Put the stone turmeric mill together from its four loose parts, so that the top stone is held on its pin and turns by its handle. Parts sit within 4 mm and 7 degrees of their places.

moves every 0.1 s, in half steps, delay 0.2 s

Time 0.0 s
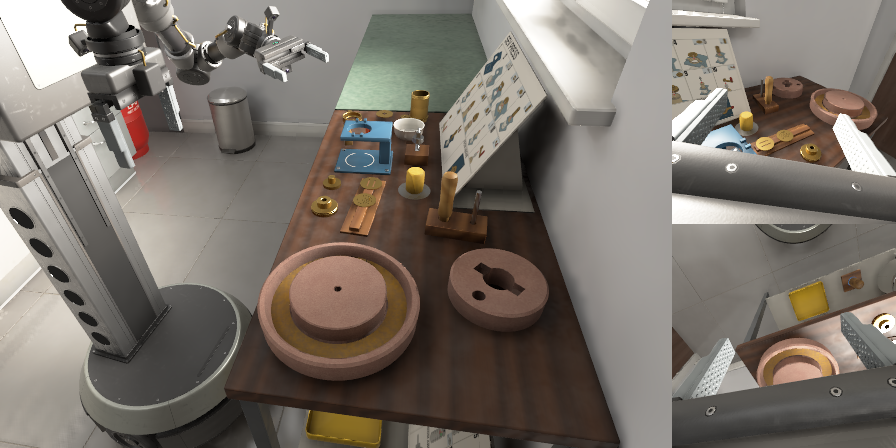C539 R427577394500600500531500595110e411477342 L481581490562507422422513439110e389602574

hold
B504500502
B516500508
B531500517
B545501525
B555502530
B559502532
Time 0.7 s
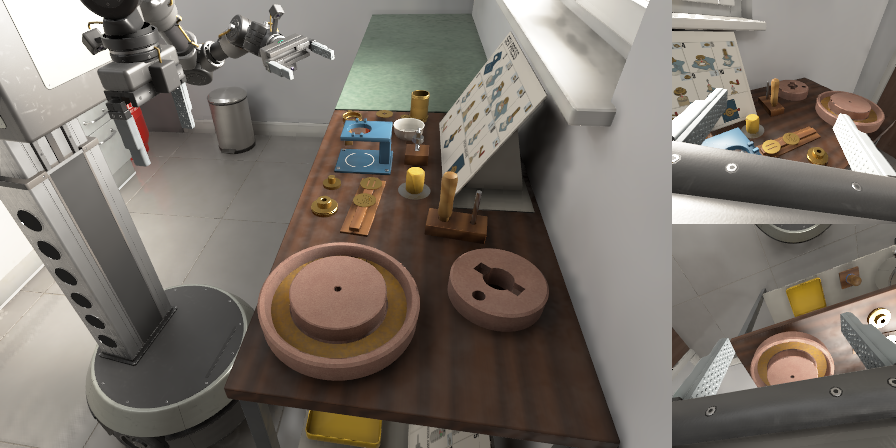C539 R435576394501600500528500596110e419477341 L487581492565506424424514437110e392602573

L501500502 B559502530
B552501527
B542501522
B528501515
B514500507
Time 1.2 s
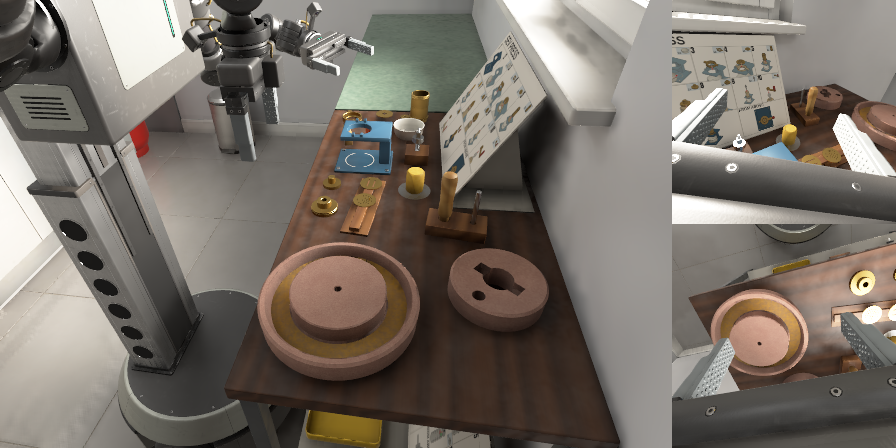C539 R471577396500600500517500599110e459477342 L511581499572507431431513429110e407602570

hold
hold
hold
hold
hold
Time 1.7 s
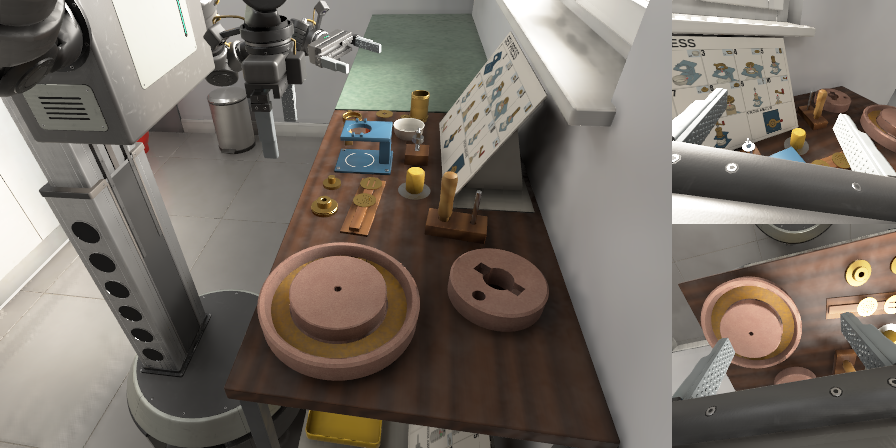C539 R476577396500600500515500599110e469477342 L514581500574507433432513428110e411602569

R516506503503508503460
R530510507508518504460
R548516511513528506460
R561520513513532508460
R568522515516536509460
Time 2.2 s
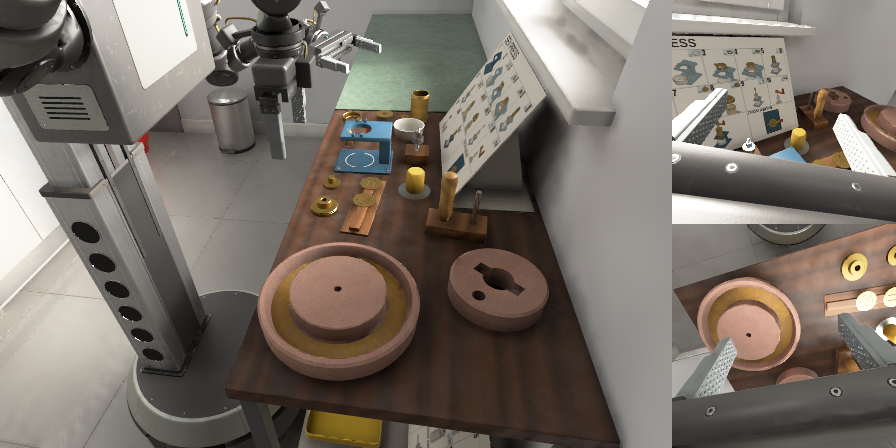C539 R480578397498600503523497597098e470479341 L514581501574507433432513427110e411602569

R568522515516536509460
R566522516516536509500
R564520515516536509500
R568520515515536508500e517538494
R568522515515536508500e516538497
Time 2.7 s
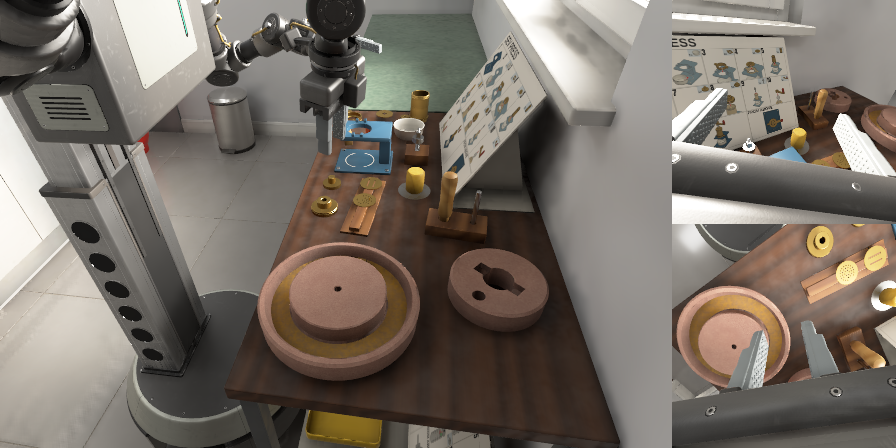C539 R497583401492598518552489585036e475490337 L515581501574507433432513427110e411602569

R569522517515536508500
R568522515516538509500
R568520515516536509500
R568522515515536508500
R569522517515536508500
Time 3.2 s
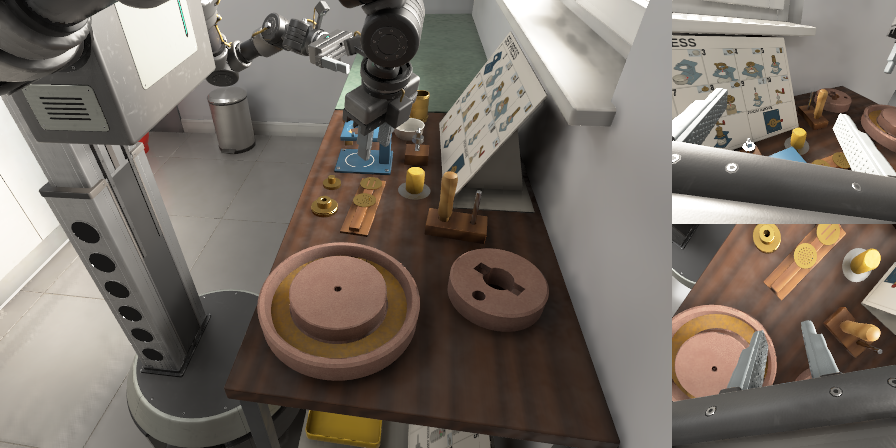C539 R514589405492594533577484562036e480501336 L515581501574507433432513427110e411602569

R569522517515536508500
R568522515516536509500
R568522515516536509500
R570522515516538509500
R570522515515538508500
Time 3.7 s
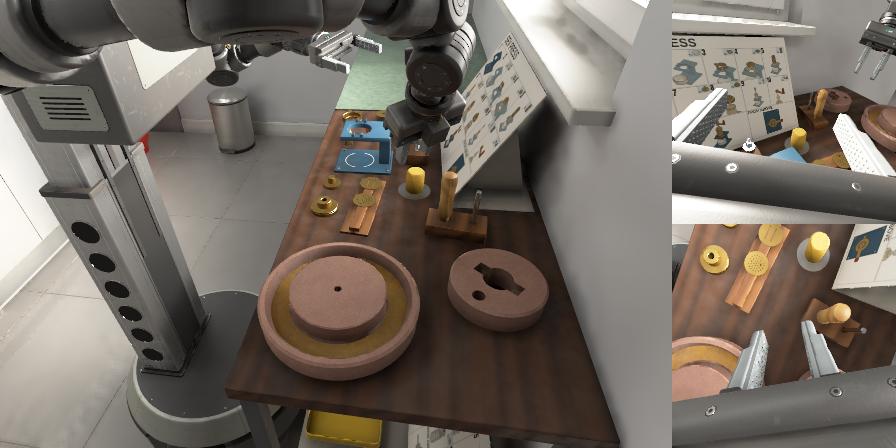C539 R531594409497588547593485534036e484513338 L515581501574507433432513427110e411602569

R570524515515538508500
R570524515515536508500
R570524513515536508500
R570524513515536508500
R568526513515536508500
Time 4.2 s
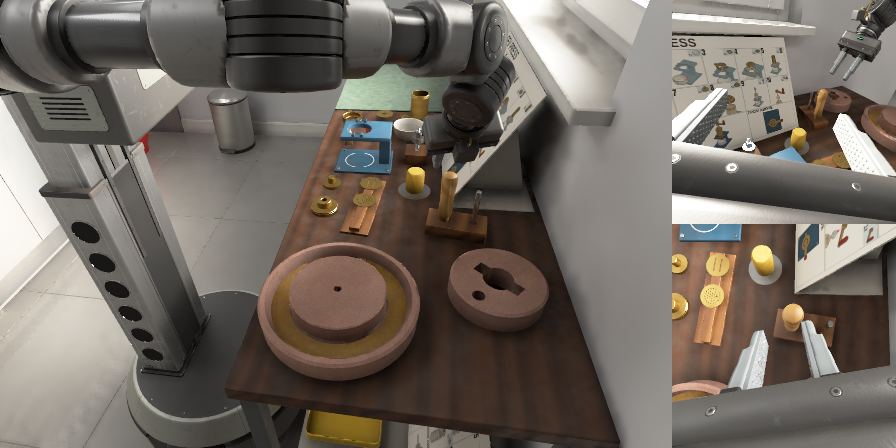C539 R549600412507582557600491501036e488525343 L515581501574507433432513427110e411602569

R566526514515536508500
R552524510513530506500
R538522506510522505500
R520512502
R507504502502504499500
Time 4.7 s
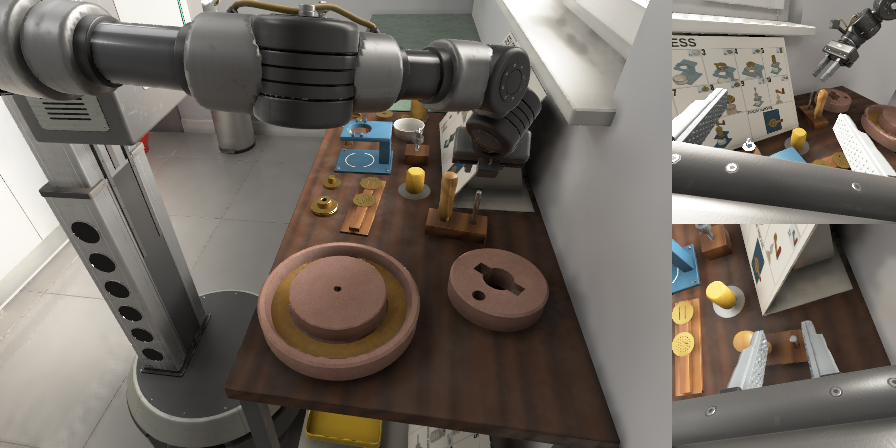C539 R563606415517576563597499474036e491536351 L515581501574507433432513427110e411602569

hold
R498500501
hold
R501510502
R499528504
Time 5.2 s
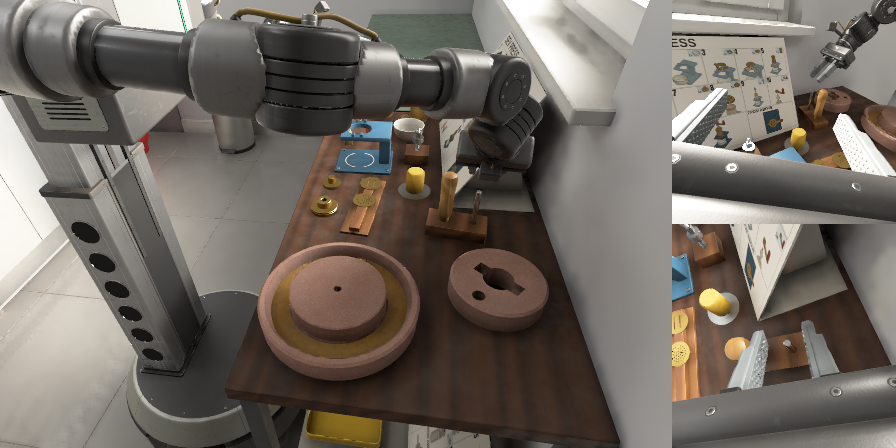C539 R565608415520574564595500470036e491539353 L515581501574507433432513427110e411602569

R499552509
R499568511
R499570511499502498500
R499564509
R501550502
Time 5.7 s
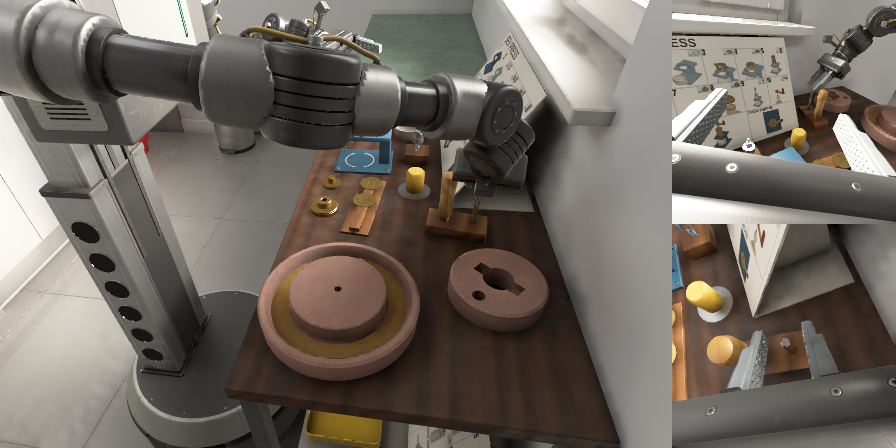C539 R565618417520574564595500470036e491544356 L515581501574507433432513427110e411602569

R500536500
R500520500
R500510500
hold
hold
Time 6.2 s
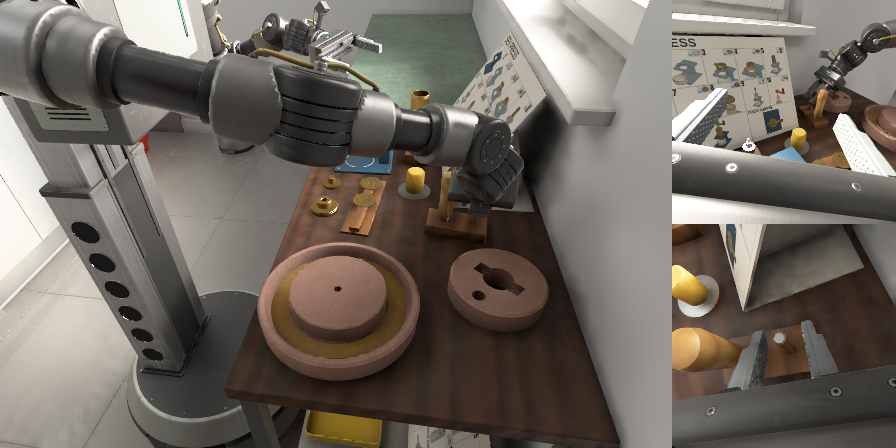C539 R565628418521574563595500469036e491552360 L515581501574507433432513427110e411602569

R498500501500500500464
hold
hold
hold
hold
hold
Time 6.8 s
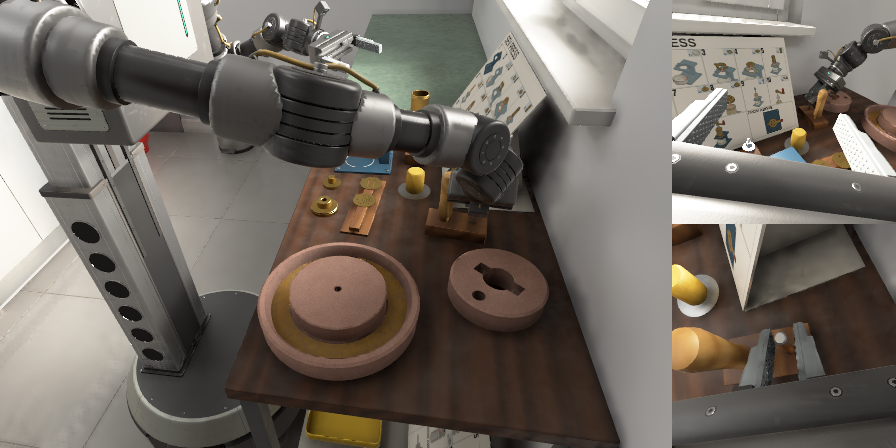C539 R565628418521574563595500469014e491552361 L515581501574507433432513427110e411602569

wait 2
R499478498
R499454498
R496430495500504500500
R487422494500508500500
R466420480500514500500
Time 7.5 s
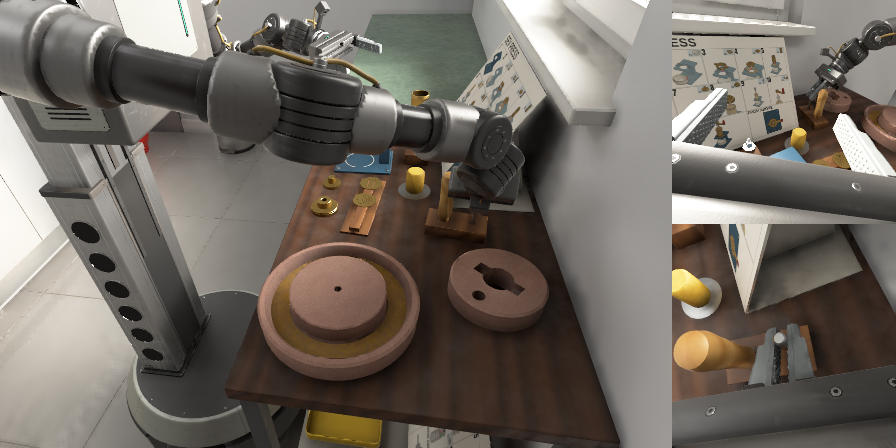C539 R565625418521574563595499469009e491549358 L515581501574507433432513427110e411602569

R443426468500516500500
R424440456500518500500
R412456451503518501500
R407474449503518501500
R405484449501518502500
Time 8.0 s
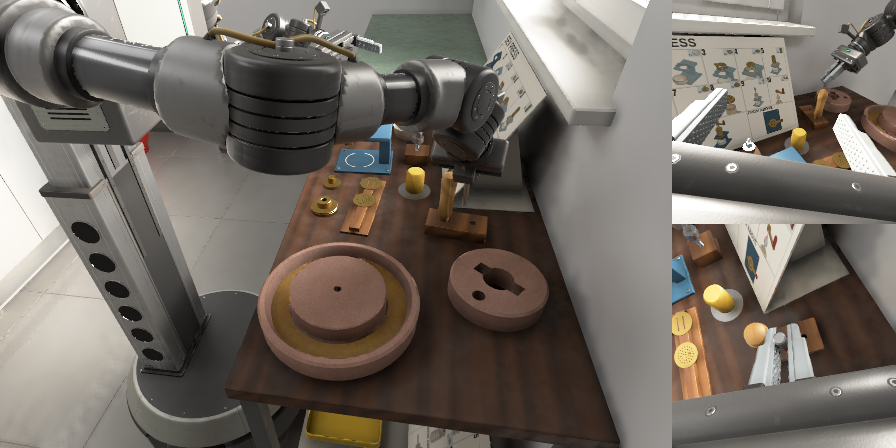C539 R556607412529575560591499458009e485539336 L515581501574507433432513427110e411602569

R405492449501518502500
R404498448501518502500
R404504448501518502500
R403506448500518500500
R403508448500518500500
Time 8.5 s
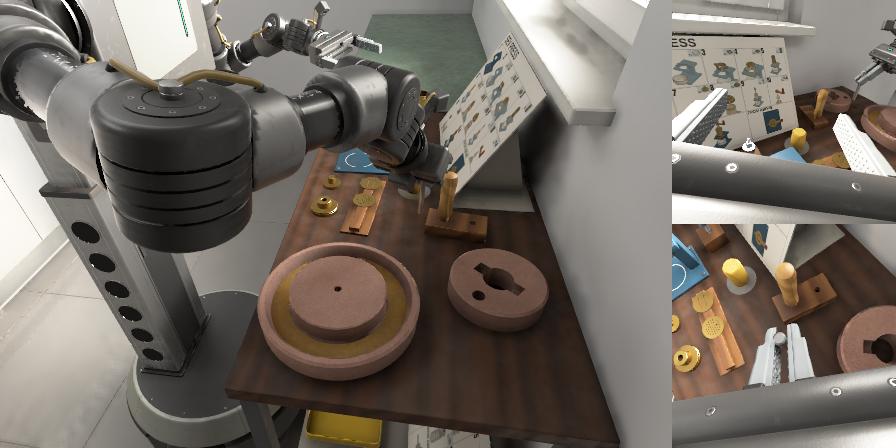C539 R532602400538574555583499444009e469539313 L515581501574507433432513428110e411602569

R404510448500518500500e424504443
R407512449501518502500e423502448
R412516451501518502500e425502453
R427514459501514502500e435504463
R448510471500510500500
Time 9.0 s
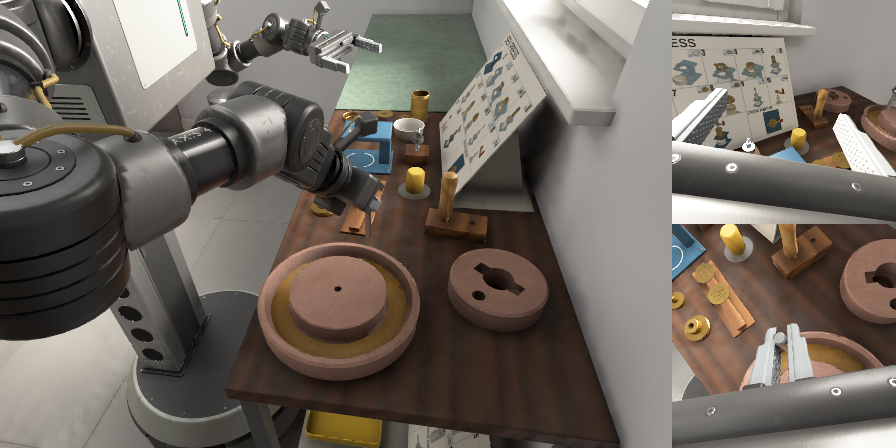C539 R508604387547574548572499431009e450541297 L515581501574507433432513427110e411602569

R472506486
hold
R500500500
hold
hold
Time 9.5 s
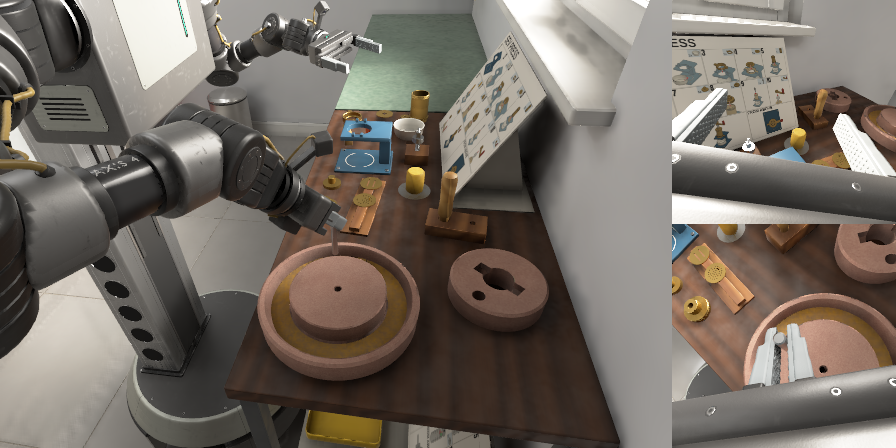C539 R497606380550574545567499426009e439542292 L515581501574507433432513427110e411602569

R501500472
R502504449
R501514434
R502524442
R502530461
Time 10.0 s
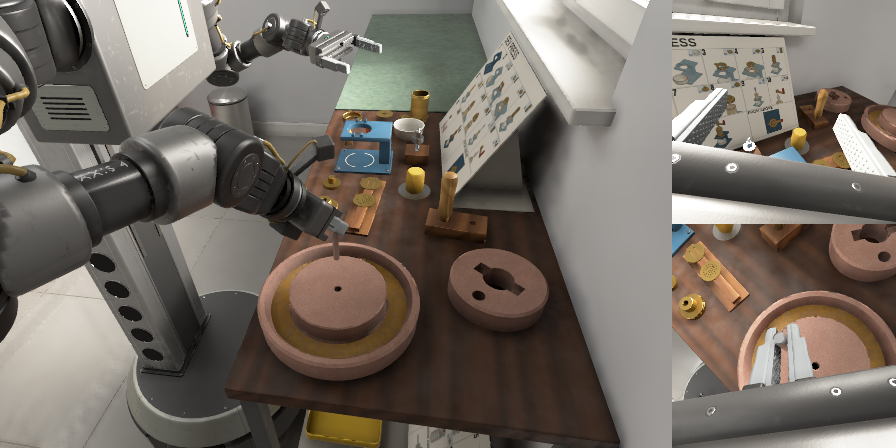C539 R497607376550574544567499426009e434541289 L515581501574507433432513427110e411602569

R501532485
R499530498
R500528500
R500532500
R500538500
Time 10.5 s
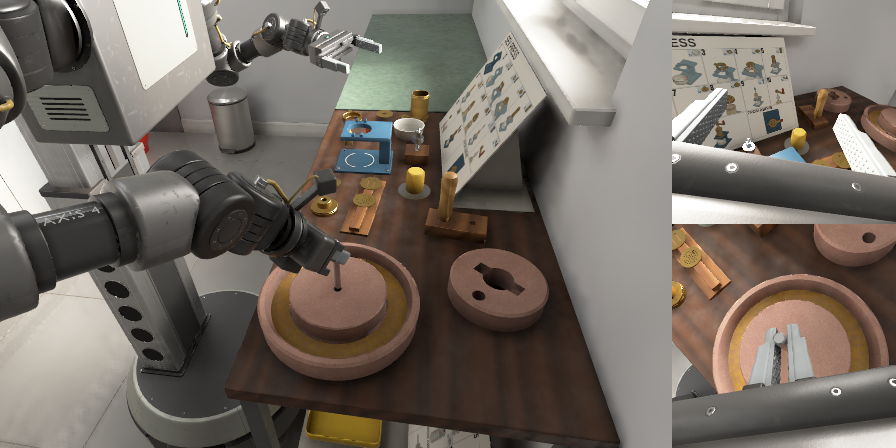C539 R497614368550574545567500426009e427544287 L515581501574507433432513427110e411602569

R500534500
R500524500
R500512500
R500504500
hold
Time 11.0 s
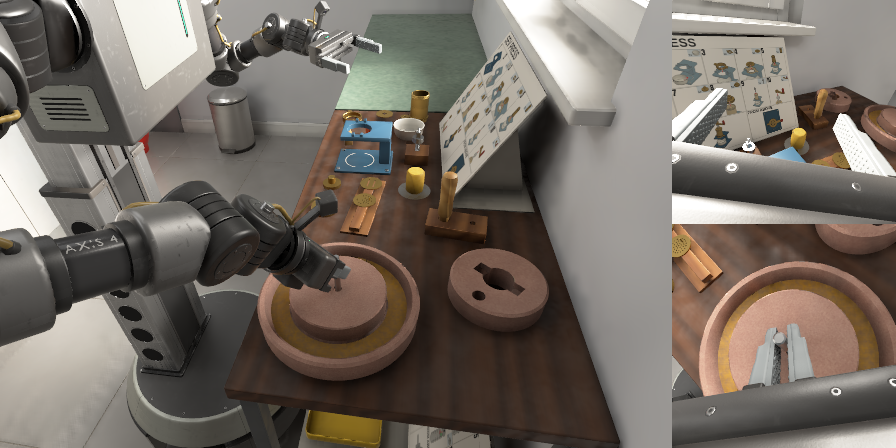C539 R497621368550574545567500426009e428548288 L515581501574507433432513427110e411602569

hold
R499502498501500502525
hold
hold
hold
hold
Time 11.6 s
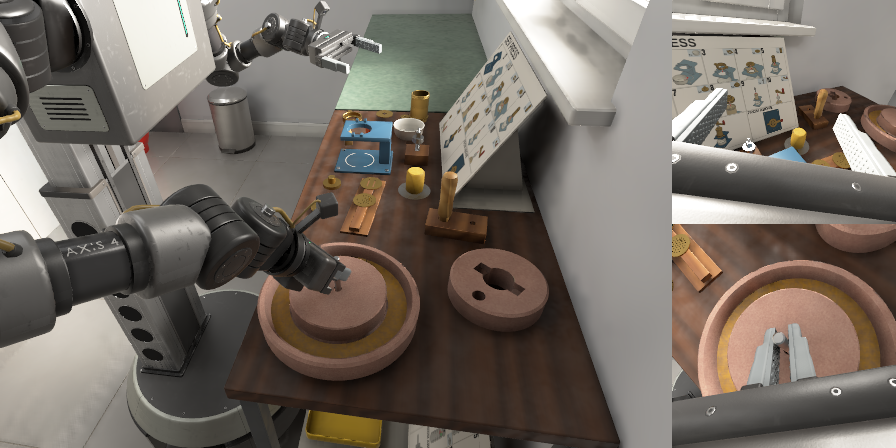C539 R497622368550574545567500426011e427549288 L515581501574507433432513427110e411602569

hold
R501500502
hold
hold
hold
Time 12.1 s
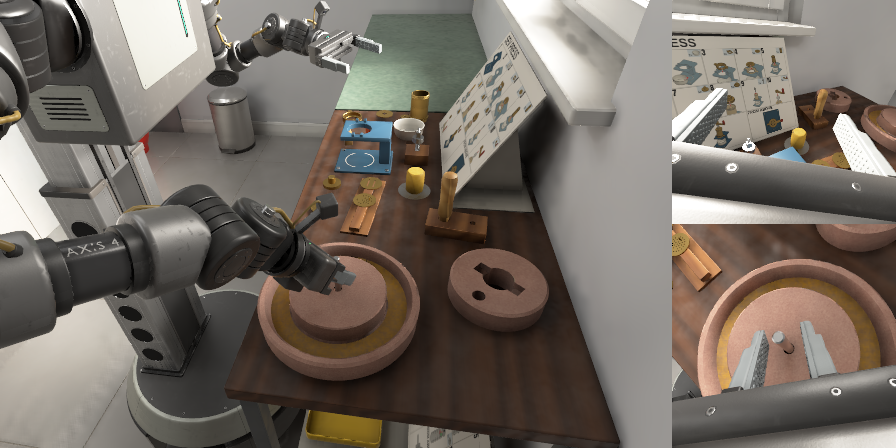C539 R497622367550574545567500426034e428549288 L515581501574507433432513427110e411602569

R498476501
R500452500500502500500
R502442499501510504500e505464496
R504450499503520508500
R509456497504530513500
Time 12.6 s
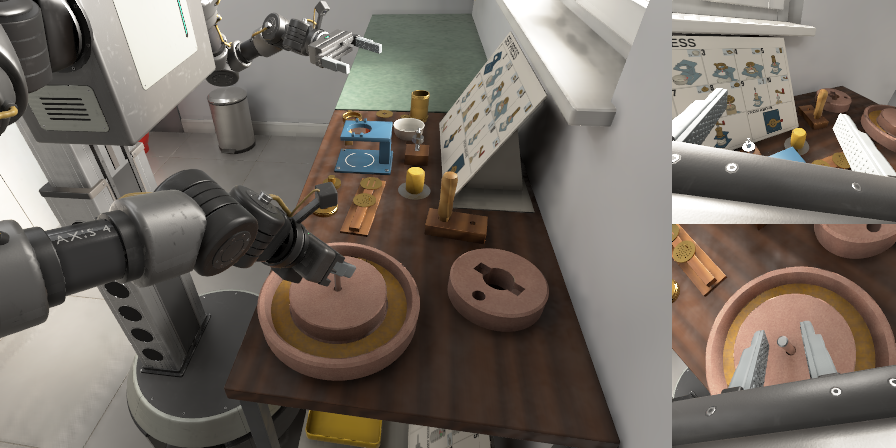C539 R497618368550574545567500425034e427547288 L515581500574507433432513427110e411602569

R516458497505534515500
R527462499503536516500
R534472501503538516500
R540482501504538518500
R544490500506538517500
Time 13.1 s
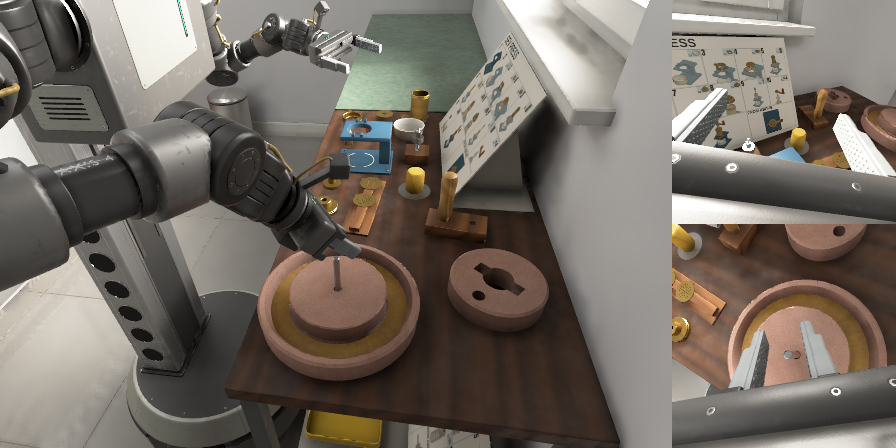C539 R501606367552579534544510411034e434539289 L515581500574507433432513427110e411602569

R546496499506536517500
R546502499503538516500
R544506500503538516500e565480542
R543510503503536516538e561480543
R542514501503536516500
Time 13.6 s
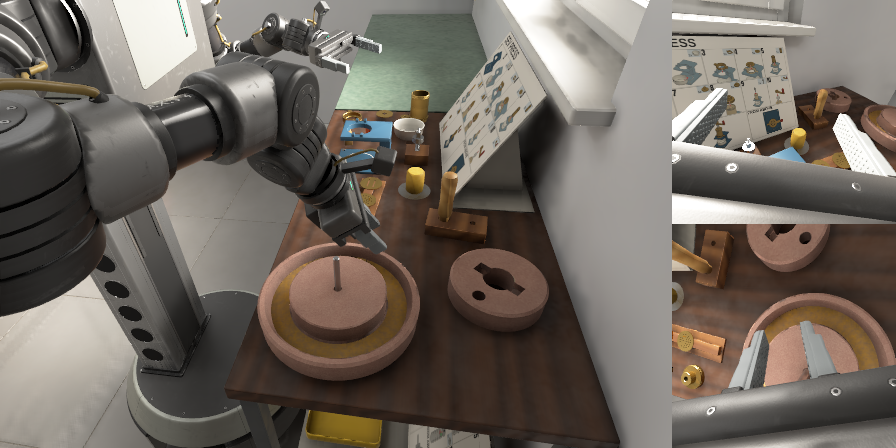C539 R511604367549584522514517403034e450534297 L515581500574507433432513427110e411602569

R542516501503538516500
R542518501505538515500
R542518501505538515500
R540520501505536515500
R539520502503536516500
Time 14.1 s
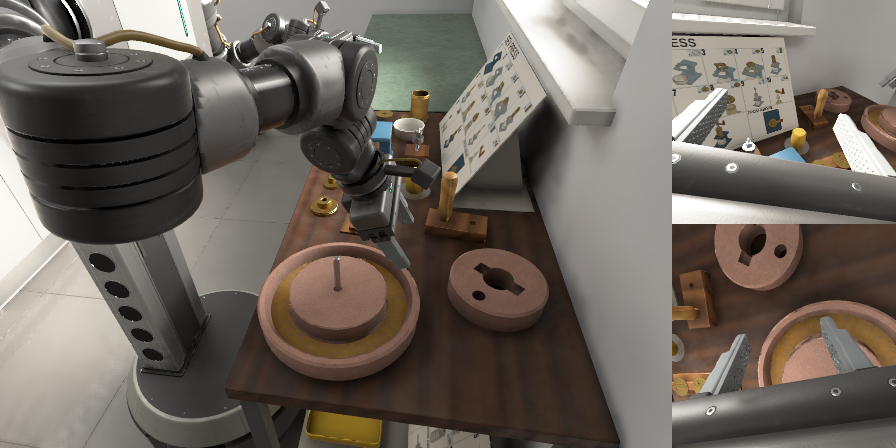C539 R523608367542590510477521405072e464531308 L515581501574507433432513427110e411602569

R536522501503536516500
R539522502505538515500
R539522502505538515500
R537524503505536515500
R534524501503536516500
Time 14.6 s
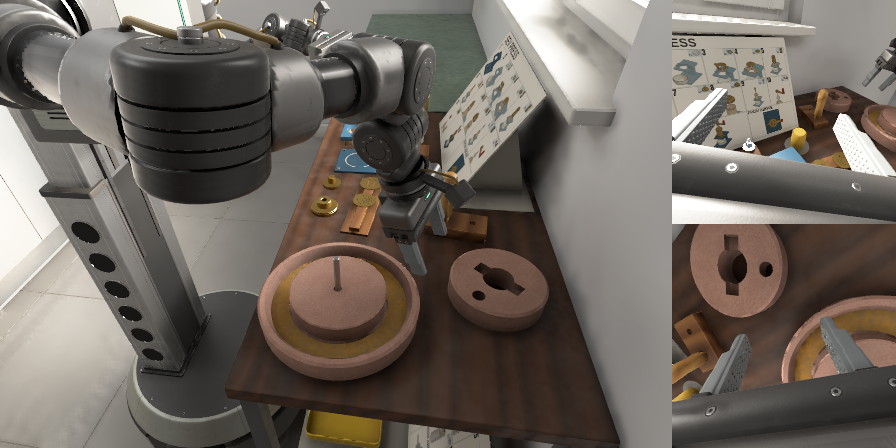C539 R533613367531595502445519419072e474532319 L515581501574507433432513427110e411602569

R535524503503536516500
R537526503503536516500
R535528503505536515500
R532528502505538515500
R533528504505538515500e534506577
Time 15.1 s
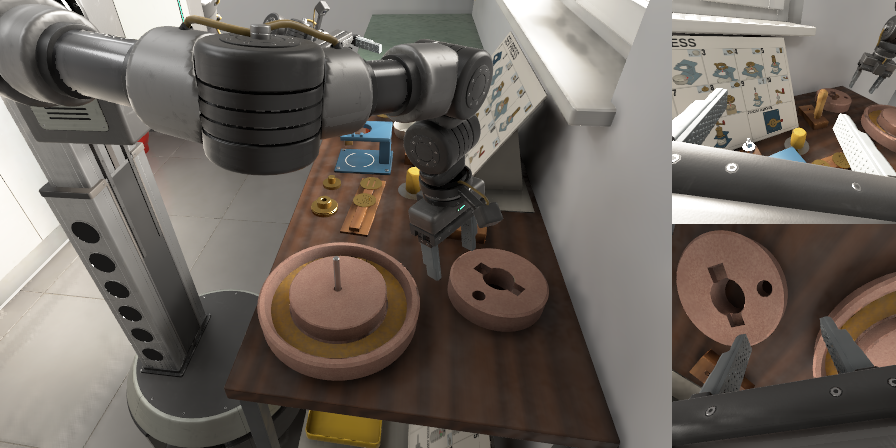C539 R542620368517599498421512440072e483536332 L515581501574507433432513427110e411602569

R531530504503536516500e534504590
R531528504503534514500e530510597
R524526503502530512500e523516594
R515518501503522508500e513518570
R508510499
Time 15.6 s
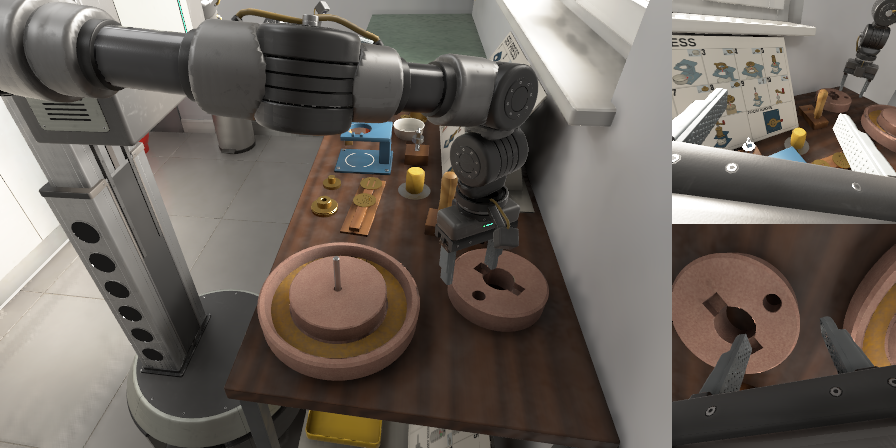C539 R550627369503600499405502468072e491539353 L515581501574507433432513427110e411602569

hold
hold
R499500498
hold
R500512500
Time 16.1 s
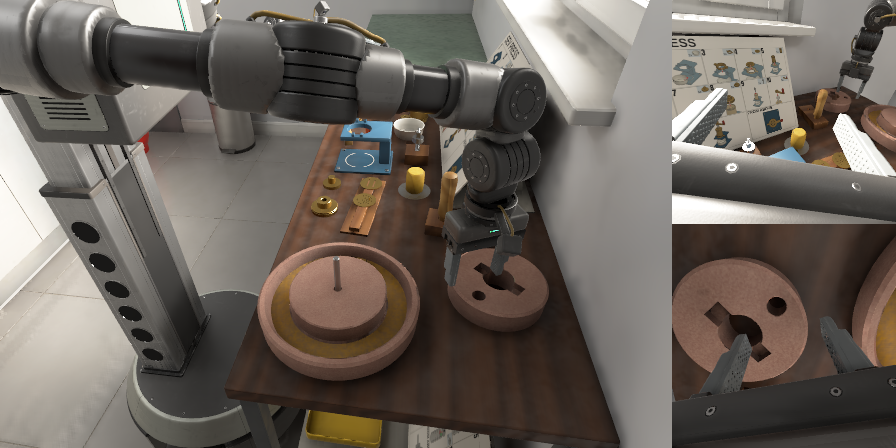C539 R551629369500600500403500475072e493541362 L515581501574507433432513427110e411602569

R501534502
R499554504
R501562502
R501558502
R500546500
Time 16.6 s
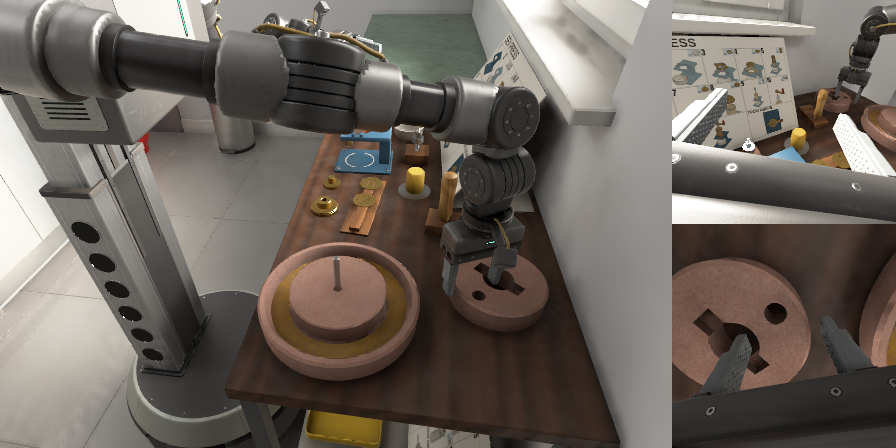C539 R551636369500600500403500475072e493546365 L515581501574507433432513427110e411602569

R500528500
hold
hold
hold
R500500500500500500460
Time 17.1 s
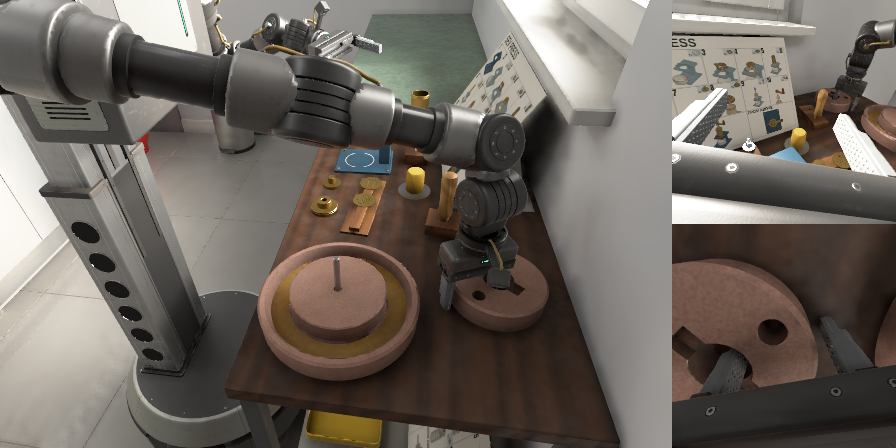C539 R551645369500600500403500475072e492554373 L515581501574507433432513427110e411602569

R500500500500500500460
R500500500500500500460
R500500500500500500460
R500500500500502500490
R500500500500502500490
R500500500500500500490
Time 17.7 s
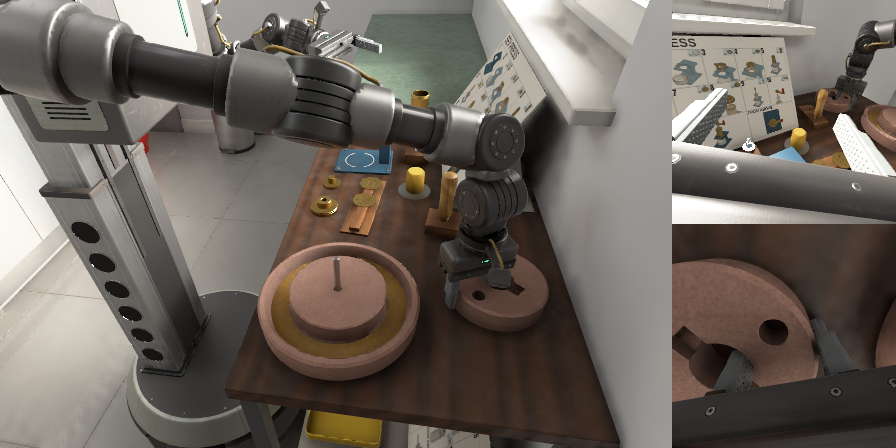C539 R551645369500600500403500475054e492554373 L515581501574507433432513427110e411602569

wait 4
R500486500
R500474500
R502472499
hold
hold
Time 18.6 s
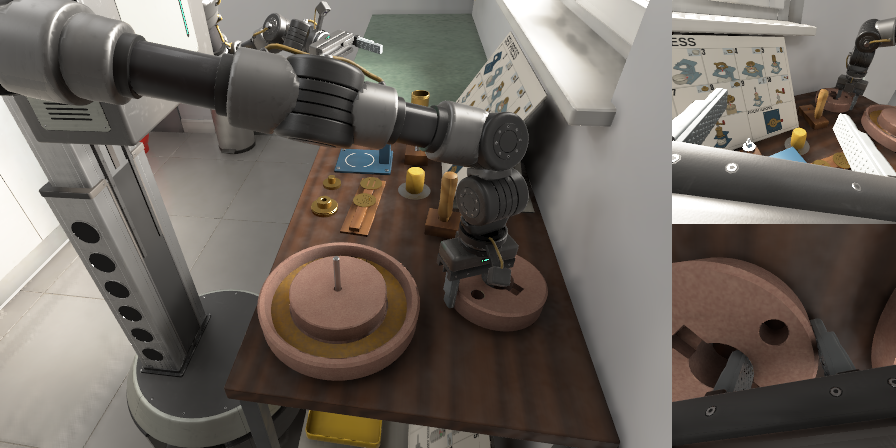C539 R550644369498600500403498475054e492553372 L515582500574507433432513427110e411602569

hold
R513478500
R510480499501502491500
hold
hold
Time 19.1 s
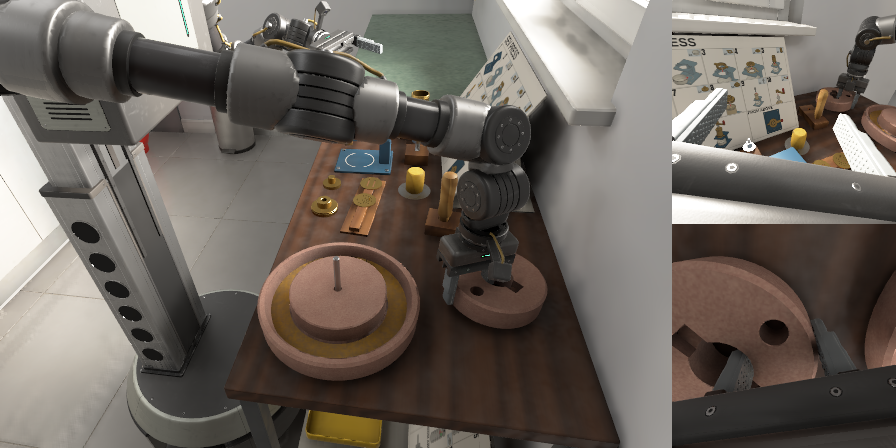C539 R550641369498600499403497475054e492552372 L515581500574507433432513427110e411602569

R509488503504498492500
Re502508518
Re501510523
R500494500e503504509
Re505496490
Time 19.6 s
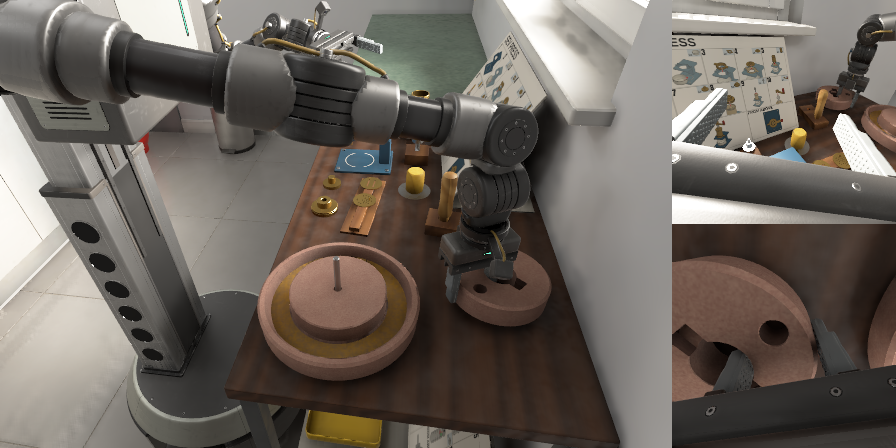C539 R551640370500600500403500475054e492551370 L515581500574507433432513427110e411602569

Re504492492 Le504502505
Re504492492 Le504504505
Re502496493 Le504504505
Re506496492
Re506494492
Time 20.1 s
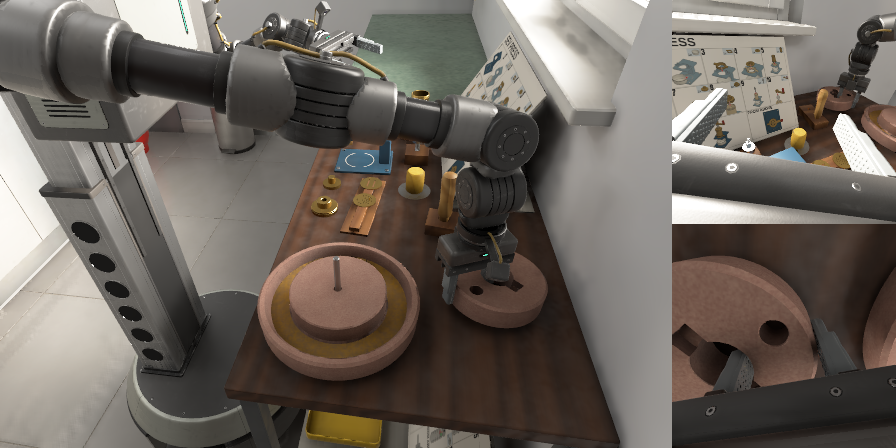C539 R550641369499600500403499475054e492552373 L515581500574507433432513428110e411602568

Re504492492
Re506494492
Re506494492
Re504492492 Le504504505
Re504492492 Le504504505
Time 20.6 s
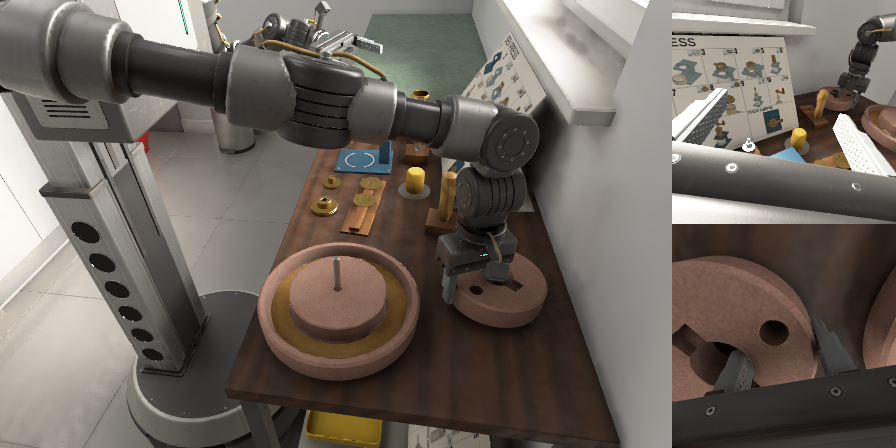C539 R549641369499600500403499475054e492552373 L515581500574507433432513427110e411602568

Re504494492 Le504506505
Re504494492 Le504506505
Re501500521
Re499502523
R511488503e504490486
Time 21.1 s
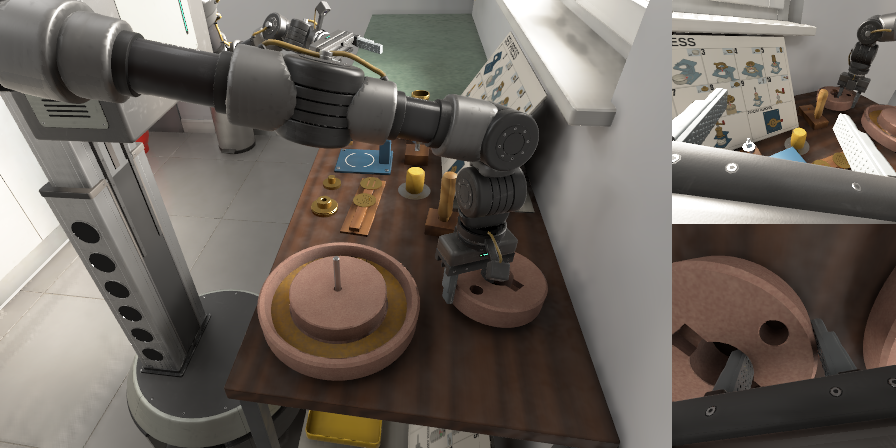C539 R550641369499600500403499475054e492552373 L515581500574507433432513428110e411602568

R511478501500494494500e507476464
R512462498501486491500e506464460 Le499500504
R508454499502476493500e506456449
R504452499502468493500e506450435 Le504508505
R498452501502462493500e503444432
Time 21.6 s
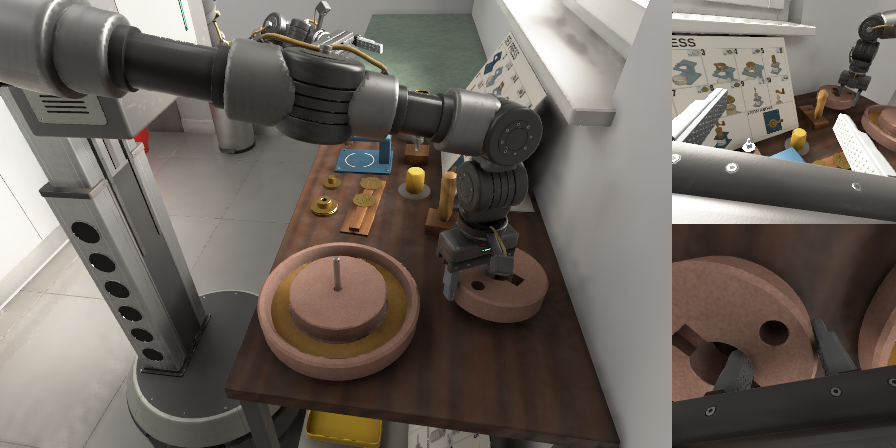C539 R550638369499600500405499469054e492550371 L515581500574507433432513428110e410601567

R489458497504462492500e500454430 Le507514508
R488452496504462492500e497450435
R482456496504462492500e494458437 Le506514513
R482454496504462492500
R475460496504462492500
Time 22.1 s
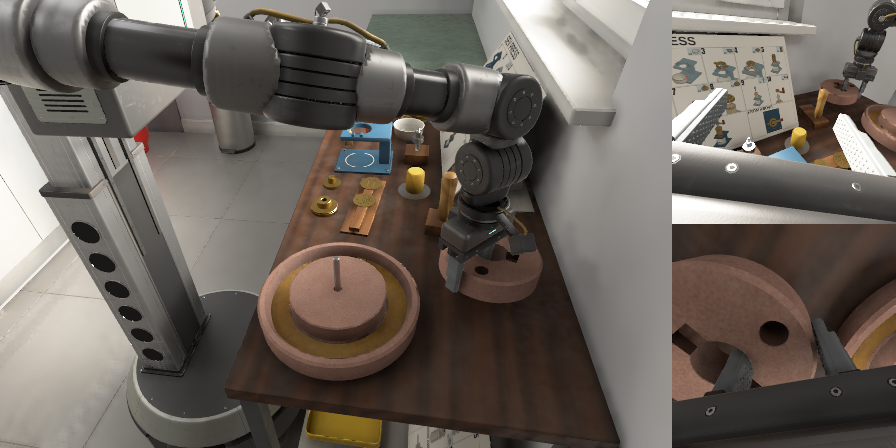C539 R548630369499600499418498442055e492540359 L515582500574507433432513427110e409601567

R477456495506462494500
R478458497505462496500e492460471 Le501500502
R475460496505462496500e492462475 Le501500504
R476460497505462496500e489464472 Le502500506
R473460494506462494500e485468463 Le502500506
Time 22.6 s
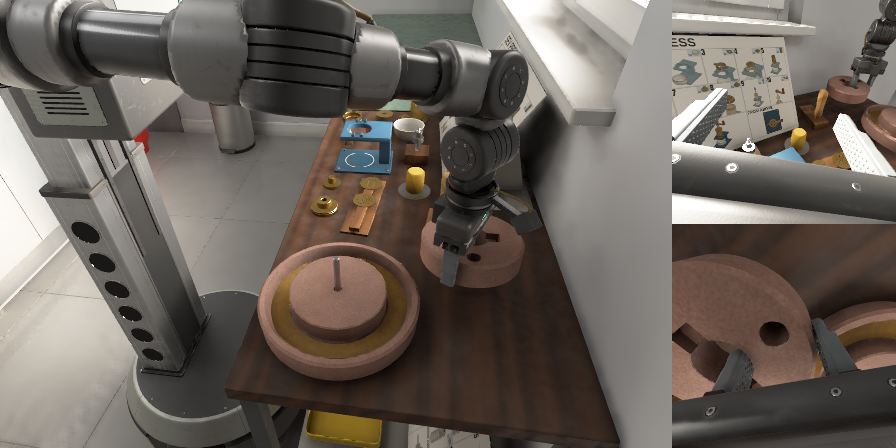C539 R542622367499600499445498416055e490532346 L515581500574507433432513427110e410601568

R470462493506464494500e485470467 Le502500506
R468462494507464496500e485472467 Le501504497
R468464494506462498500e484472470
R468464494506462498500e484474470
R468466494506462498500e484476472
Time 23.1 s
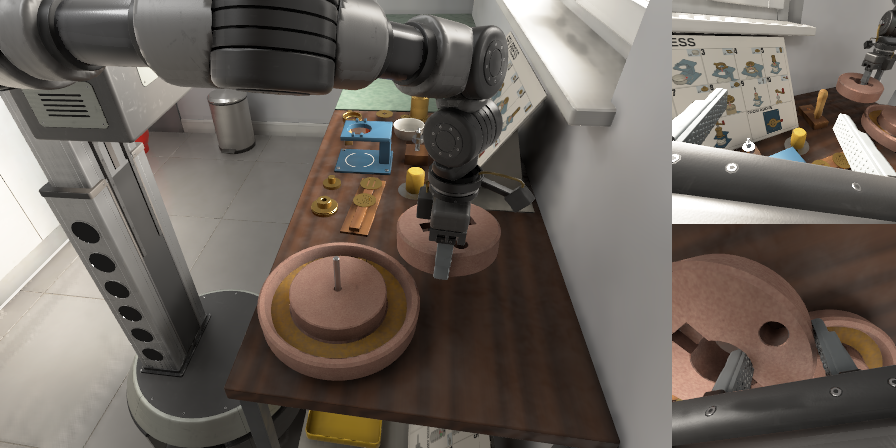C539 R535616365500600498476498403055e486523339 L515581500574507433432513428110e410601569

R468464494508462497500e485474473
R466468494508462497500e482476472
R466468492506462498500e483478474
R466468494506462498500e484478478
R466470492506464500500e481478475
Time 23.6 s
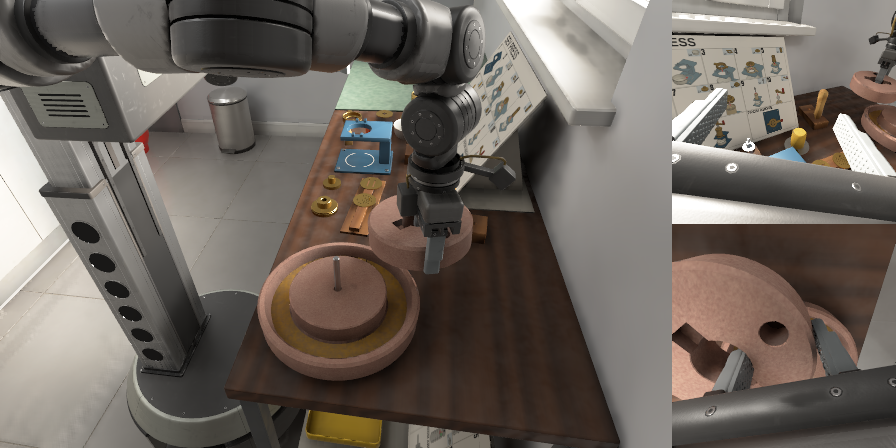C539 R529611363500600498507498400055e482517332 L515581500574507433432513427110e410601568

R464472493506464500500e482482477
R462474494506464500500e482484479
R462474494506462500500e480482477
R461476492507462502500e480484479
R461478492505462503500e481484481
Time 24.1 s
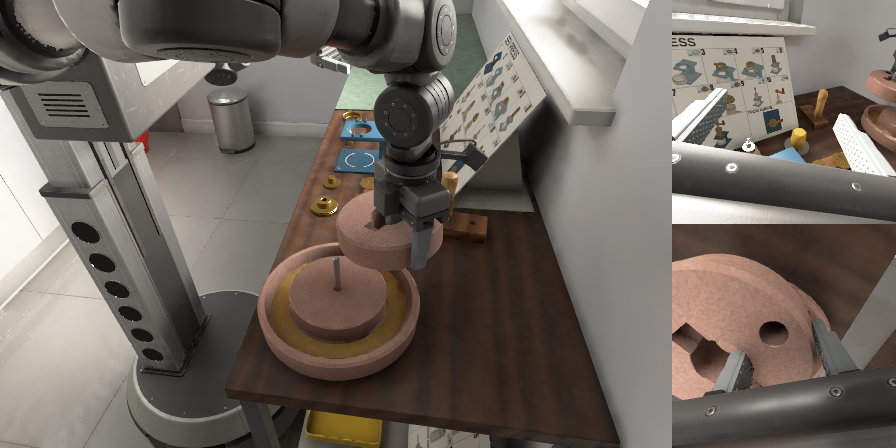C539 R521607361501600498540497408055e478512326 L515581500574507433432513427110e410601568

R461482492505462503500e481488481
R461488492505462503500e484492484
R464498493506464504500e487500485
R469508496506464504500e493506492
R478522497506472504500e502518499
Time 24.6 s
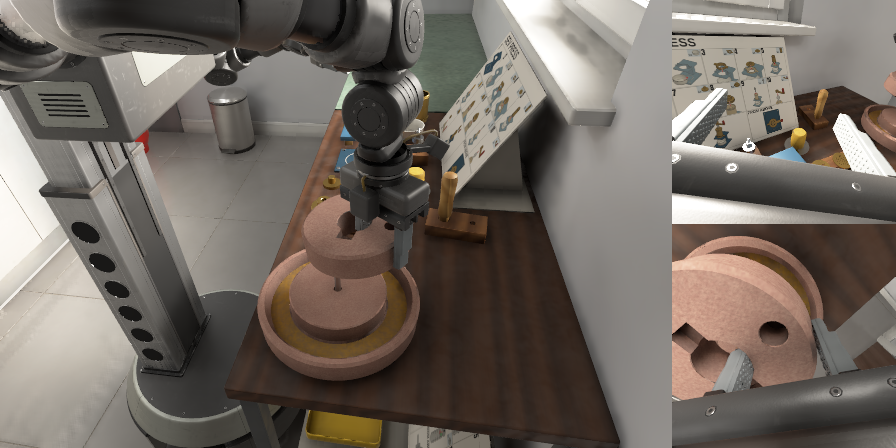C539 R511605358502600498571497430055e472508320 L515581500574507433432513427110e410601568

R487534500506482506500e508526504
R494546502505492509500
R496554501
R496550501
R494542502
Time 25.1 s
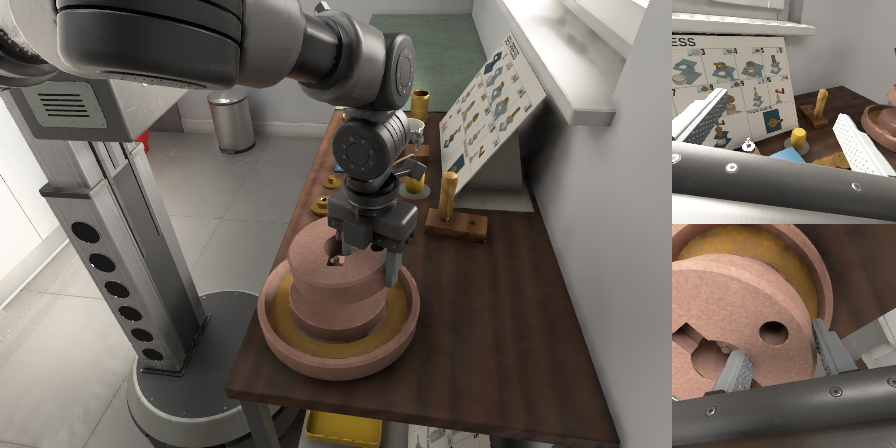C539 R508615357500600499583499444055e473513319 L515581500574507433432513427110e410601568

R494520502
hold
hold
hold
R497488503504500507500
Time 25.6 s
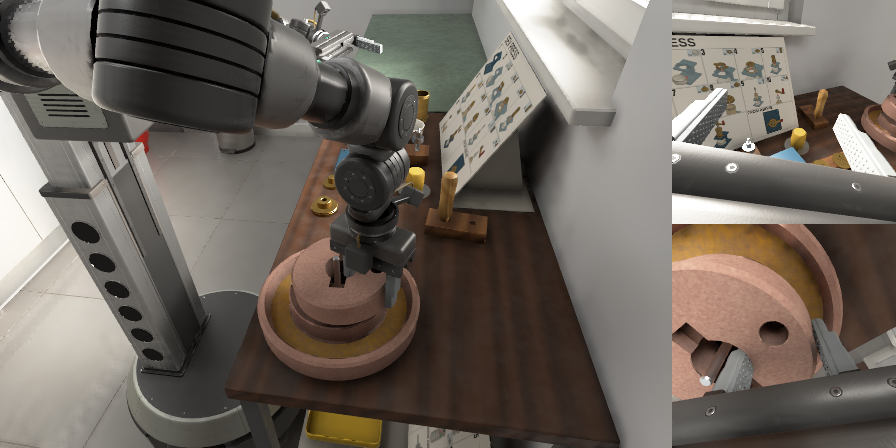C539 R508625357500600499583500444055e475521320 L515581500574507433432513427110e410601568

R497488503
R497488503504500507500
hold
hold
R489494504501498510500
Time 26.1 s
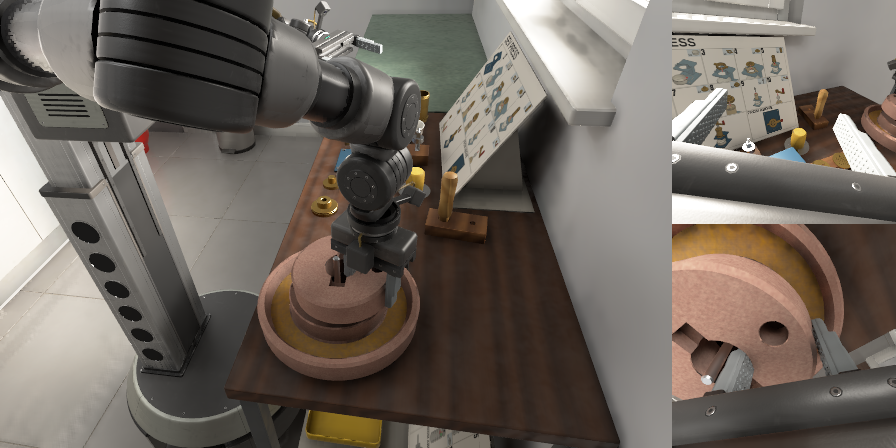C539 R508624357498600500583501444055e475521320 L515581500574507433432513427110e410601568

R485500505501498515500
R484506508501496516500
R485506507503498514500
R489504506
R494500502
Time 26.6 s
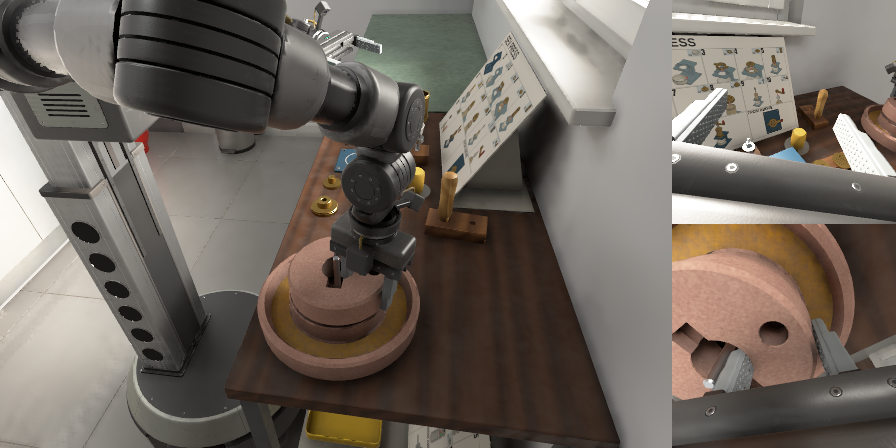C539 R506627358492600499584506446055e476522322 L515581500574507433432513427110e410601568

hold
R497492503502500506500
hold
hold
hold
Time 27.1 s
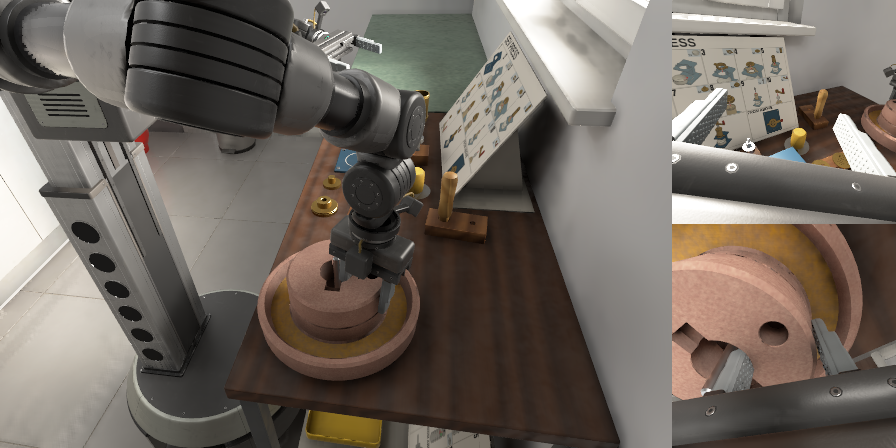C539 R506629358491600498584507445055e477524323 L515581500574507433432513427110e410601568

R496502501500500500510
R496502501500500500506
hold
R496500501501498504500
hold
hold
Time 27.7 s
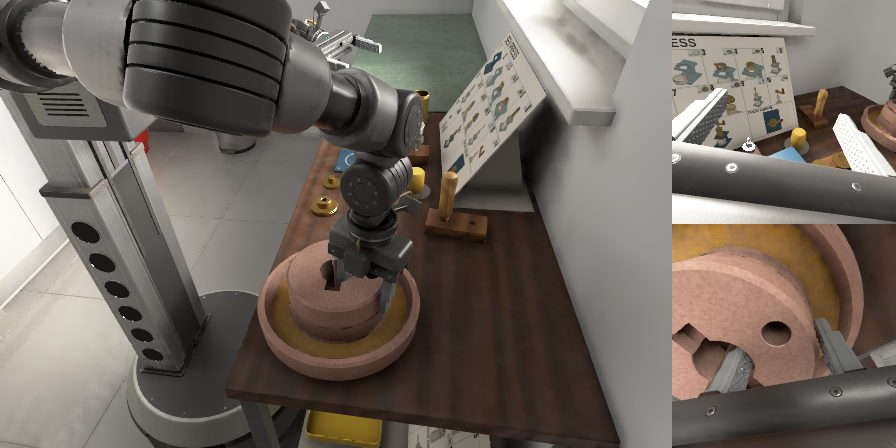C539 R505629358492600498584506445061e477524323 L515581501574507433432513427110e410601568

hold
hold
hold
R499478498 L498512507506506504460
R500454500 L494526515513512508460
R500432500 L491542524521518512460
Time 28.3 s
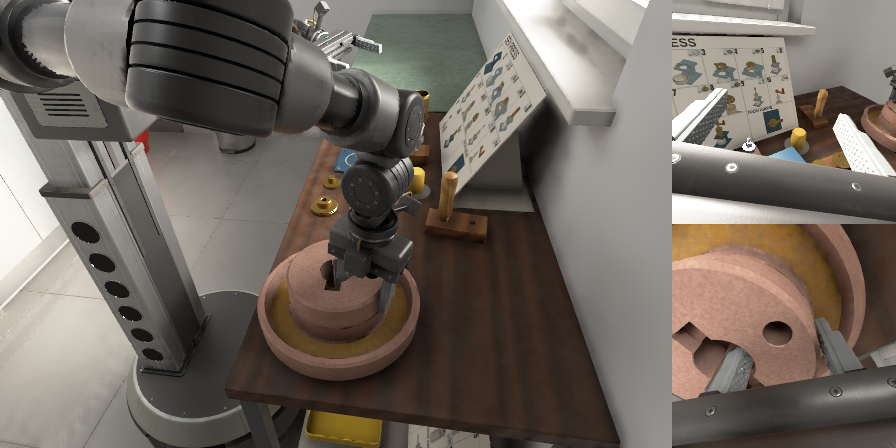C539 R505629359491600498584507446061e478524323 L515581501574507433432513427110e410601568

R500428500 L487552530524522515500
R499432490504506494500e470450472 L488556534527524518460
R495440478509510489500 L488556534527524518464
R488448458515516482500 L487554532527524518500
R481454443518520477500 L485554530527524518500
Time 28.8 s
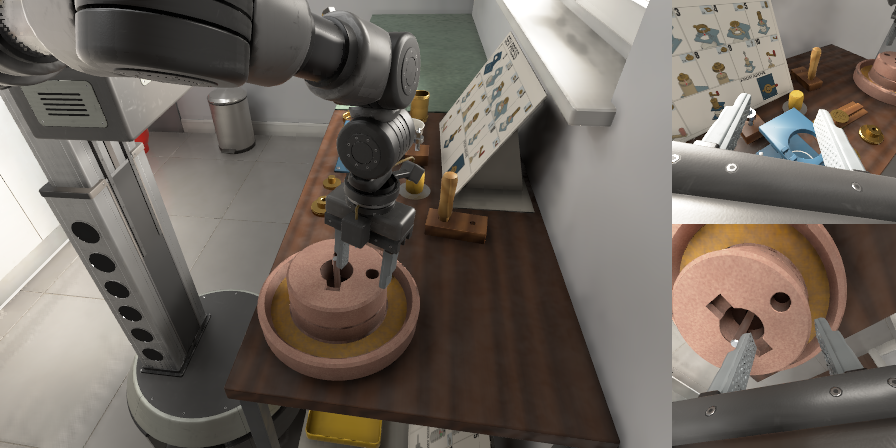C539 R505613357494600500583505444061e474514320 L512593507559528424419517443059e414589580

R478458434521522474500 L485554532529524518500
R478462434521522474500 L485554532529524518500
R480462433521522474500 L487554536529524518500
R480462433521522474500 L487556536527524518500
R479464431521522474500 L487556536527524518500
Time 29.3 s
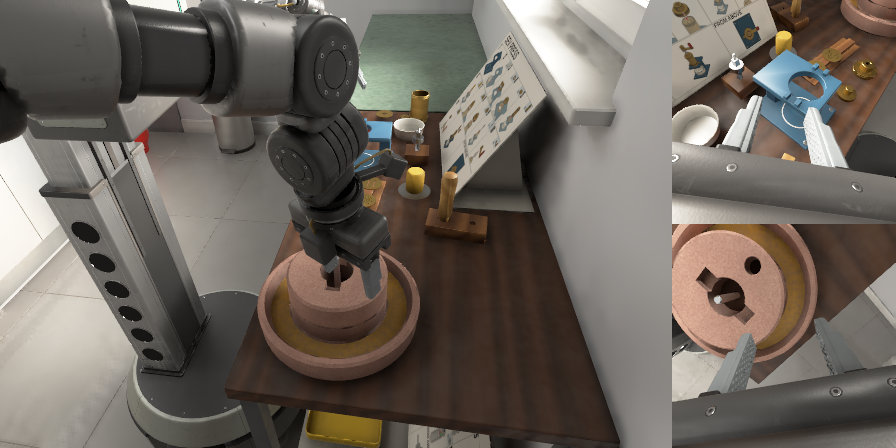C539 R501603345513598513574500432061e449512298 L509605514539551424408515463044e425574590

R478464429519522475500 L487554536527524518500
R478464429519522475500 L487554536527524518500
R478464429521522474500 L488554534527522516500
R478466429521522474500 L489546525522518514500
R481466430519520475500 L493534517516514511500
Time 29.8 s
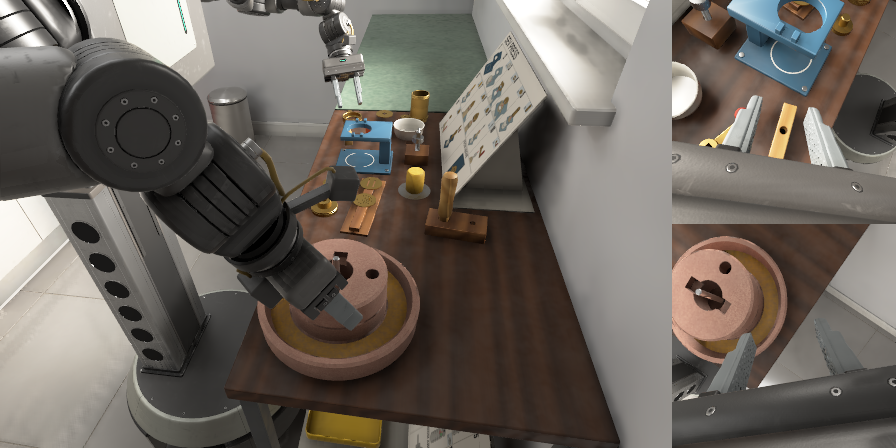C539 R495593326540588526557498418061e415521284 L506621524512574434401505488044e439562593

R483472442515516480500 L496518508510508505500
R488480458511512484500 L499506503
R495490478506508492500
R497496492
hold
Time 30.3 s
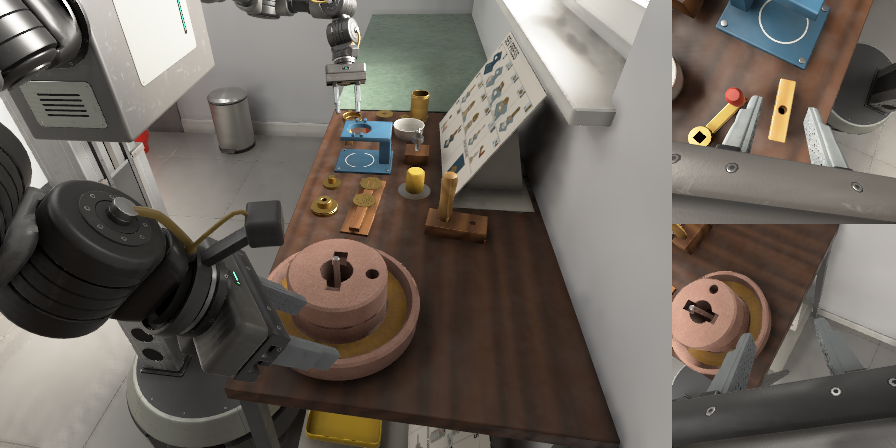C539 R491586312559575530545500411061e389532283 L505627527503581441400500496044e447564590

R501500502500500500500
hold
R500500500
L499502498e503494501
L497520492e504496501
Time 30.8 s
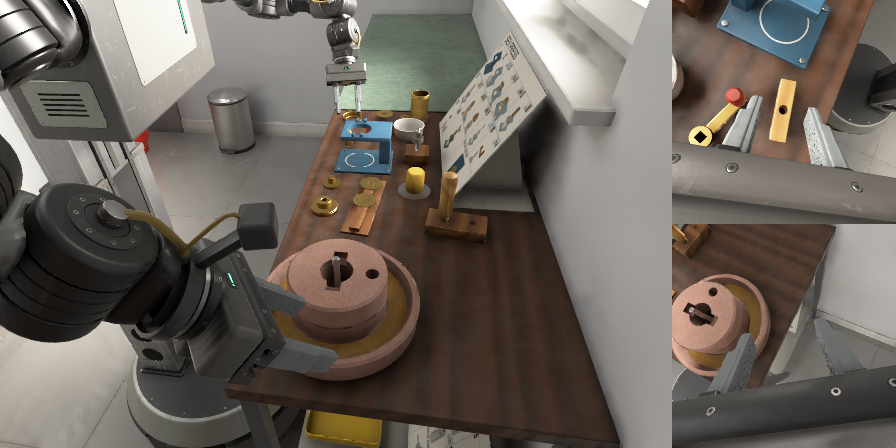C539 R491586312559575529544500410061e388533283 L505627527503581441400500496044e447564590

L495538485e505506496
L494552483e503522491
L496556487500500500500
L496548493
L497534499
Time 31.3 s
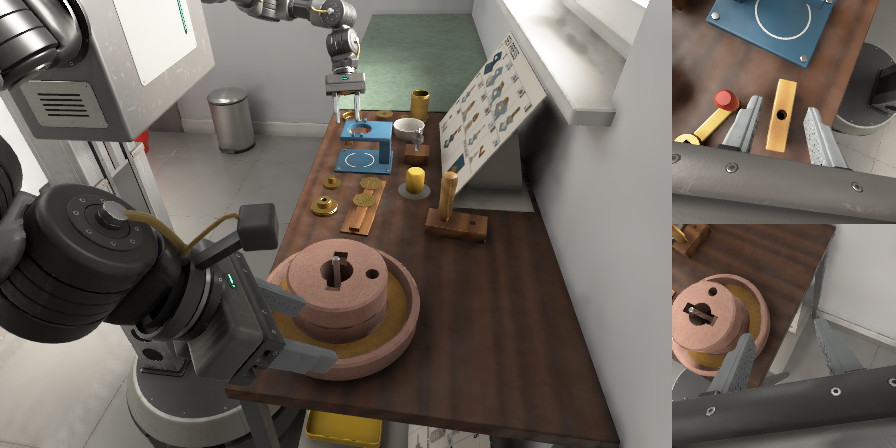C539 R491586311559575529544500410061e388533283 L504634524502581441400500496044e448565590

L498516501
L500506500
hold
L500500500500500500460
L500500500500500500460
L500500500500500500460
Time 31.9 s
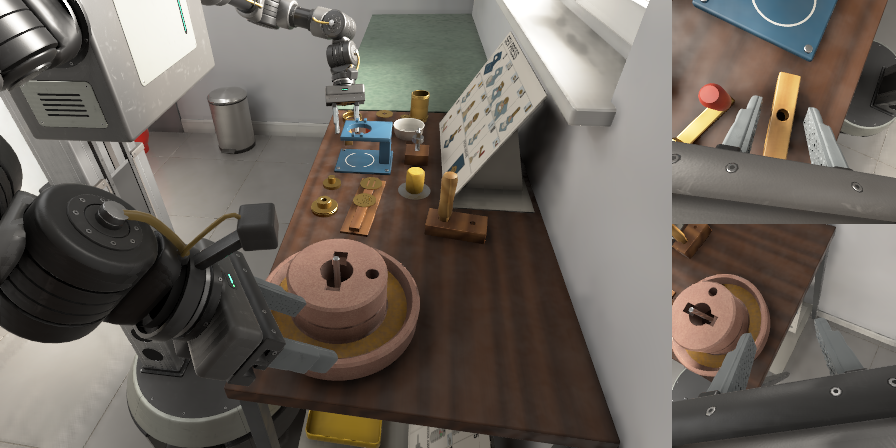C539 R491586311559575529544500410061e388533283 L504640524502581441400500496044e447569588

L500498500500500500468
hold
hold
hold
hold
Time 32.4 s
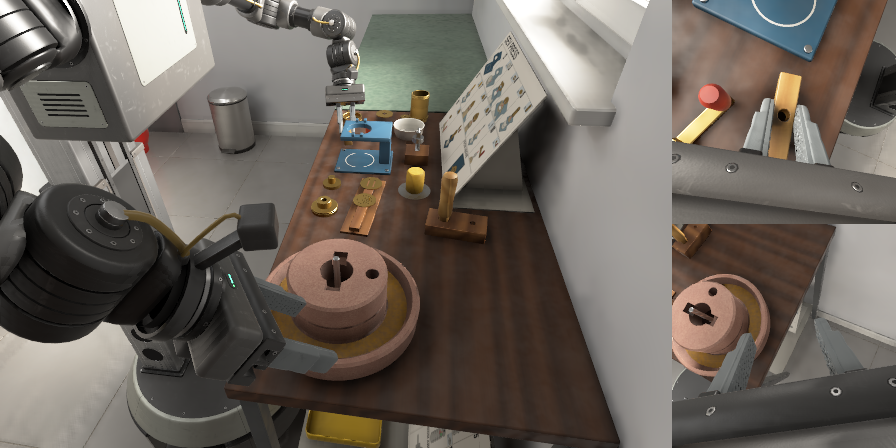C539 R491586311559575529544500410061e388533283 L504640524502581441400500496022e447569588

L487478498
L472456492500502500500
L455436473500504500500
L446430451
L448432427498504501500
L460438410498506501500
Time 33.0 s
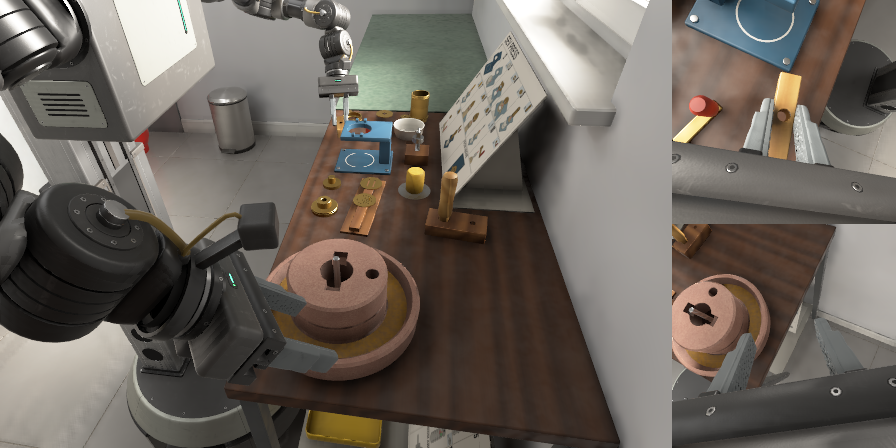C539 R491586312559575529544500410061e388533283 L497631521502581442400500498022e445564591

L470448398498506501500
L480456395501506502500e566538463
L485462391e586528454
L489464390500504500500e598514446
L490466389498506501500e605510435
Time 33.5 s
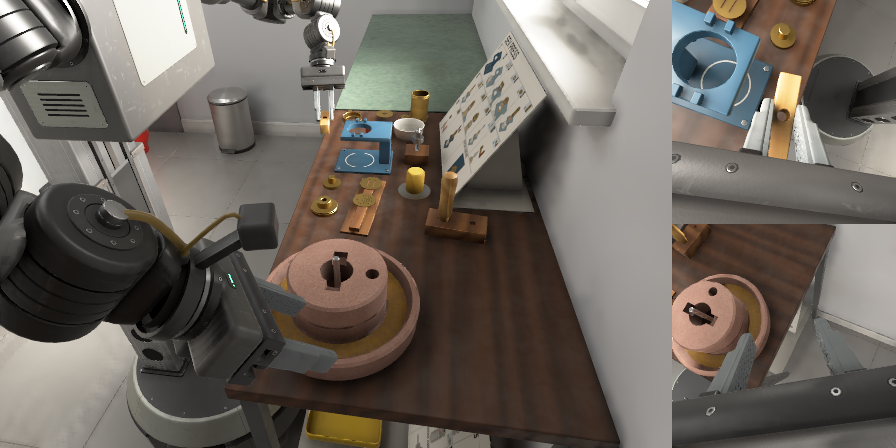C539 R491586312559575529544500410061e388533283 L489618497499581441400500502022e452566588

L494468388e612500425
L496472387500504500500e617492415
L499474384500504500500e616478406
L500476386500506500500e609468398
L502478386e601460392
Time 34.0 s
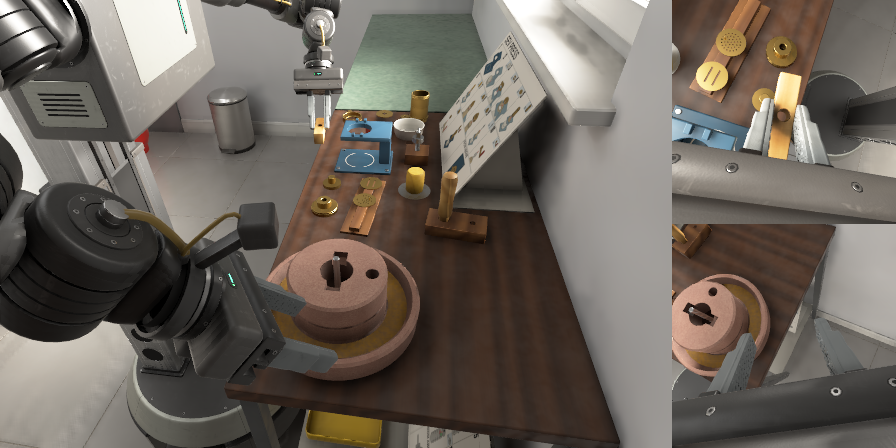C539 R491586312559575529544500410061e388533283 L487610469497581441400500505022e478568571

L502480386500504500500e588472384
L504482385500504500500e576474380
L504482387500506500500e563470380
L506482386499506498500e551474380
L508486386
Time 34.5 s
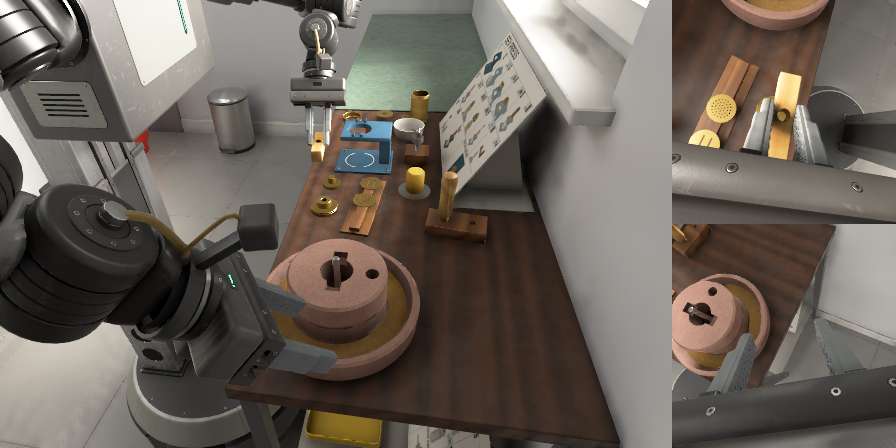C539 R491586311559575529544500410061e388533283 L487605441494581442400499509022e502561542

L508488386498504501500
L508488386498504501500
L510488385499504498500
L510492385499504498500
L510494385500504500500
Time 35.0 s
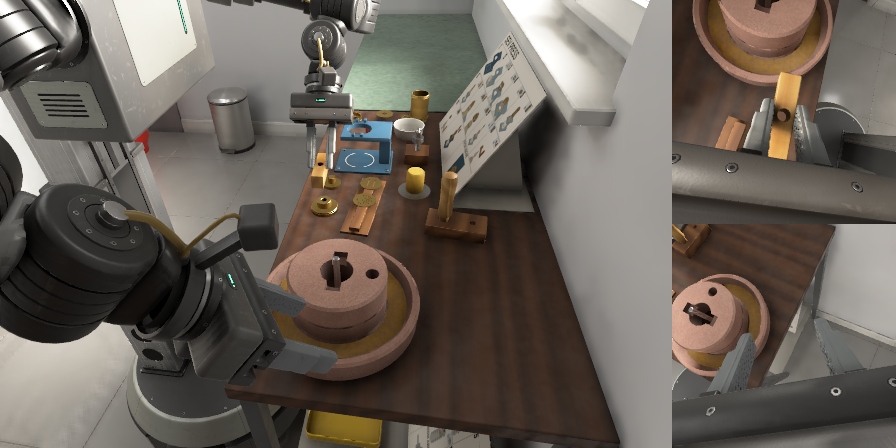C539 R491586311559575529544500410061e388533283 L489602412491581442401499514022e511557512

L513498386498504501500
L514500390497504499500
L511508414
L507512439499502498500
L504510469
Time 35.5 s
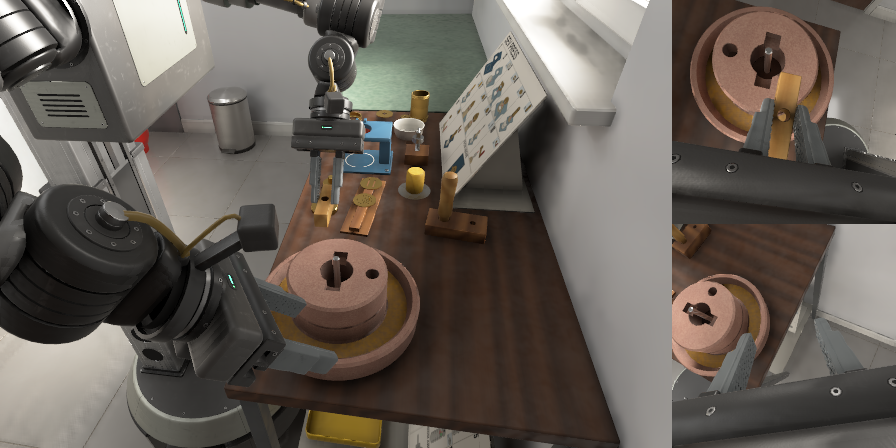C539 R491586311559575529544500410061e388533283 L491602384489581442402500518022e510554485

hold
hold
hold
hold
L504500480
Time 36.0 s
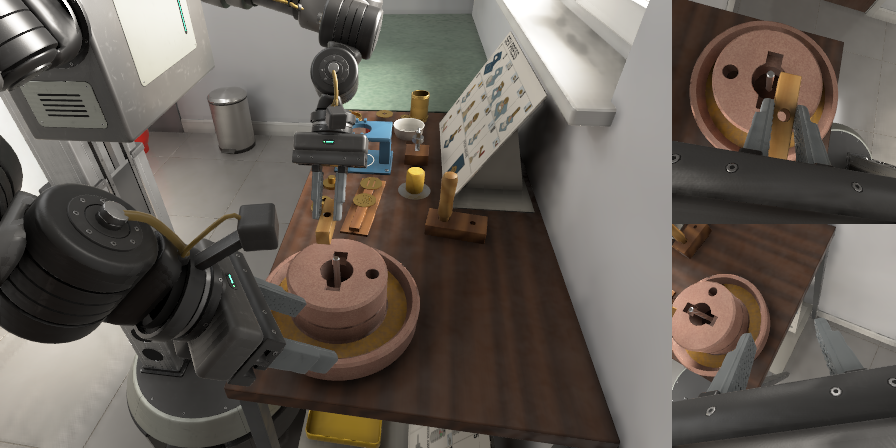C539 R491586311559575529544500410061e388533283 L492603378490581442402500518022e508553478

L509500459500502500500
L513500443
L512502441
L509508453498500501500
L507516470
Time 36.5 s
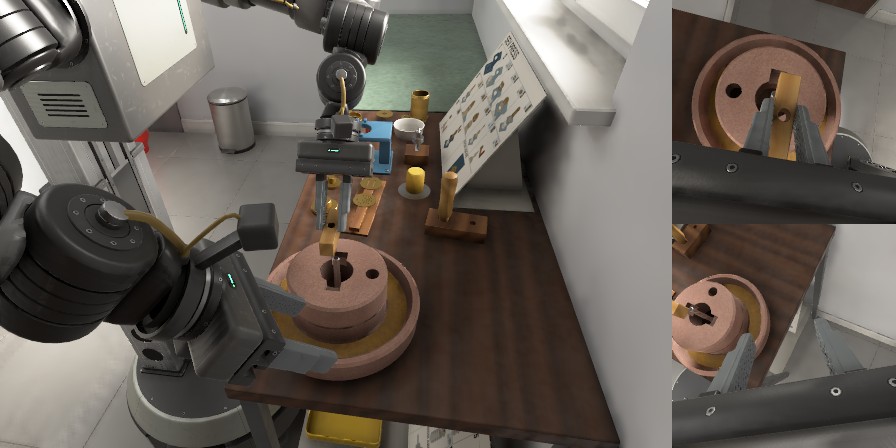C539 R491586311559575529544500410061e388533283 L494604370489581443402500519022e506552472

L503520489
L501520497
L501522502
L499526503
L499528503
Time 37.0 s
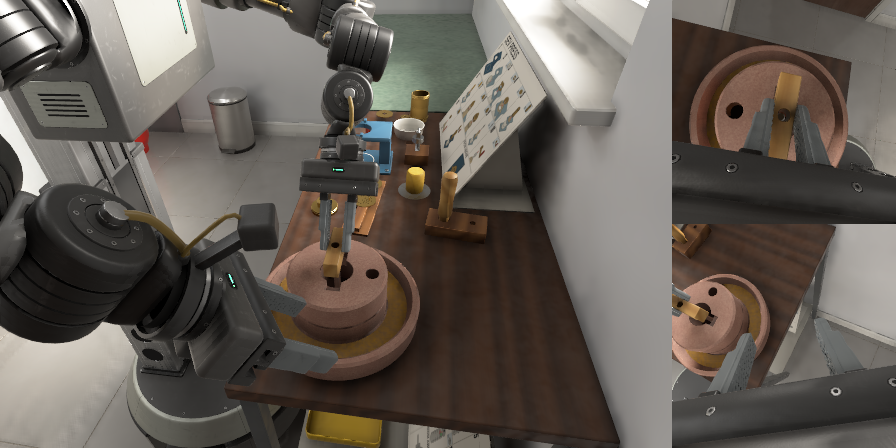C539 R491586311559575529544500410061e388533283 L495608364488581442402500519022e503553466

L501526502
L501518502
hold
hold
hold
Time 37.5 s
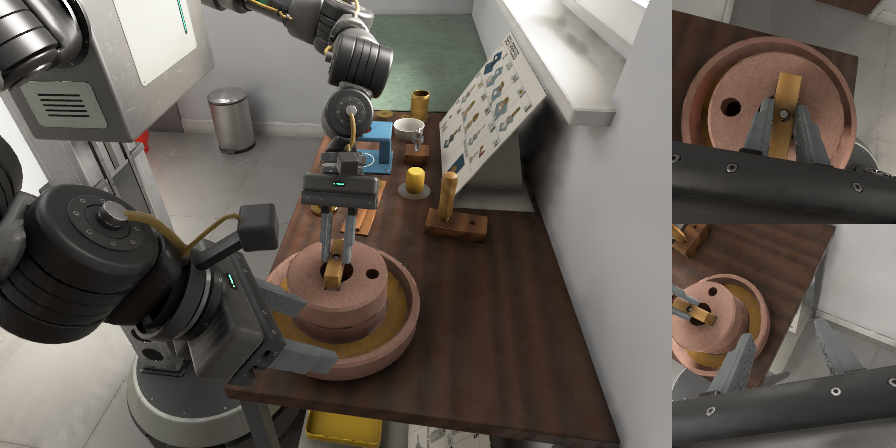C539 R491586311559575529544500410061e388533283 L495614364488581442402500519022e502556466

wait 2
L500500500502502499500
L500502500
L500506500
L500508500
L500506500
hold
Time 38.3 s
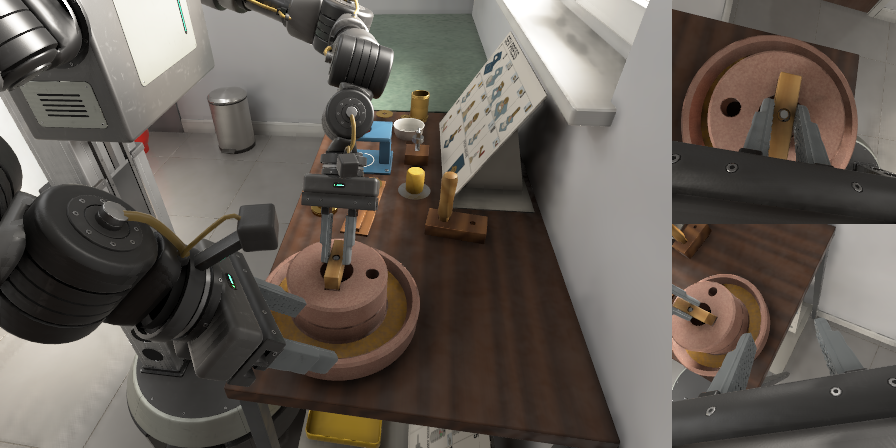C539 R491586311559575529544500410061e388533283 L495614364488581443402500520022e502556465

hold
L500506500
L500512500
L500514500
L500510500
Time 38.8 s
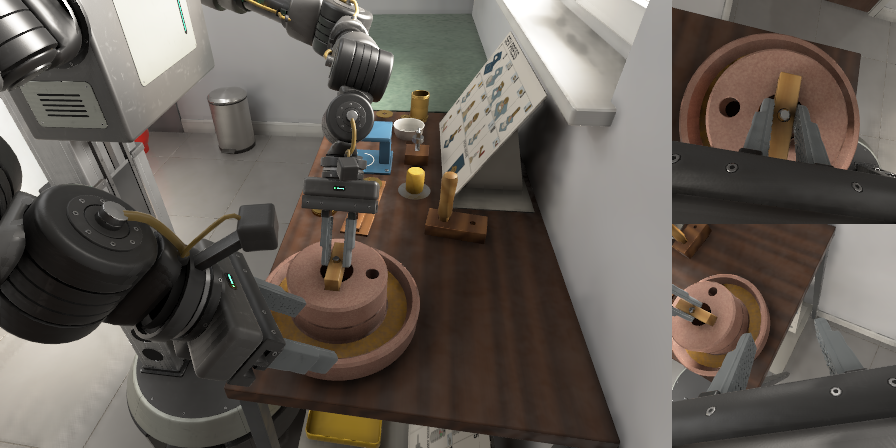C539 R491586311559575529544500410061e388533283 L495616364488581443402500520022e502557465

hold
hold
hold
L501500502500500500515
hold
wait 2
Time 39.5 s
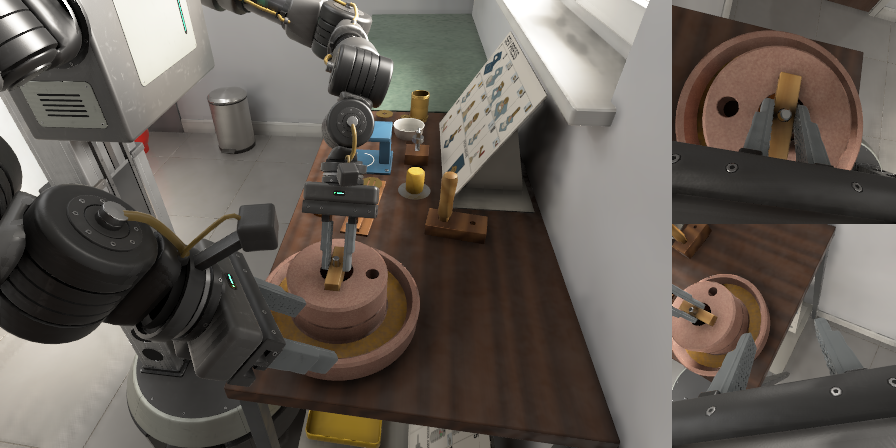C539 R491586311559575529544500410061e388533283 L495617364488581443402500520022e501558465

L498500501
hold
hold
hold
L503476501500498500500
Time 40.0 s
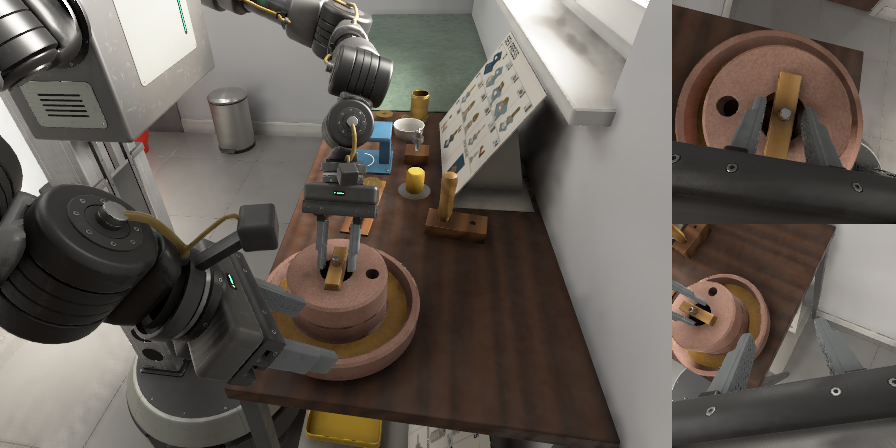C539 R491586311559575529544500410061e388533283 L495617364488581443402500520037e501558465

L509452508500496500500
L532446532497486499500
L558460561496476499500
L580474581496470499500
L588482587496468499515
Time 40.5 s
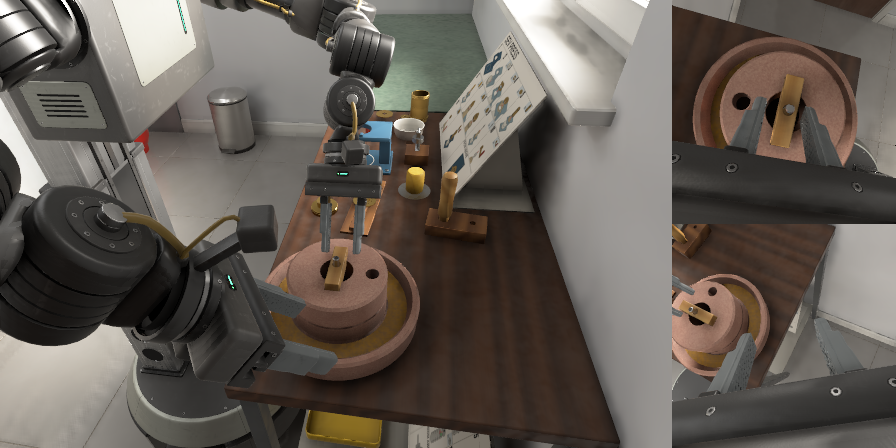C539 R491586311559575529544500410061e388533283 L499610368492581441401501514037e504555468

L589488589496466499500
L587490589496466499500
L586492587497466499500
L589494589497466499500
L587496589496468501500
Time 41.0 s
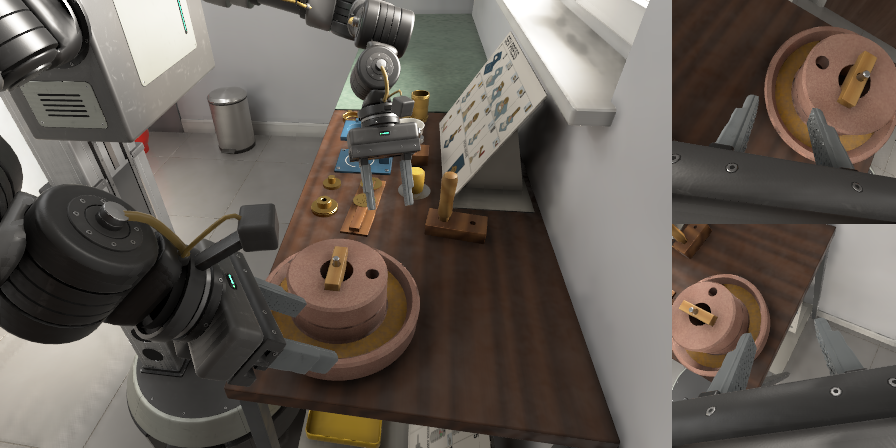C539 R491586311559575529544500410061e388533283 L520606389510578439401501485052e510555491

L587500591496466499500
L587502591496466499500
L584504586497468499500
L568510570497474499500
L548514549497480499500
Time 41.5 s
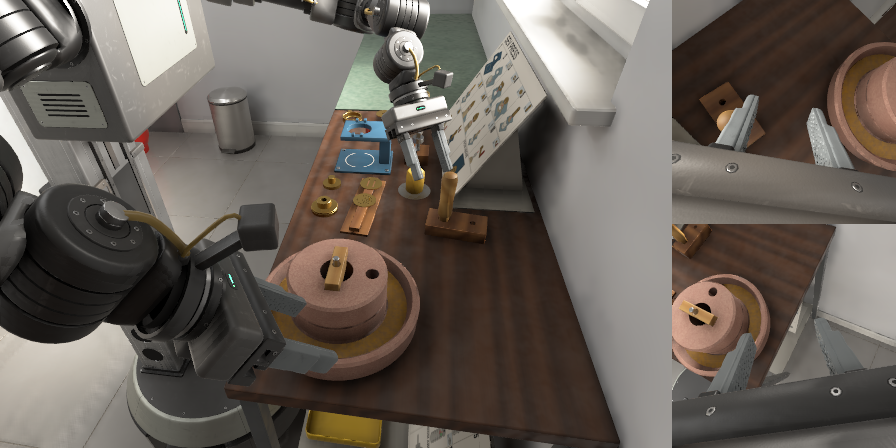C539 R491586311559575529544500410061e388533283 L542605411528576442410500457052e511556511

L526512527
hold
hold
hold
hold
L501520497
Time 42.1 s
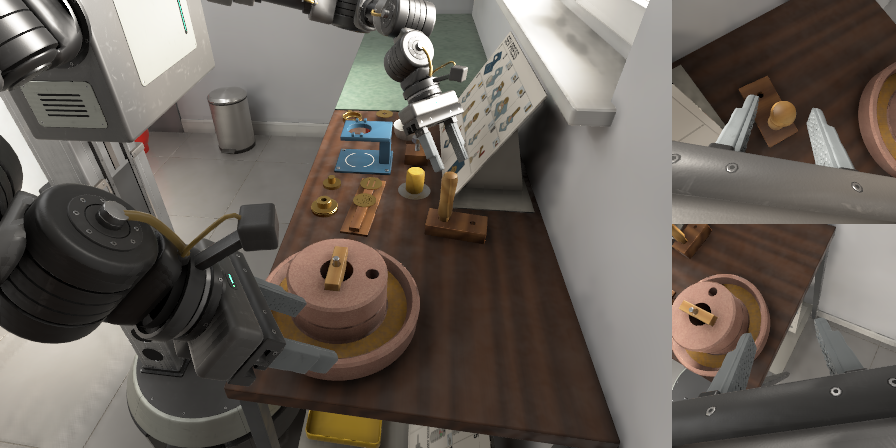C539 R491586311559575529544500410061e388533283 L551607420535575444415500447052e510558519

L504544492
L504566486
L504574486500498500500
L503572489
L503564495
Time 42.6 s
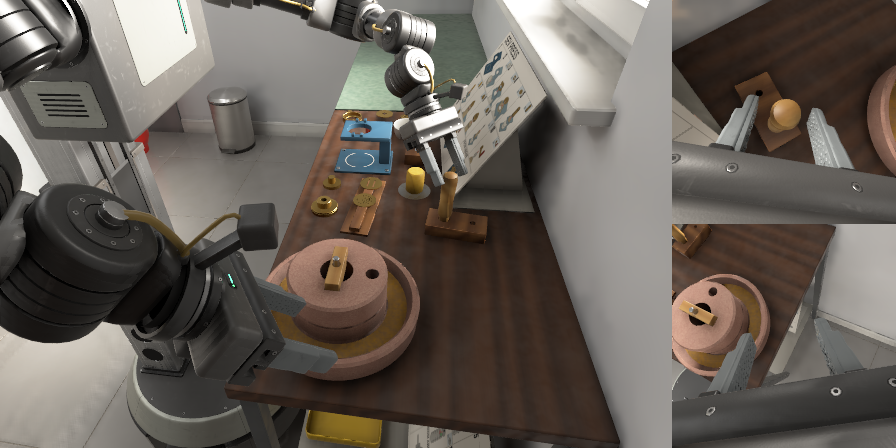C539 R491586311559575529544500410061e388533283 L552616418535575444415500447052e509562517

L499548498
L499532498
L500516500
hold
hold
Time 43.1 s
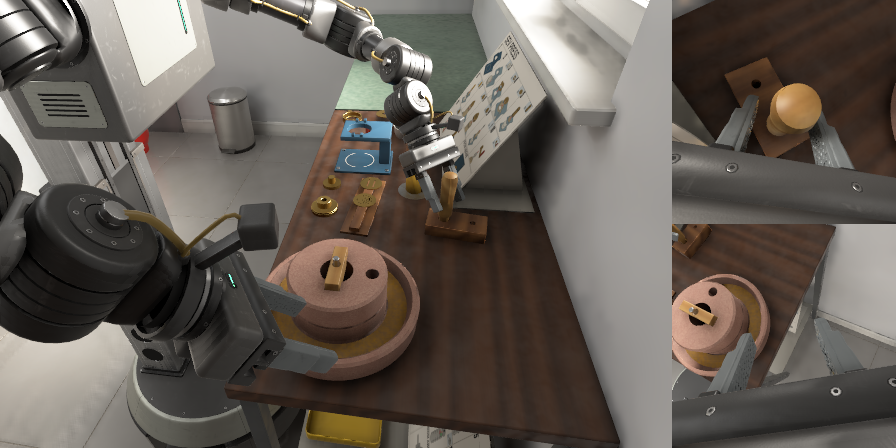C539 R491586311559575529544500410061e388533283 L552629417535575444415500447052e506570514

L498500501500500500460
L498500501500500500460
L500500500500500500460
L500500500500500500460
L500498500500500500469
hold
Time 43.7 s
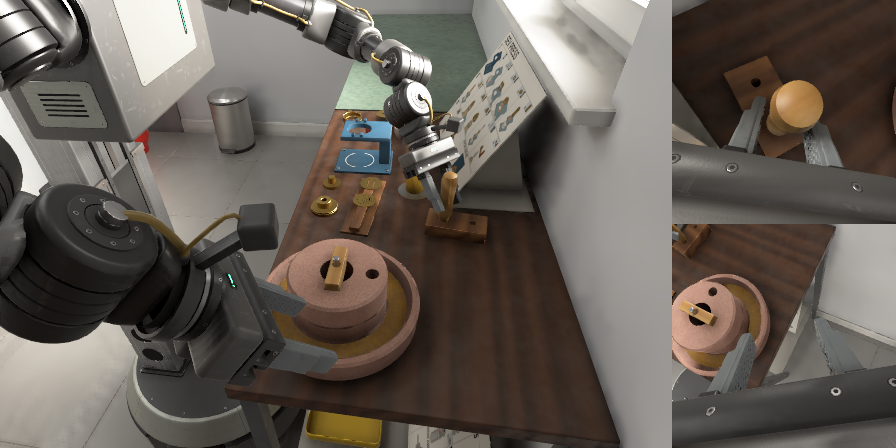C539 R491586311559575529544500410061e388533283 L552630417535575444415500447031e506570514

hold
hold
L500478500
L499456496
L491440484500502500500
L478440465500504500500
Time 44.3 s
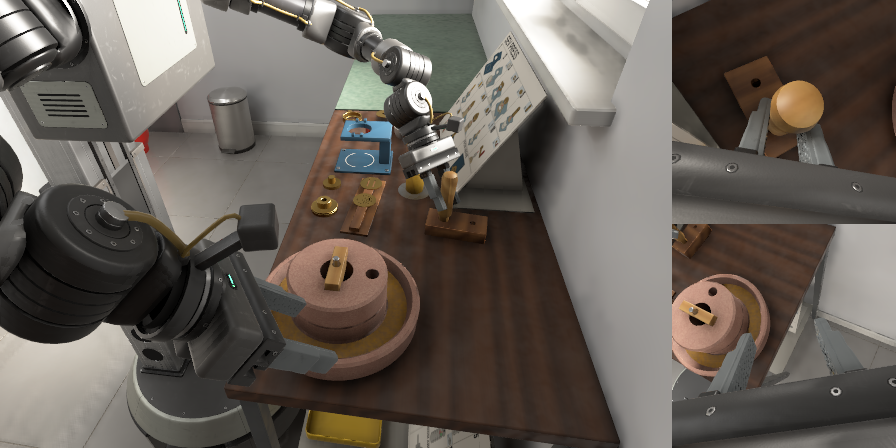C539 R491586311559575529544500410061e388533283 L552629417535576445415500447026e506569515

L465444440500506500500
L455452422500506500500
L449458411501506502500
L446458408500508500500
L445460411500508500500
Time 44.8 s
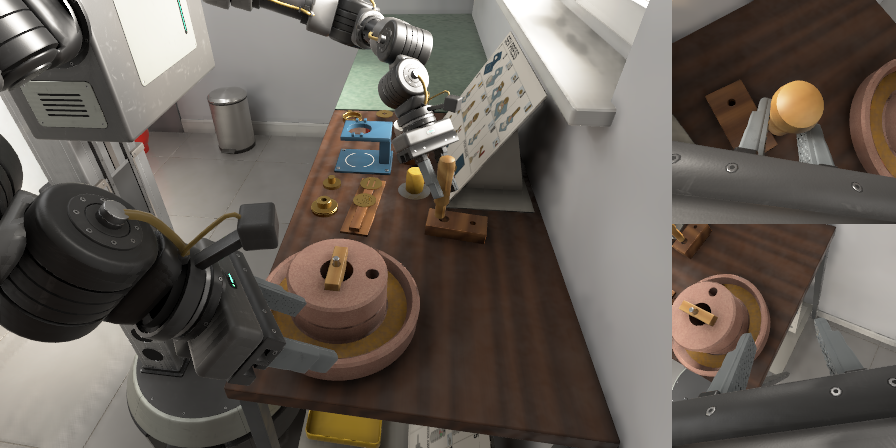C539 R491586311559575529544500410061e388533283 L546615407533575443414500450026e509563507

L445462411500508500500
L447464410500506500500e490484413
L446464408500508500500
L444466409500506500500
L447464410500506500500
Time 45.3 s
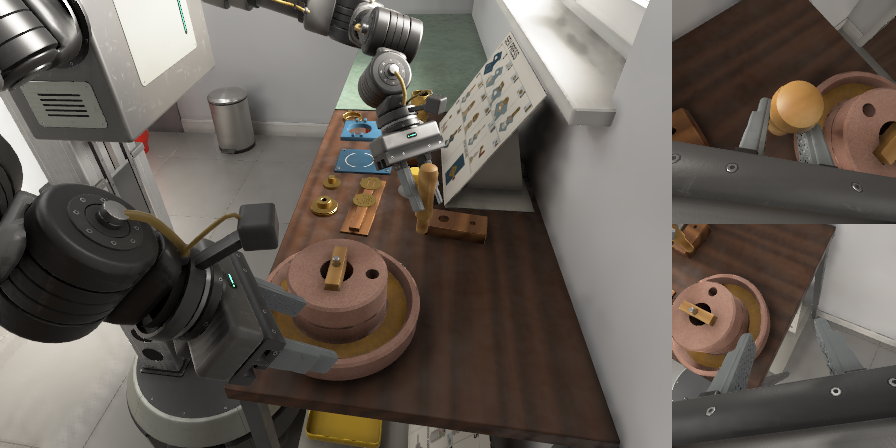C539 R491586311559575529544500410061e388533283 L532605384529575441411500455026e509558487

L445466411500508500500
L449468416500508500500
L458474430
L471480451500504500500
L483490474
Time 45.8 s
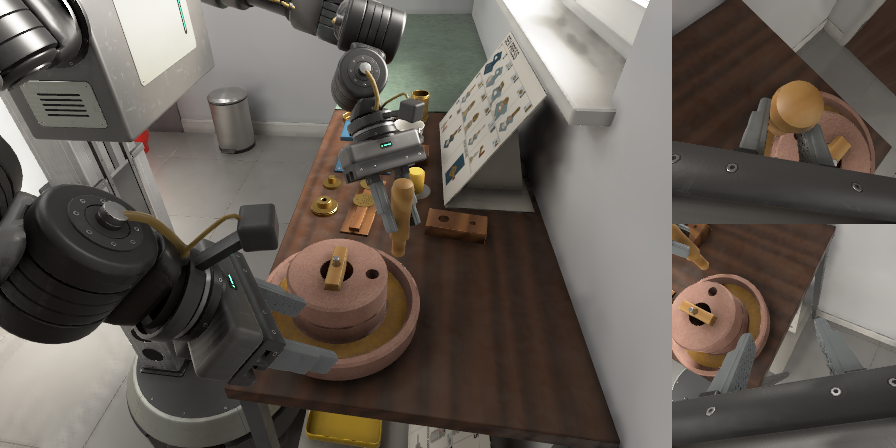C539 R491586311559575529544500410061e388532283 L519597362525576440408500461026e503551465

hold
hold
hold
hold
L485506518
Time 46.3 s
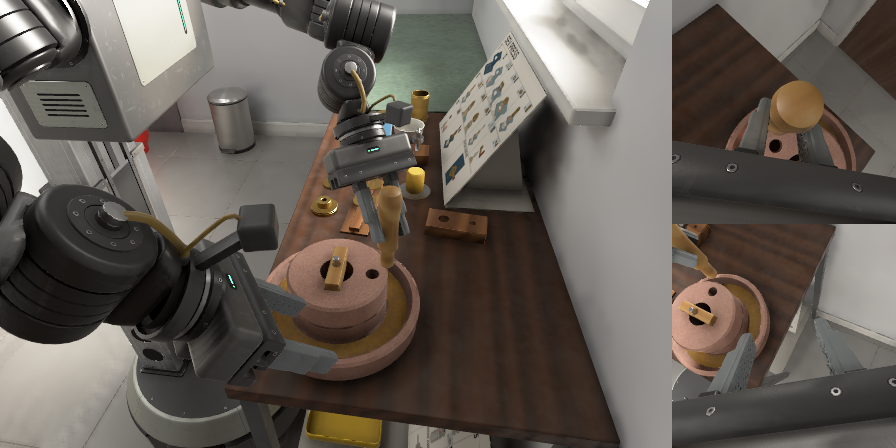C539 R491586311559575529544500410061e388532283 L514595355524576440407500462026e500548459

L473516532497500499500
L473532534
L482544523
L492540509
L498532501
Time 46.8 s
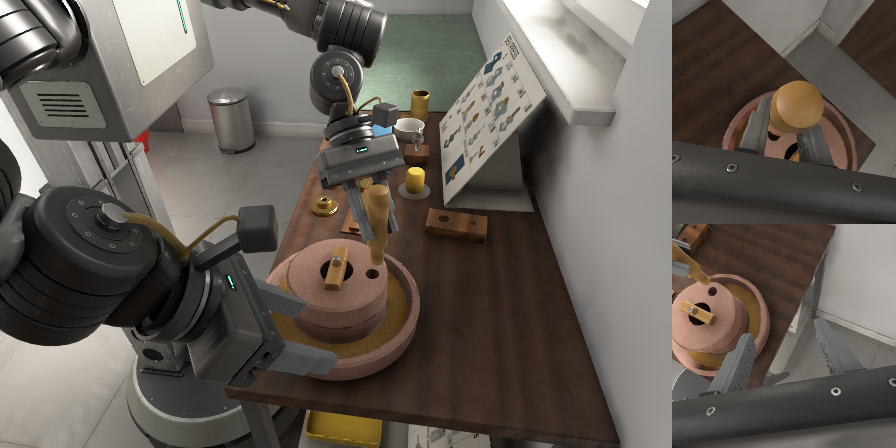C539 R491586311559575529544500410061e388532283 L511598360525575439407500462026e502553464

L500524500
L498520501
L499512503
L501504502
hold
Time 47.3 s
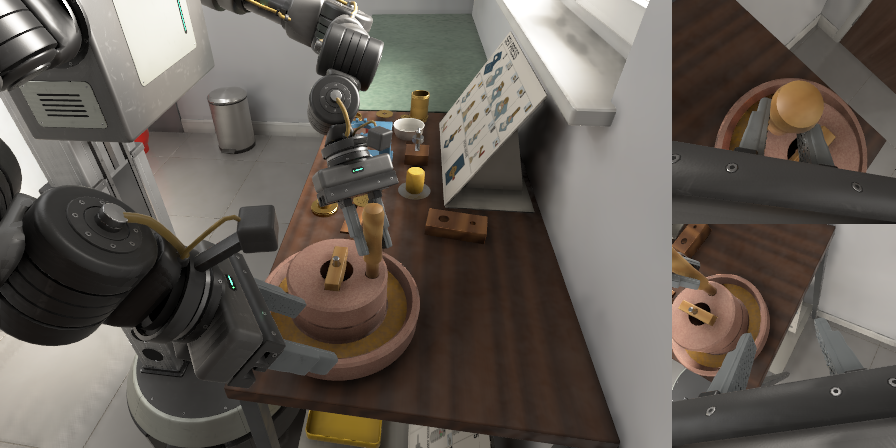C539 R491586311559575529544500410061e388532283 L510606361525575439407500463026e501558465

hold
L500514500
L500528500
L501530502
L501520502
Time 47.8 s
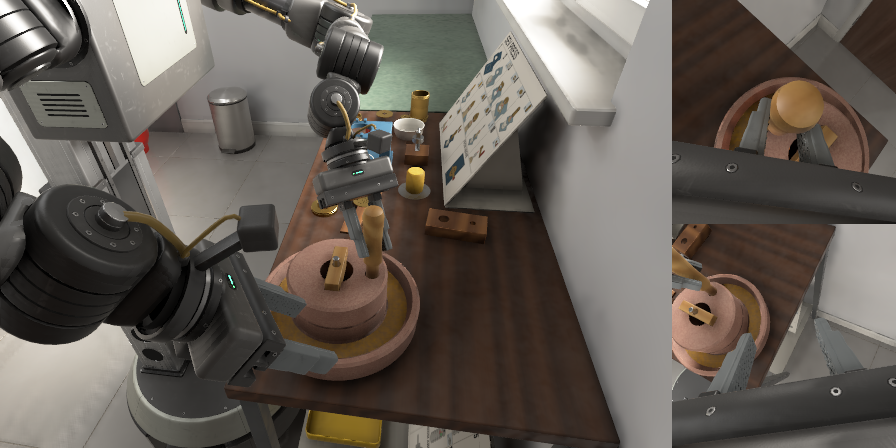C539 R491586311559575529544500410061e388532283 L510607361525575439407500463026e501559466

hold
L500502500
hold
hold
L500502500501500502524
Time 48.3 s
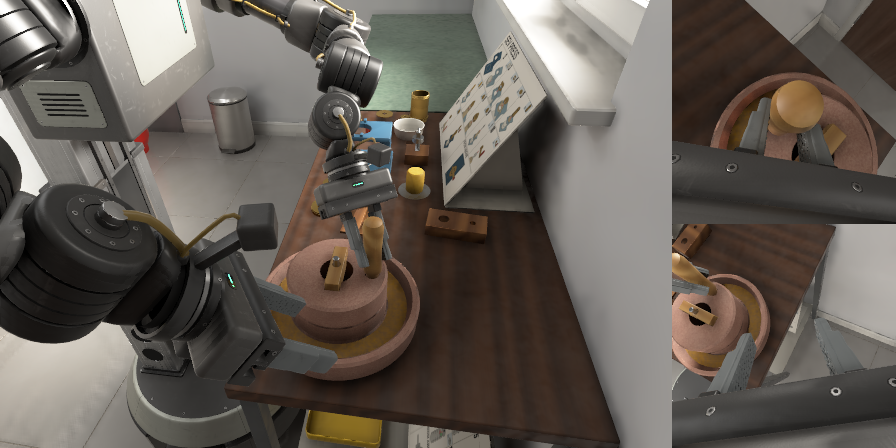C539 R491586311559575529544500410061e388532283 L510611361525575439407500462026e500561466

hold
hold
hold
L496490508
L492474520
L488458534
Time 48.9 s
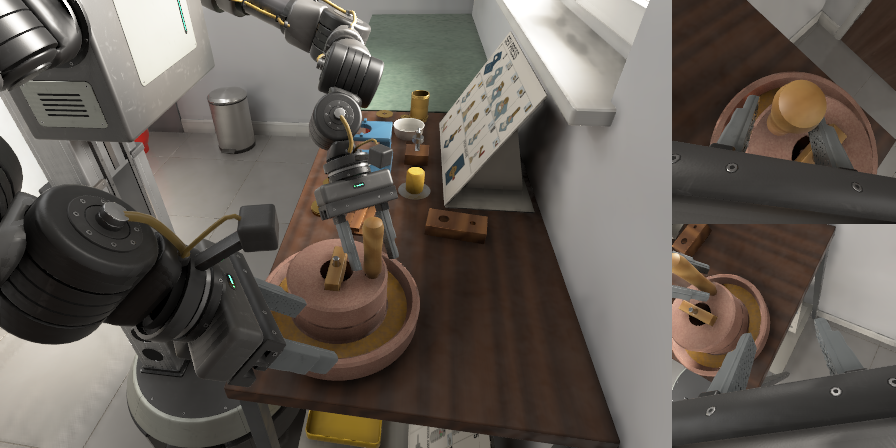C539 R491586311559575529544500410061e388532283 L510612361524575439407499462050e500561466

L484446541
L481436544
L480424549
L479414551
L477410552e529404524
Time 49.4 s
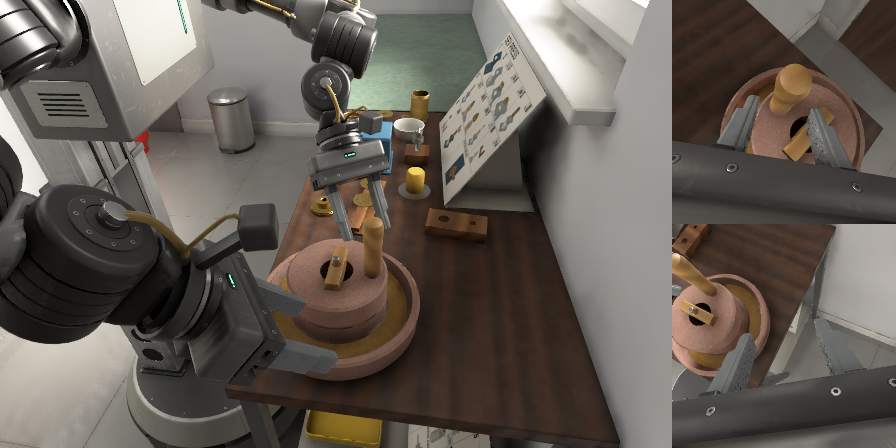C539 R491586311559575529544500410061e388532283 L507601368524575439407499462050e504557471

L480422547e528390527
L485440539e518396523
L489464525e509434516
L495484510e506466506
hold
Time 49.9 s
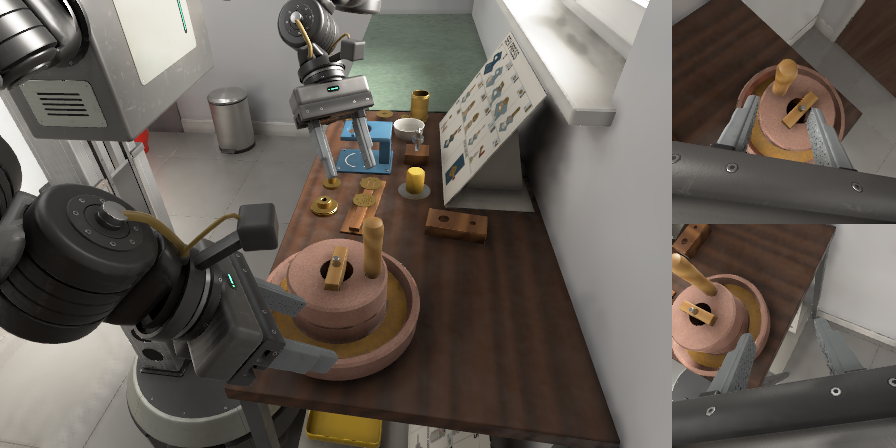C539 R491586311559575529544500410061e388532283 L502582380525575438407499462050e510537478

L502500499500500500500
hold
hold
hold
hold
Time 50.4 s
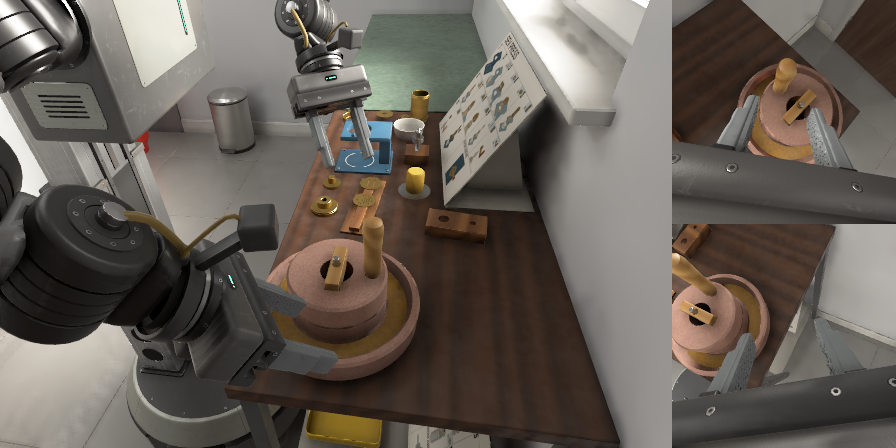C539 R491586311559575529544500410061e388533283 L502580381524575439407499462050e511533479

hold
hold
hold
hold
hold
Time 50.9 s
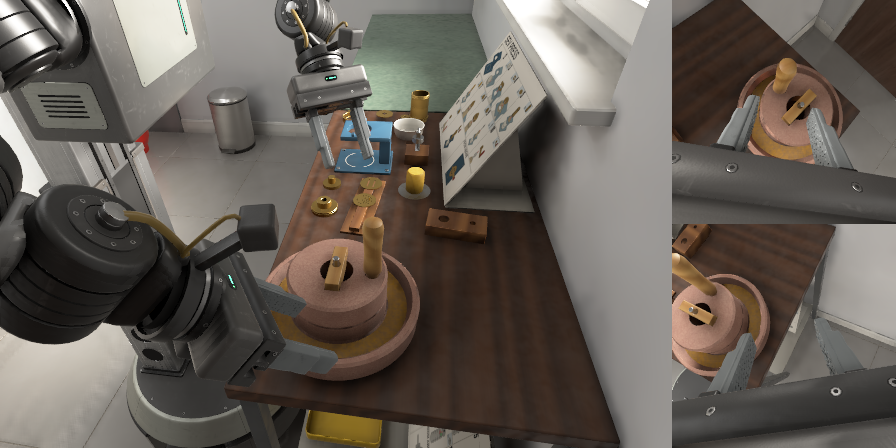C539 R491586311559575529544500410061e388533283 L502580381524575439407499462050e511533479

hold
hold
hold
hold
hold
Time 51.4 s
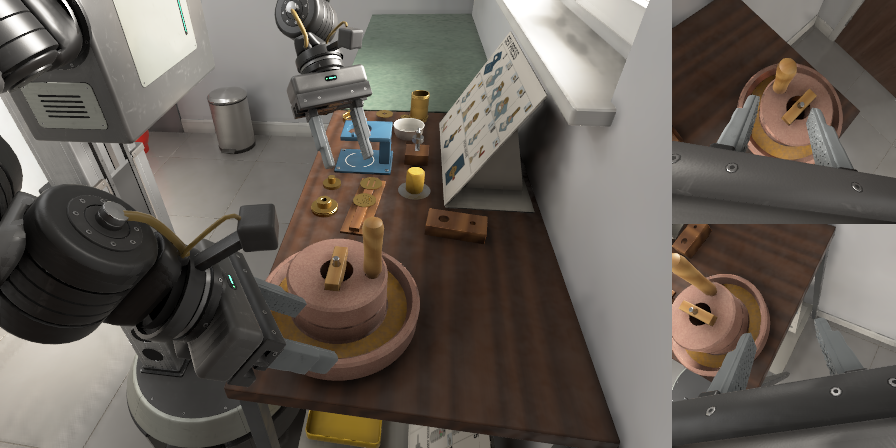C539 R491586311559575529544500410061e388533283 L502580381524575439407499462050e511533479

done
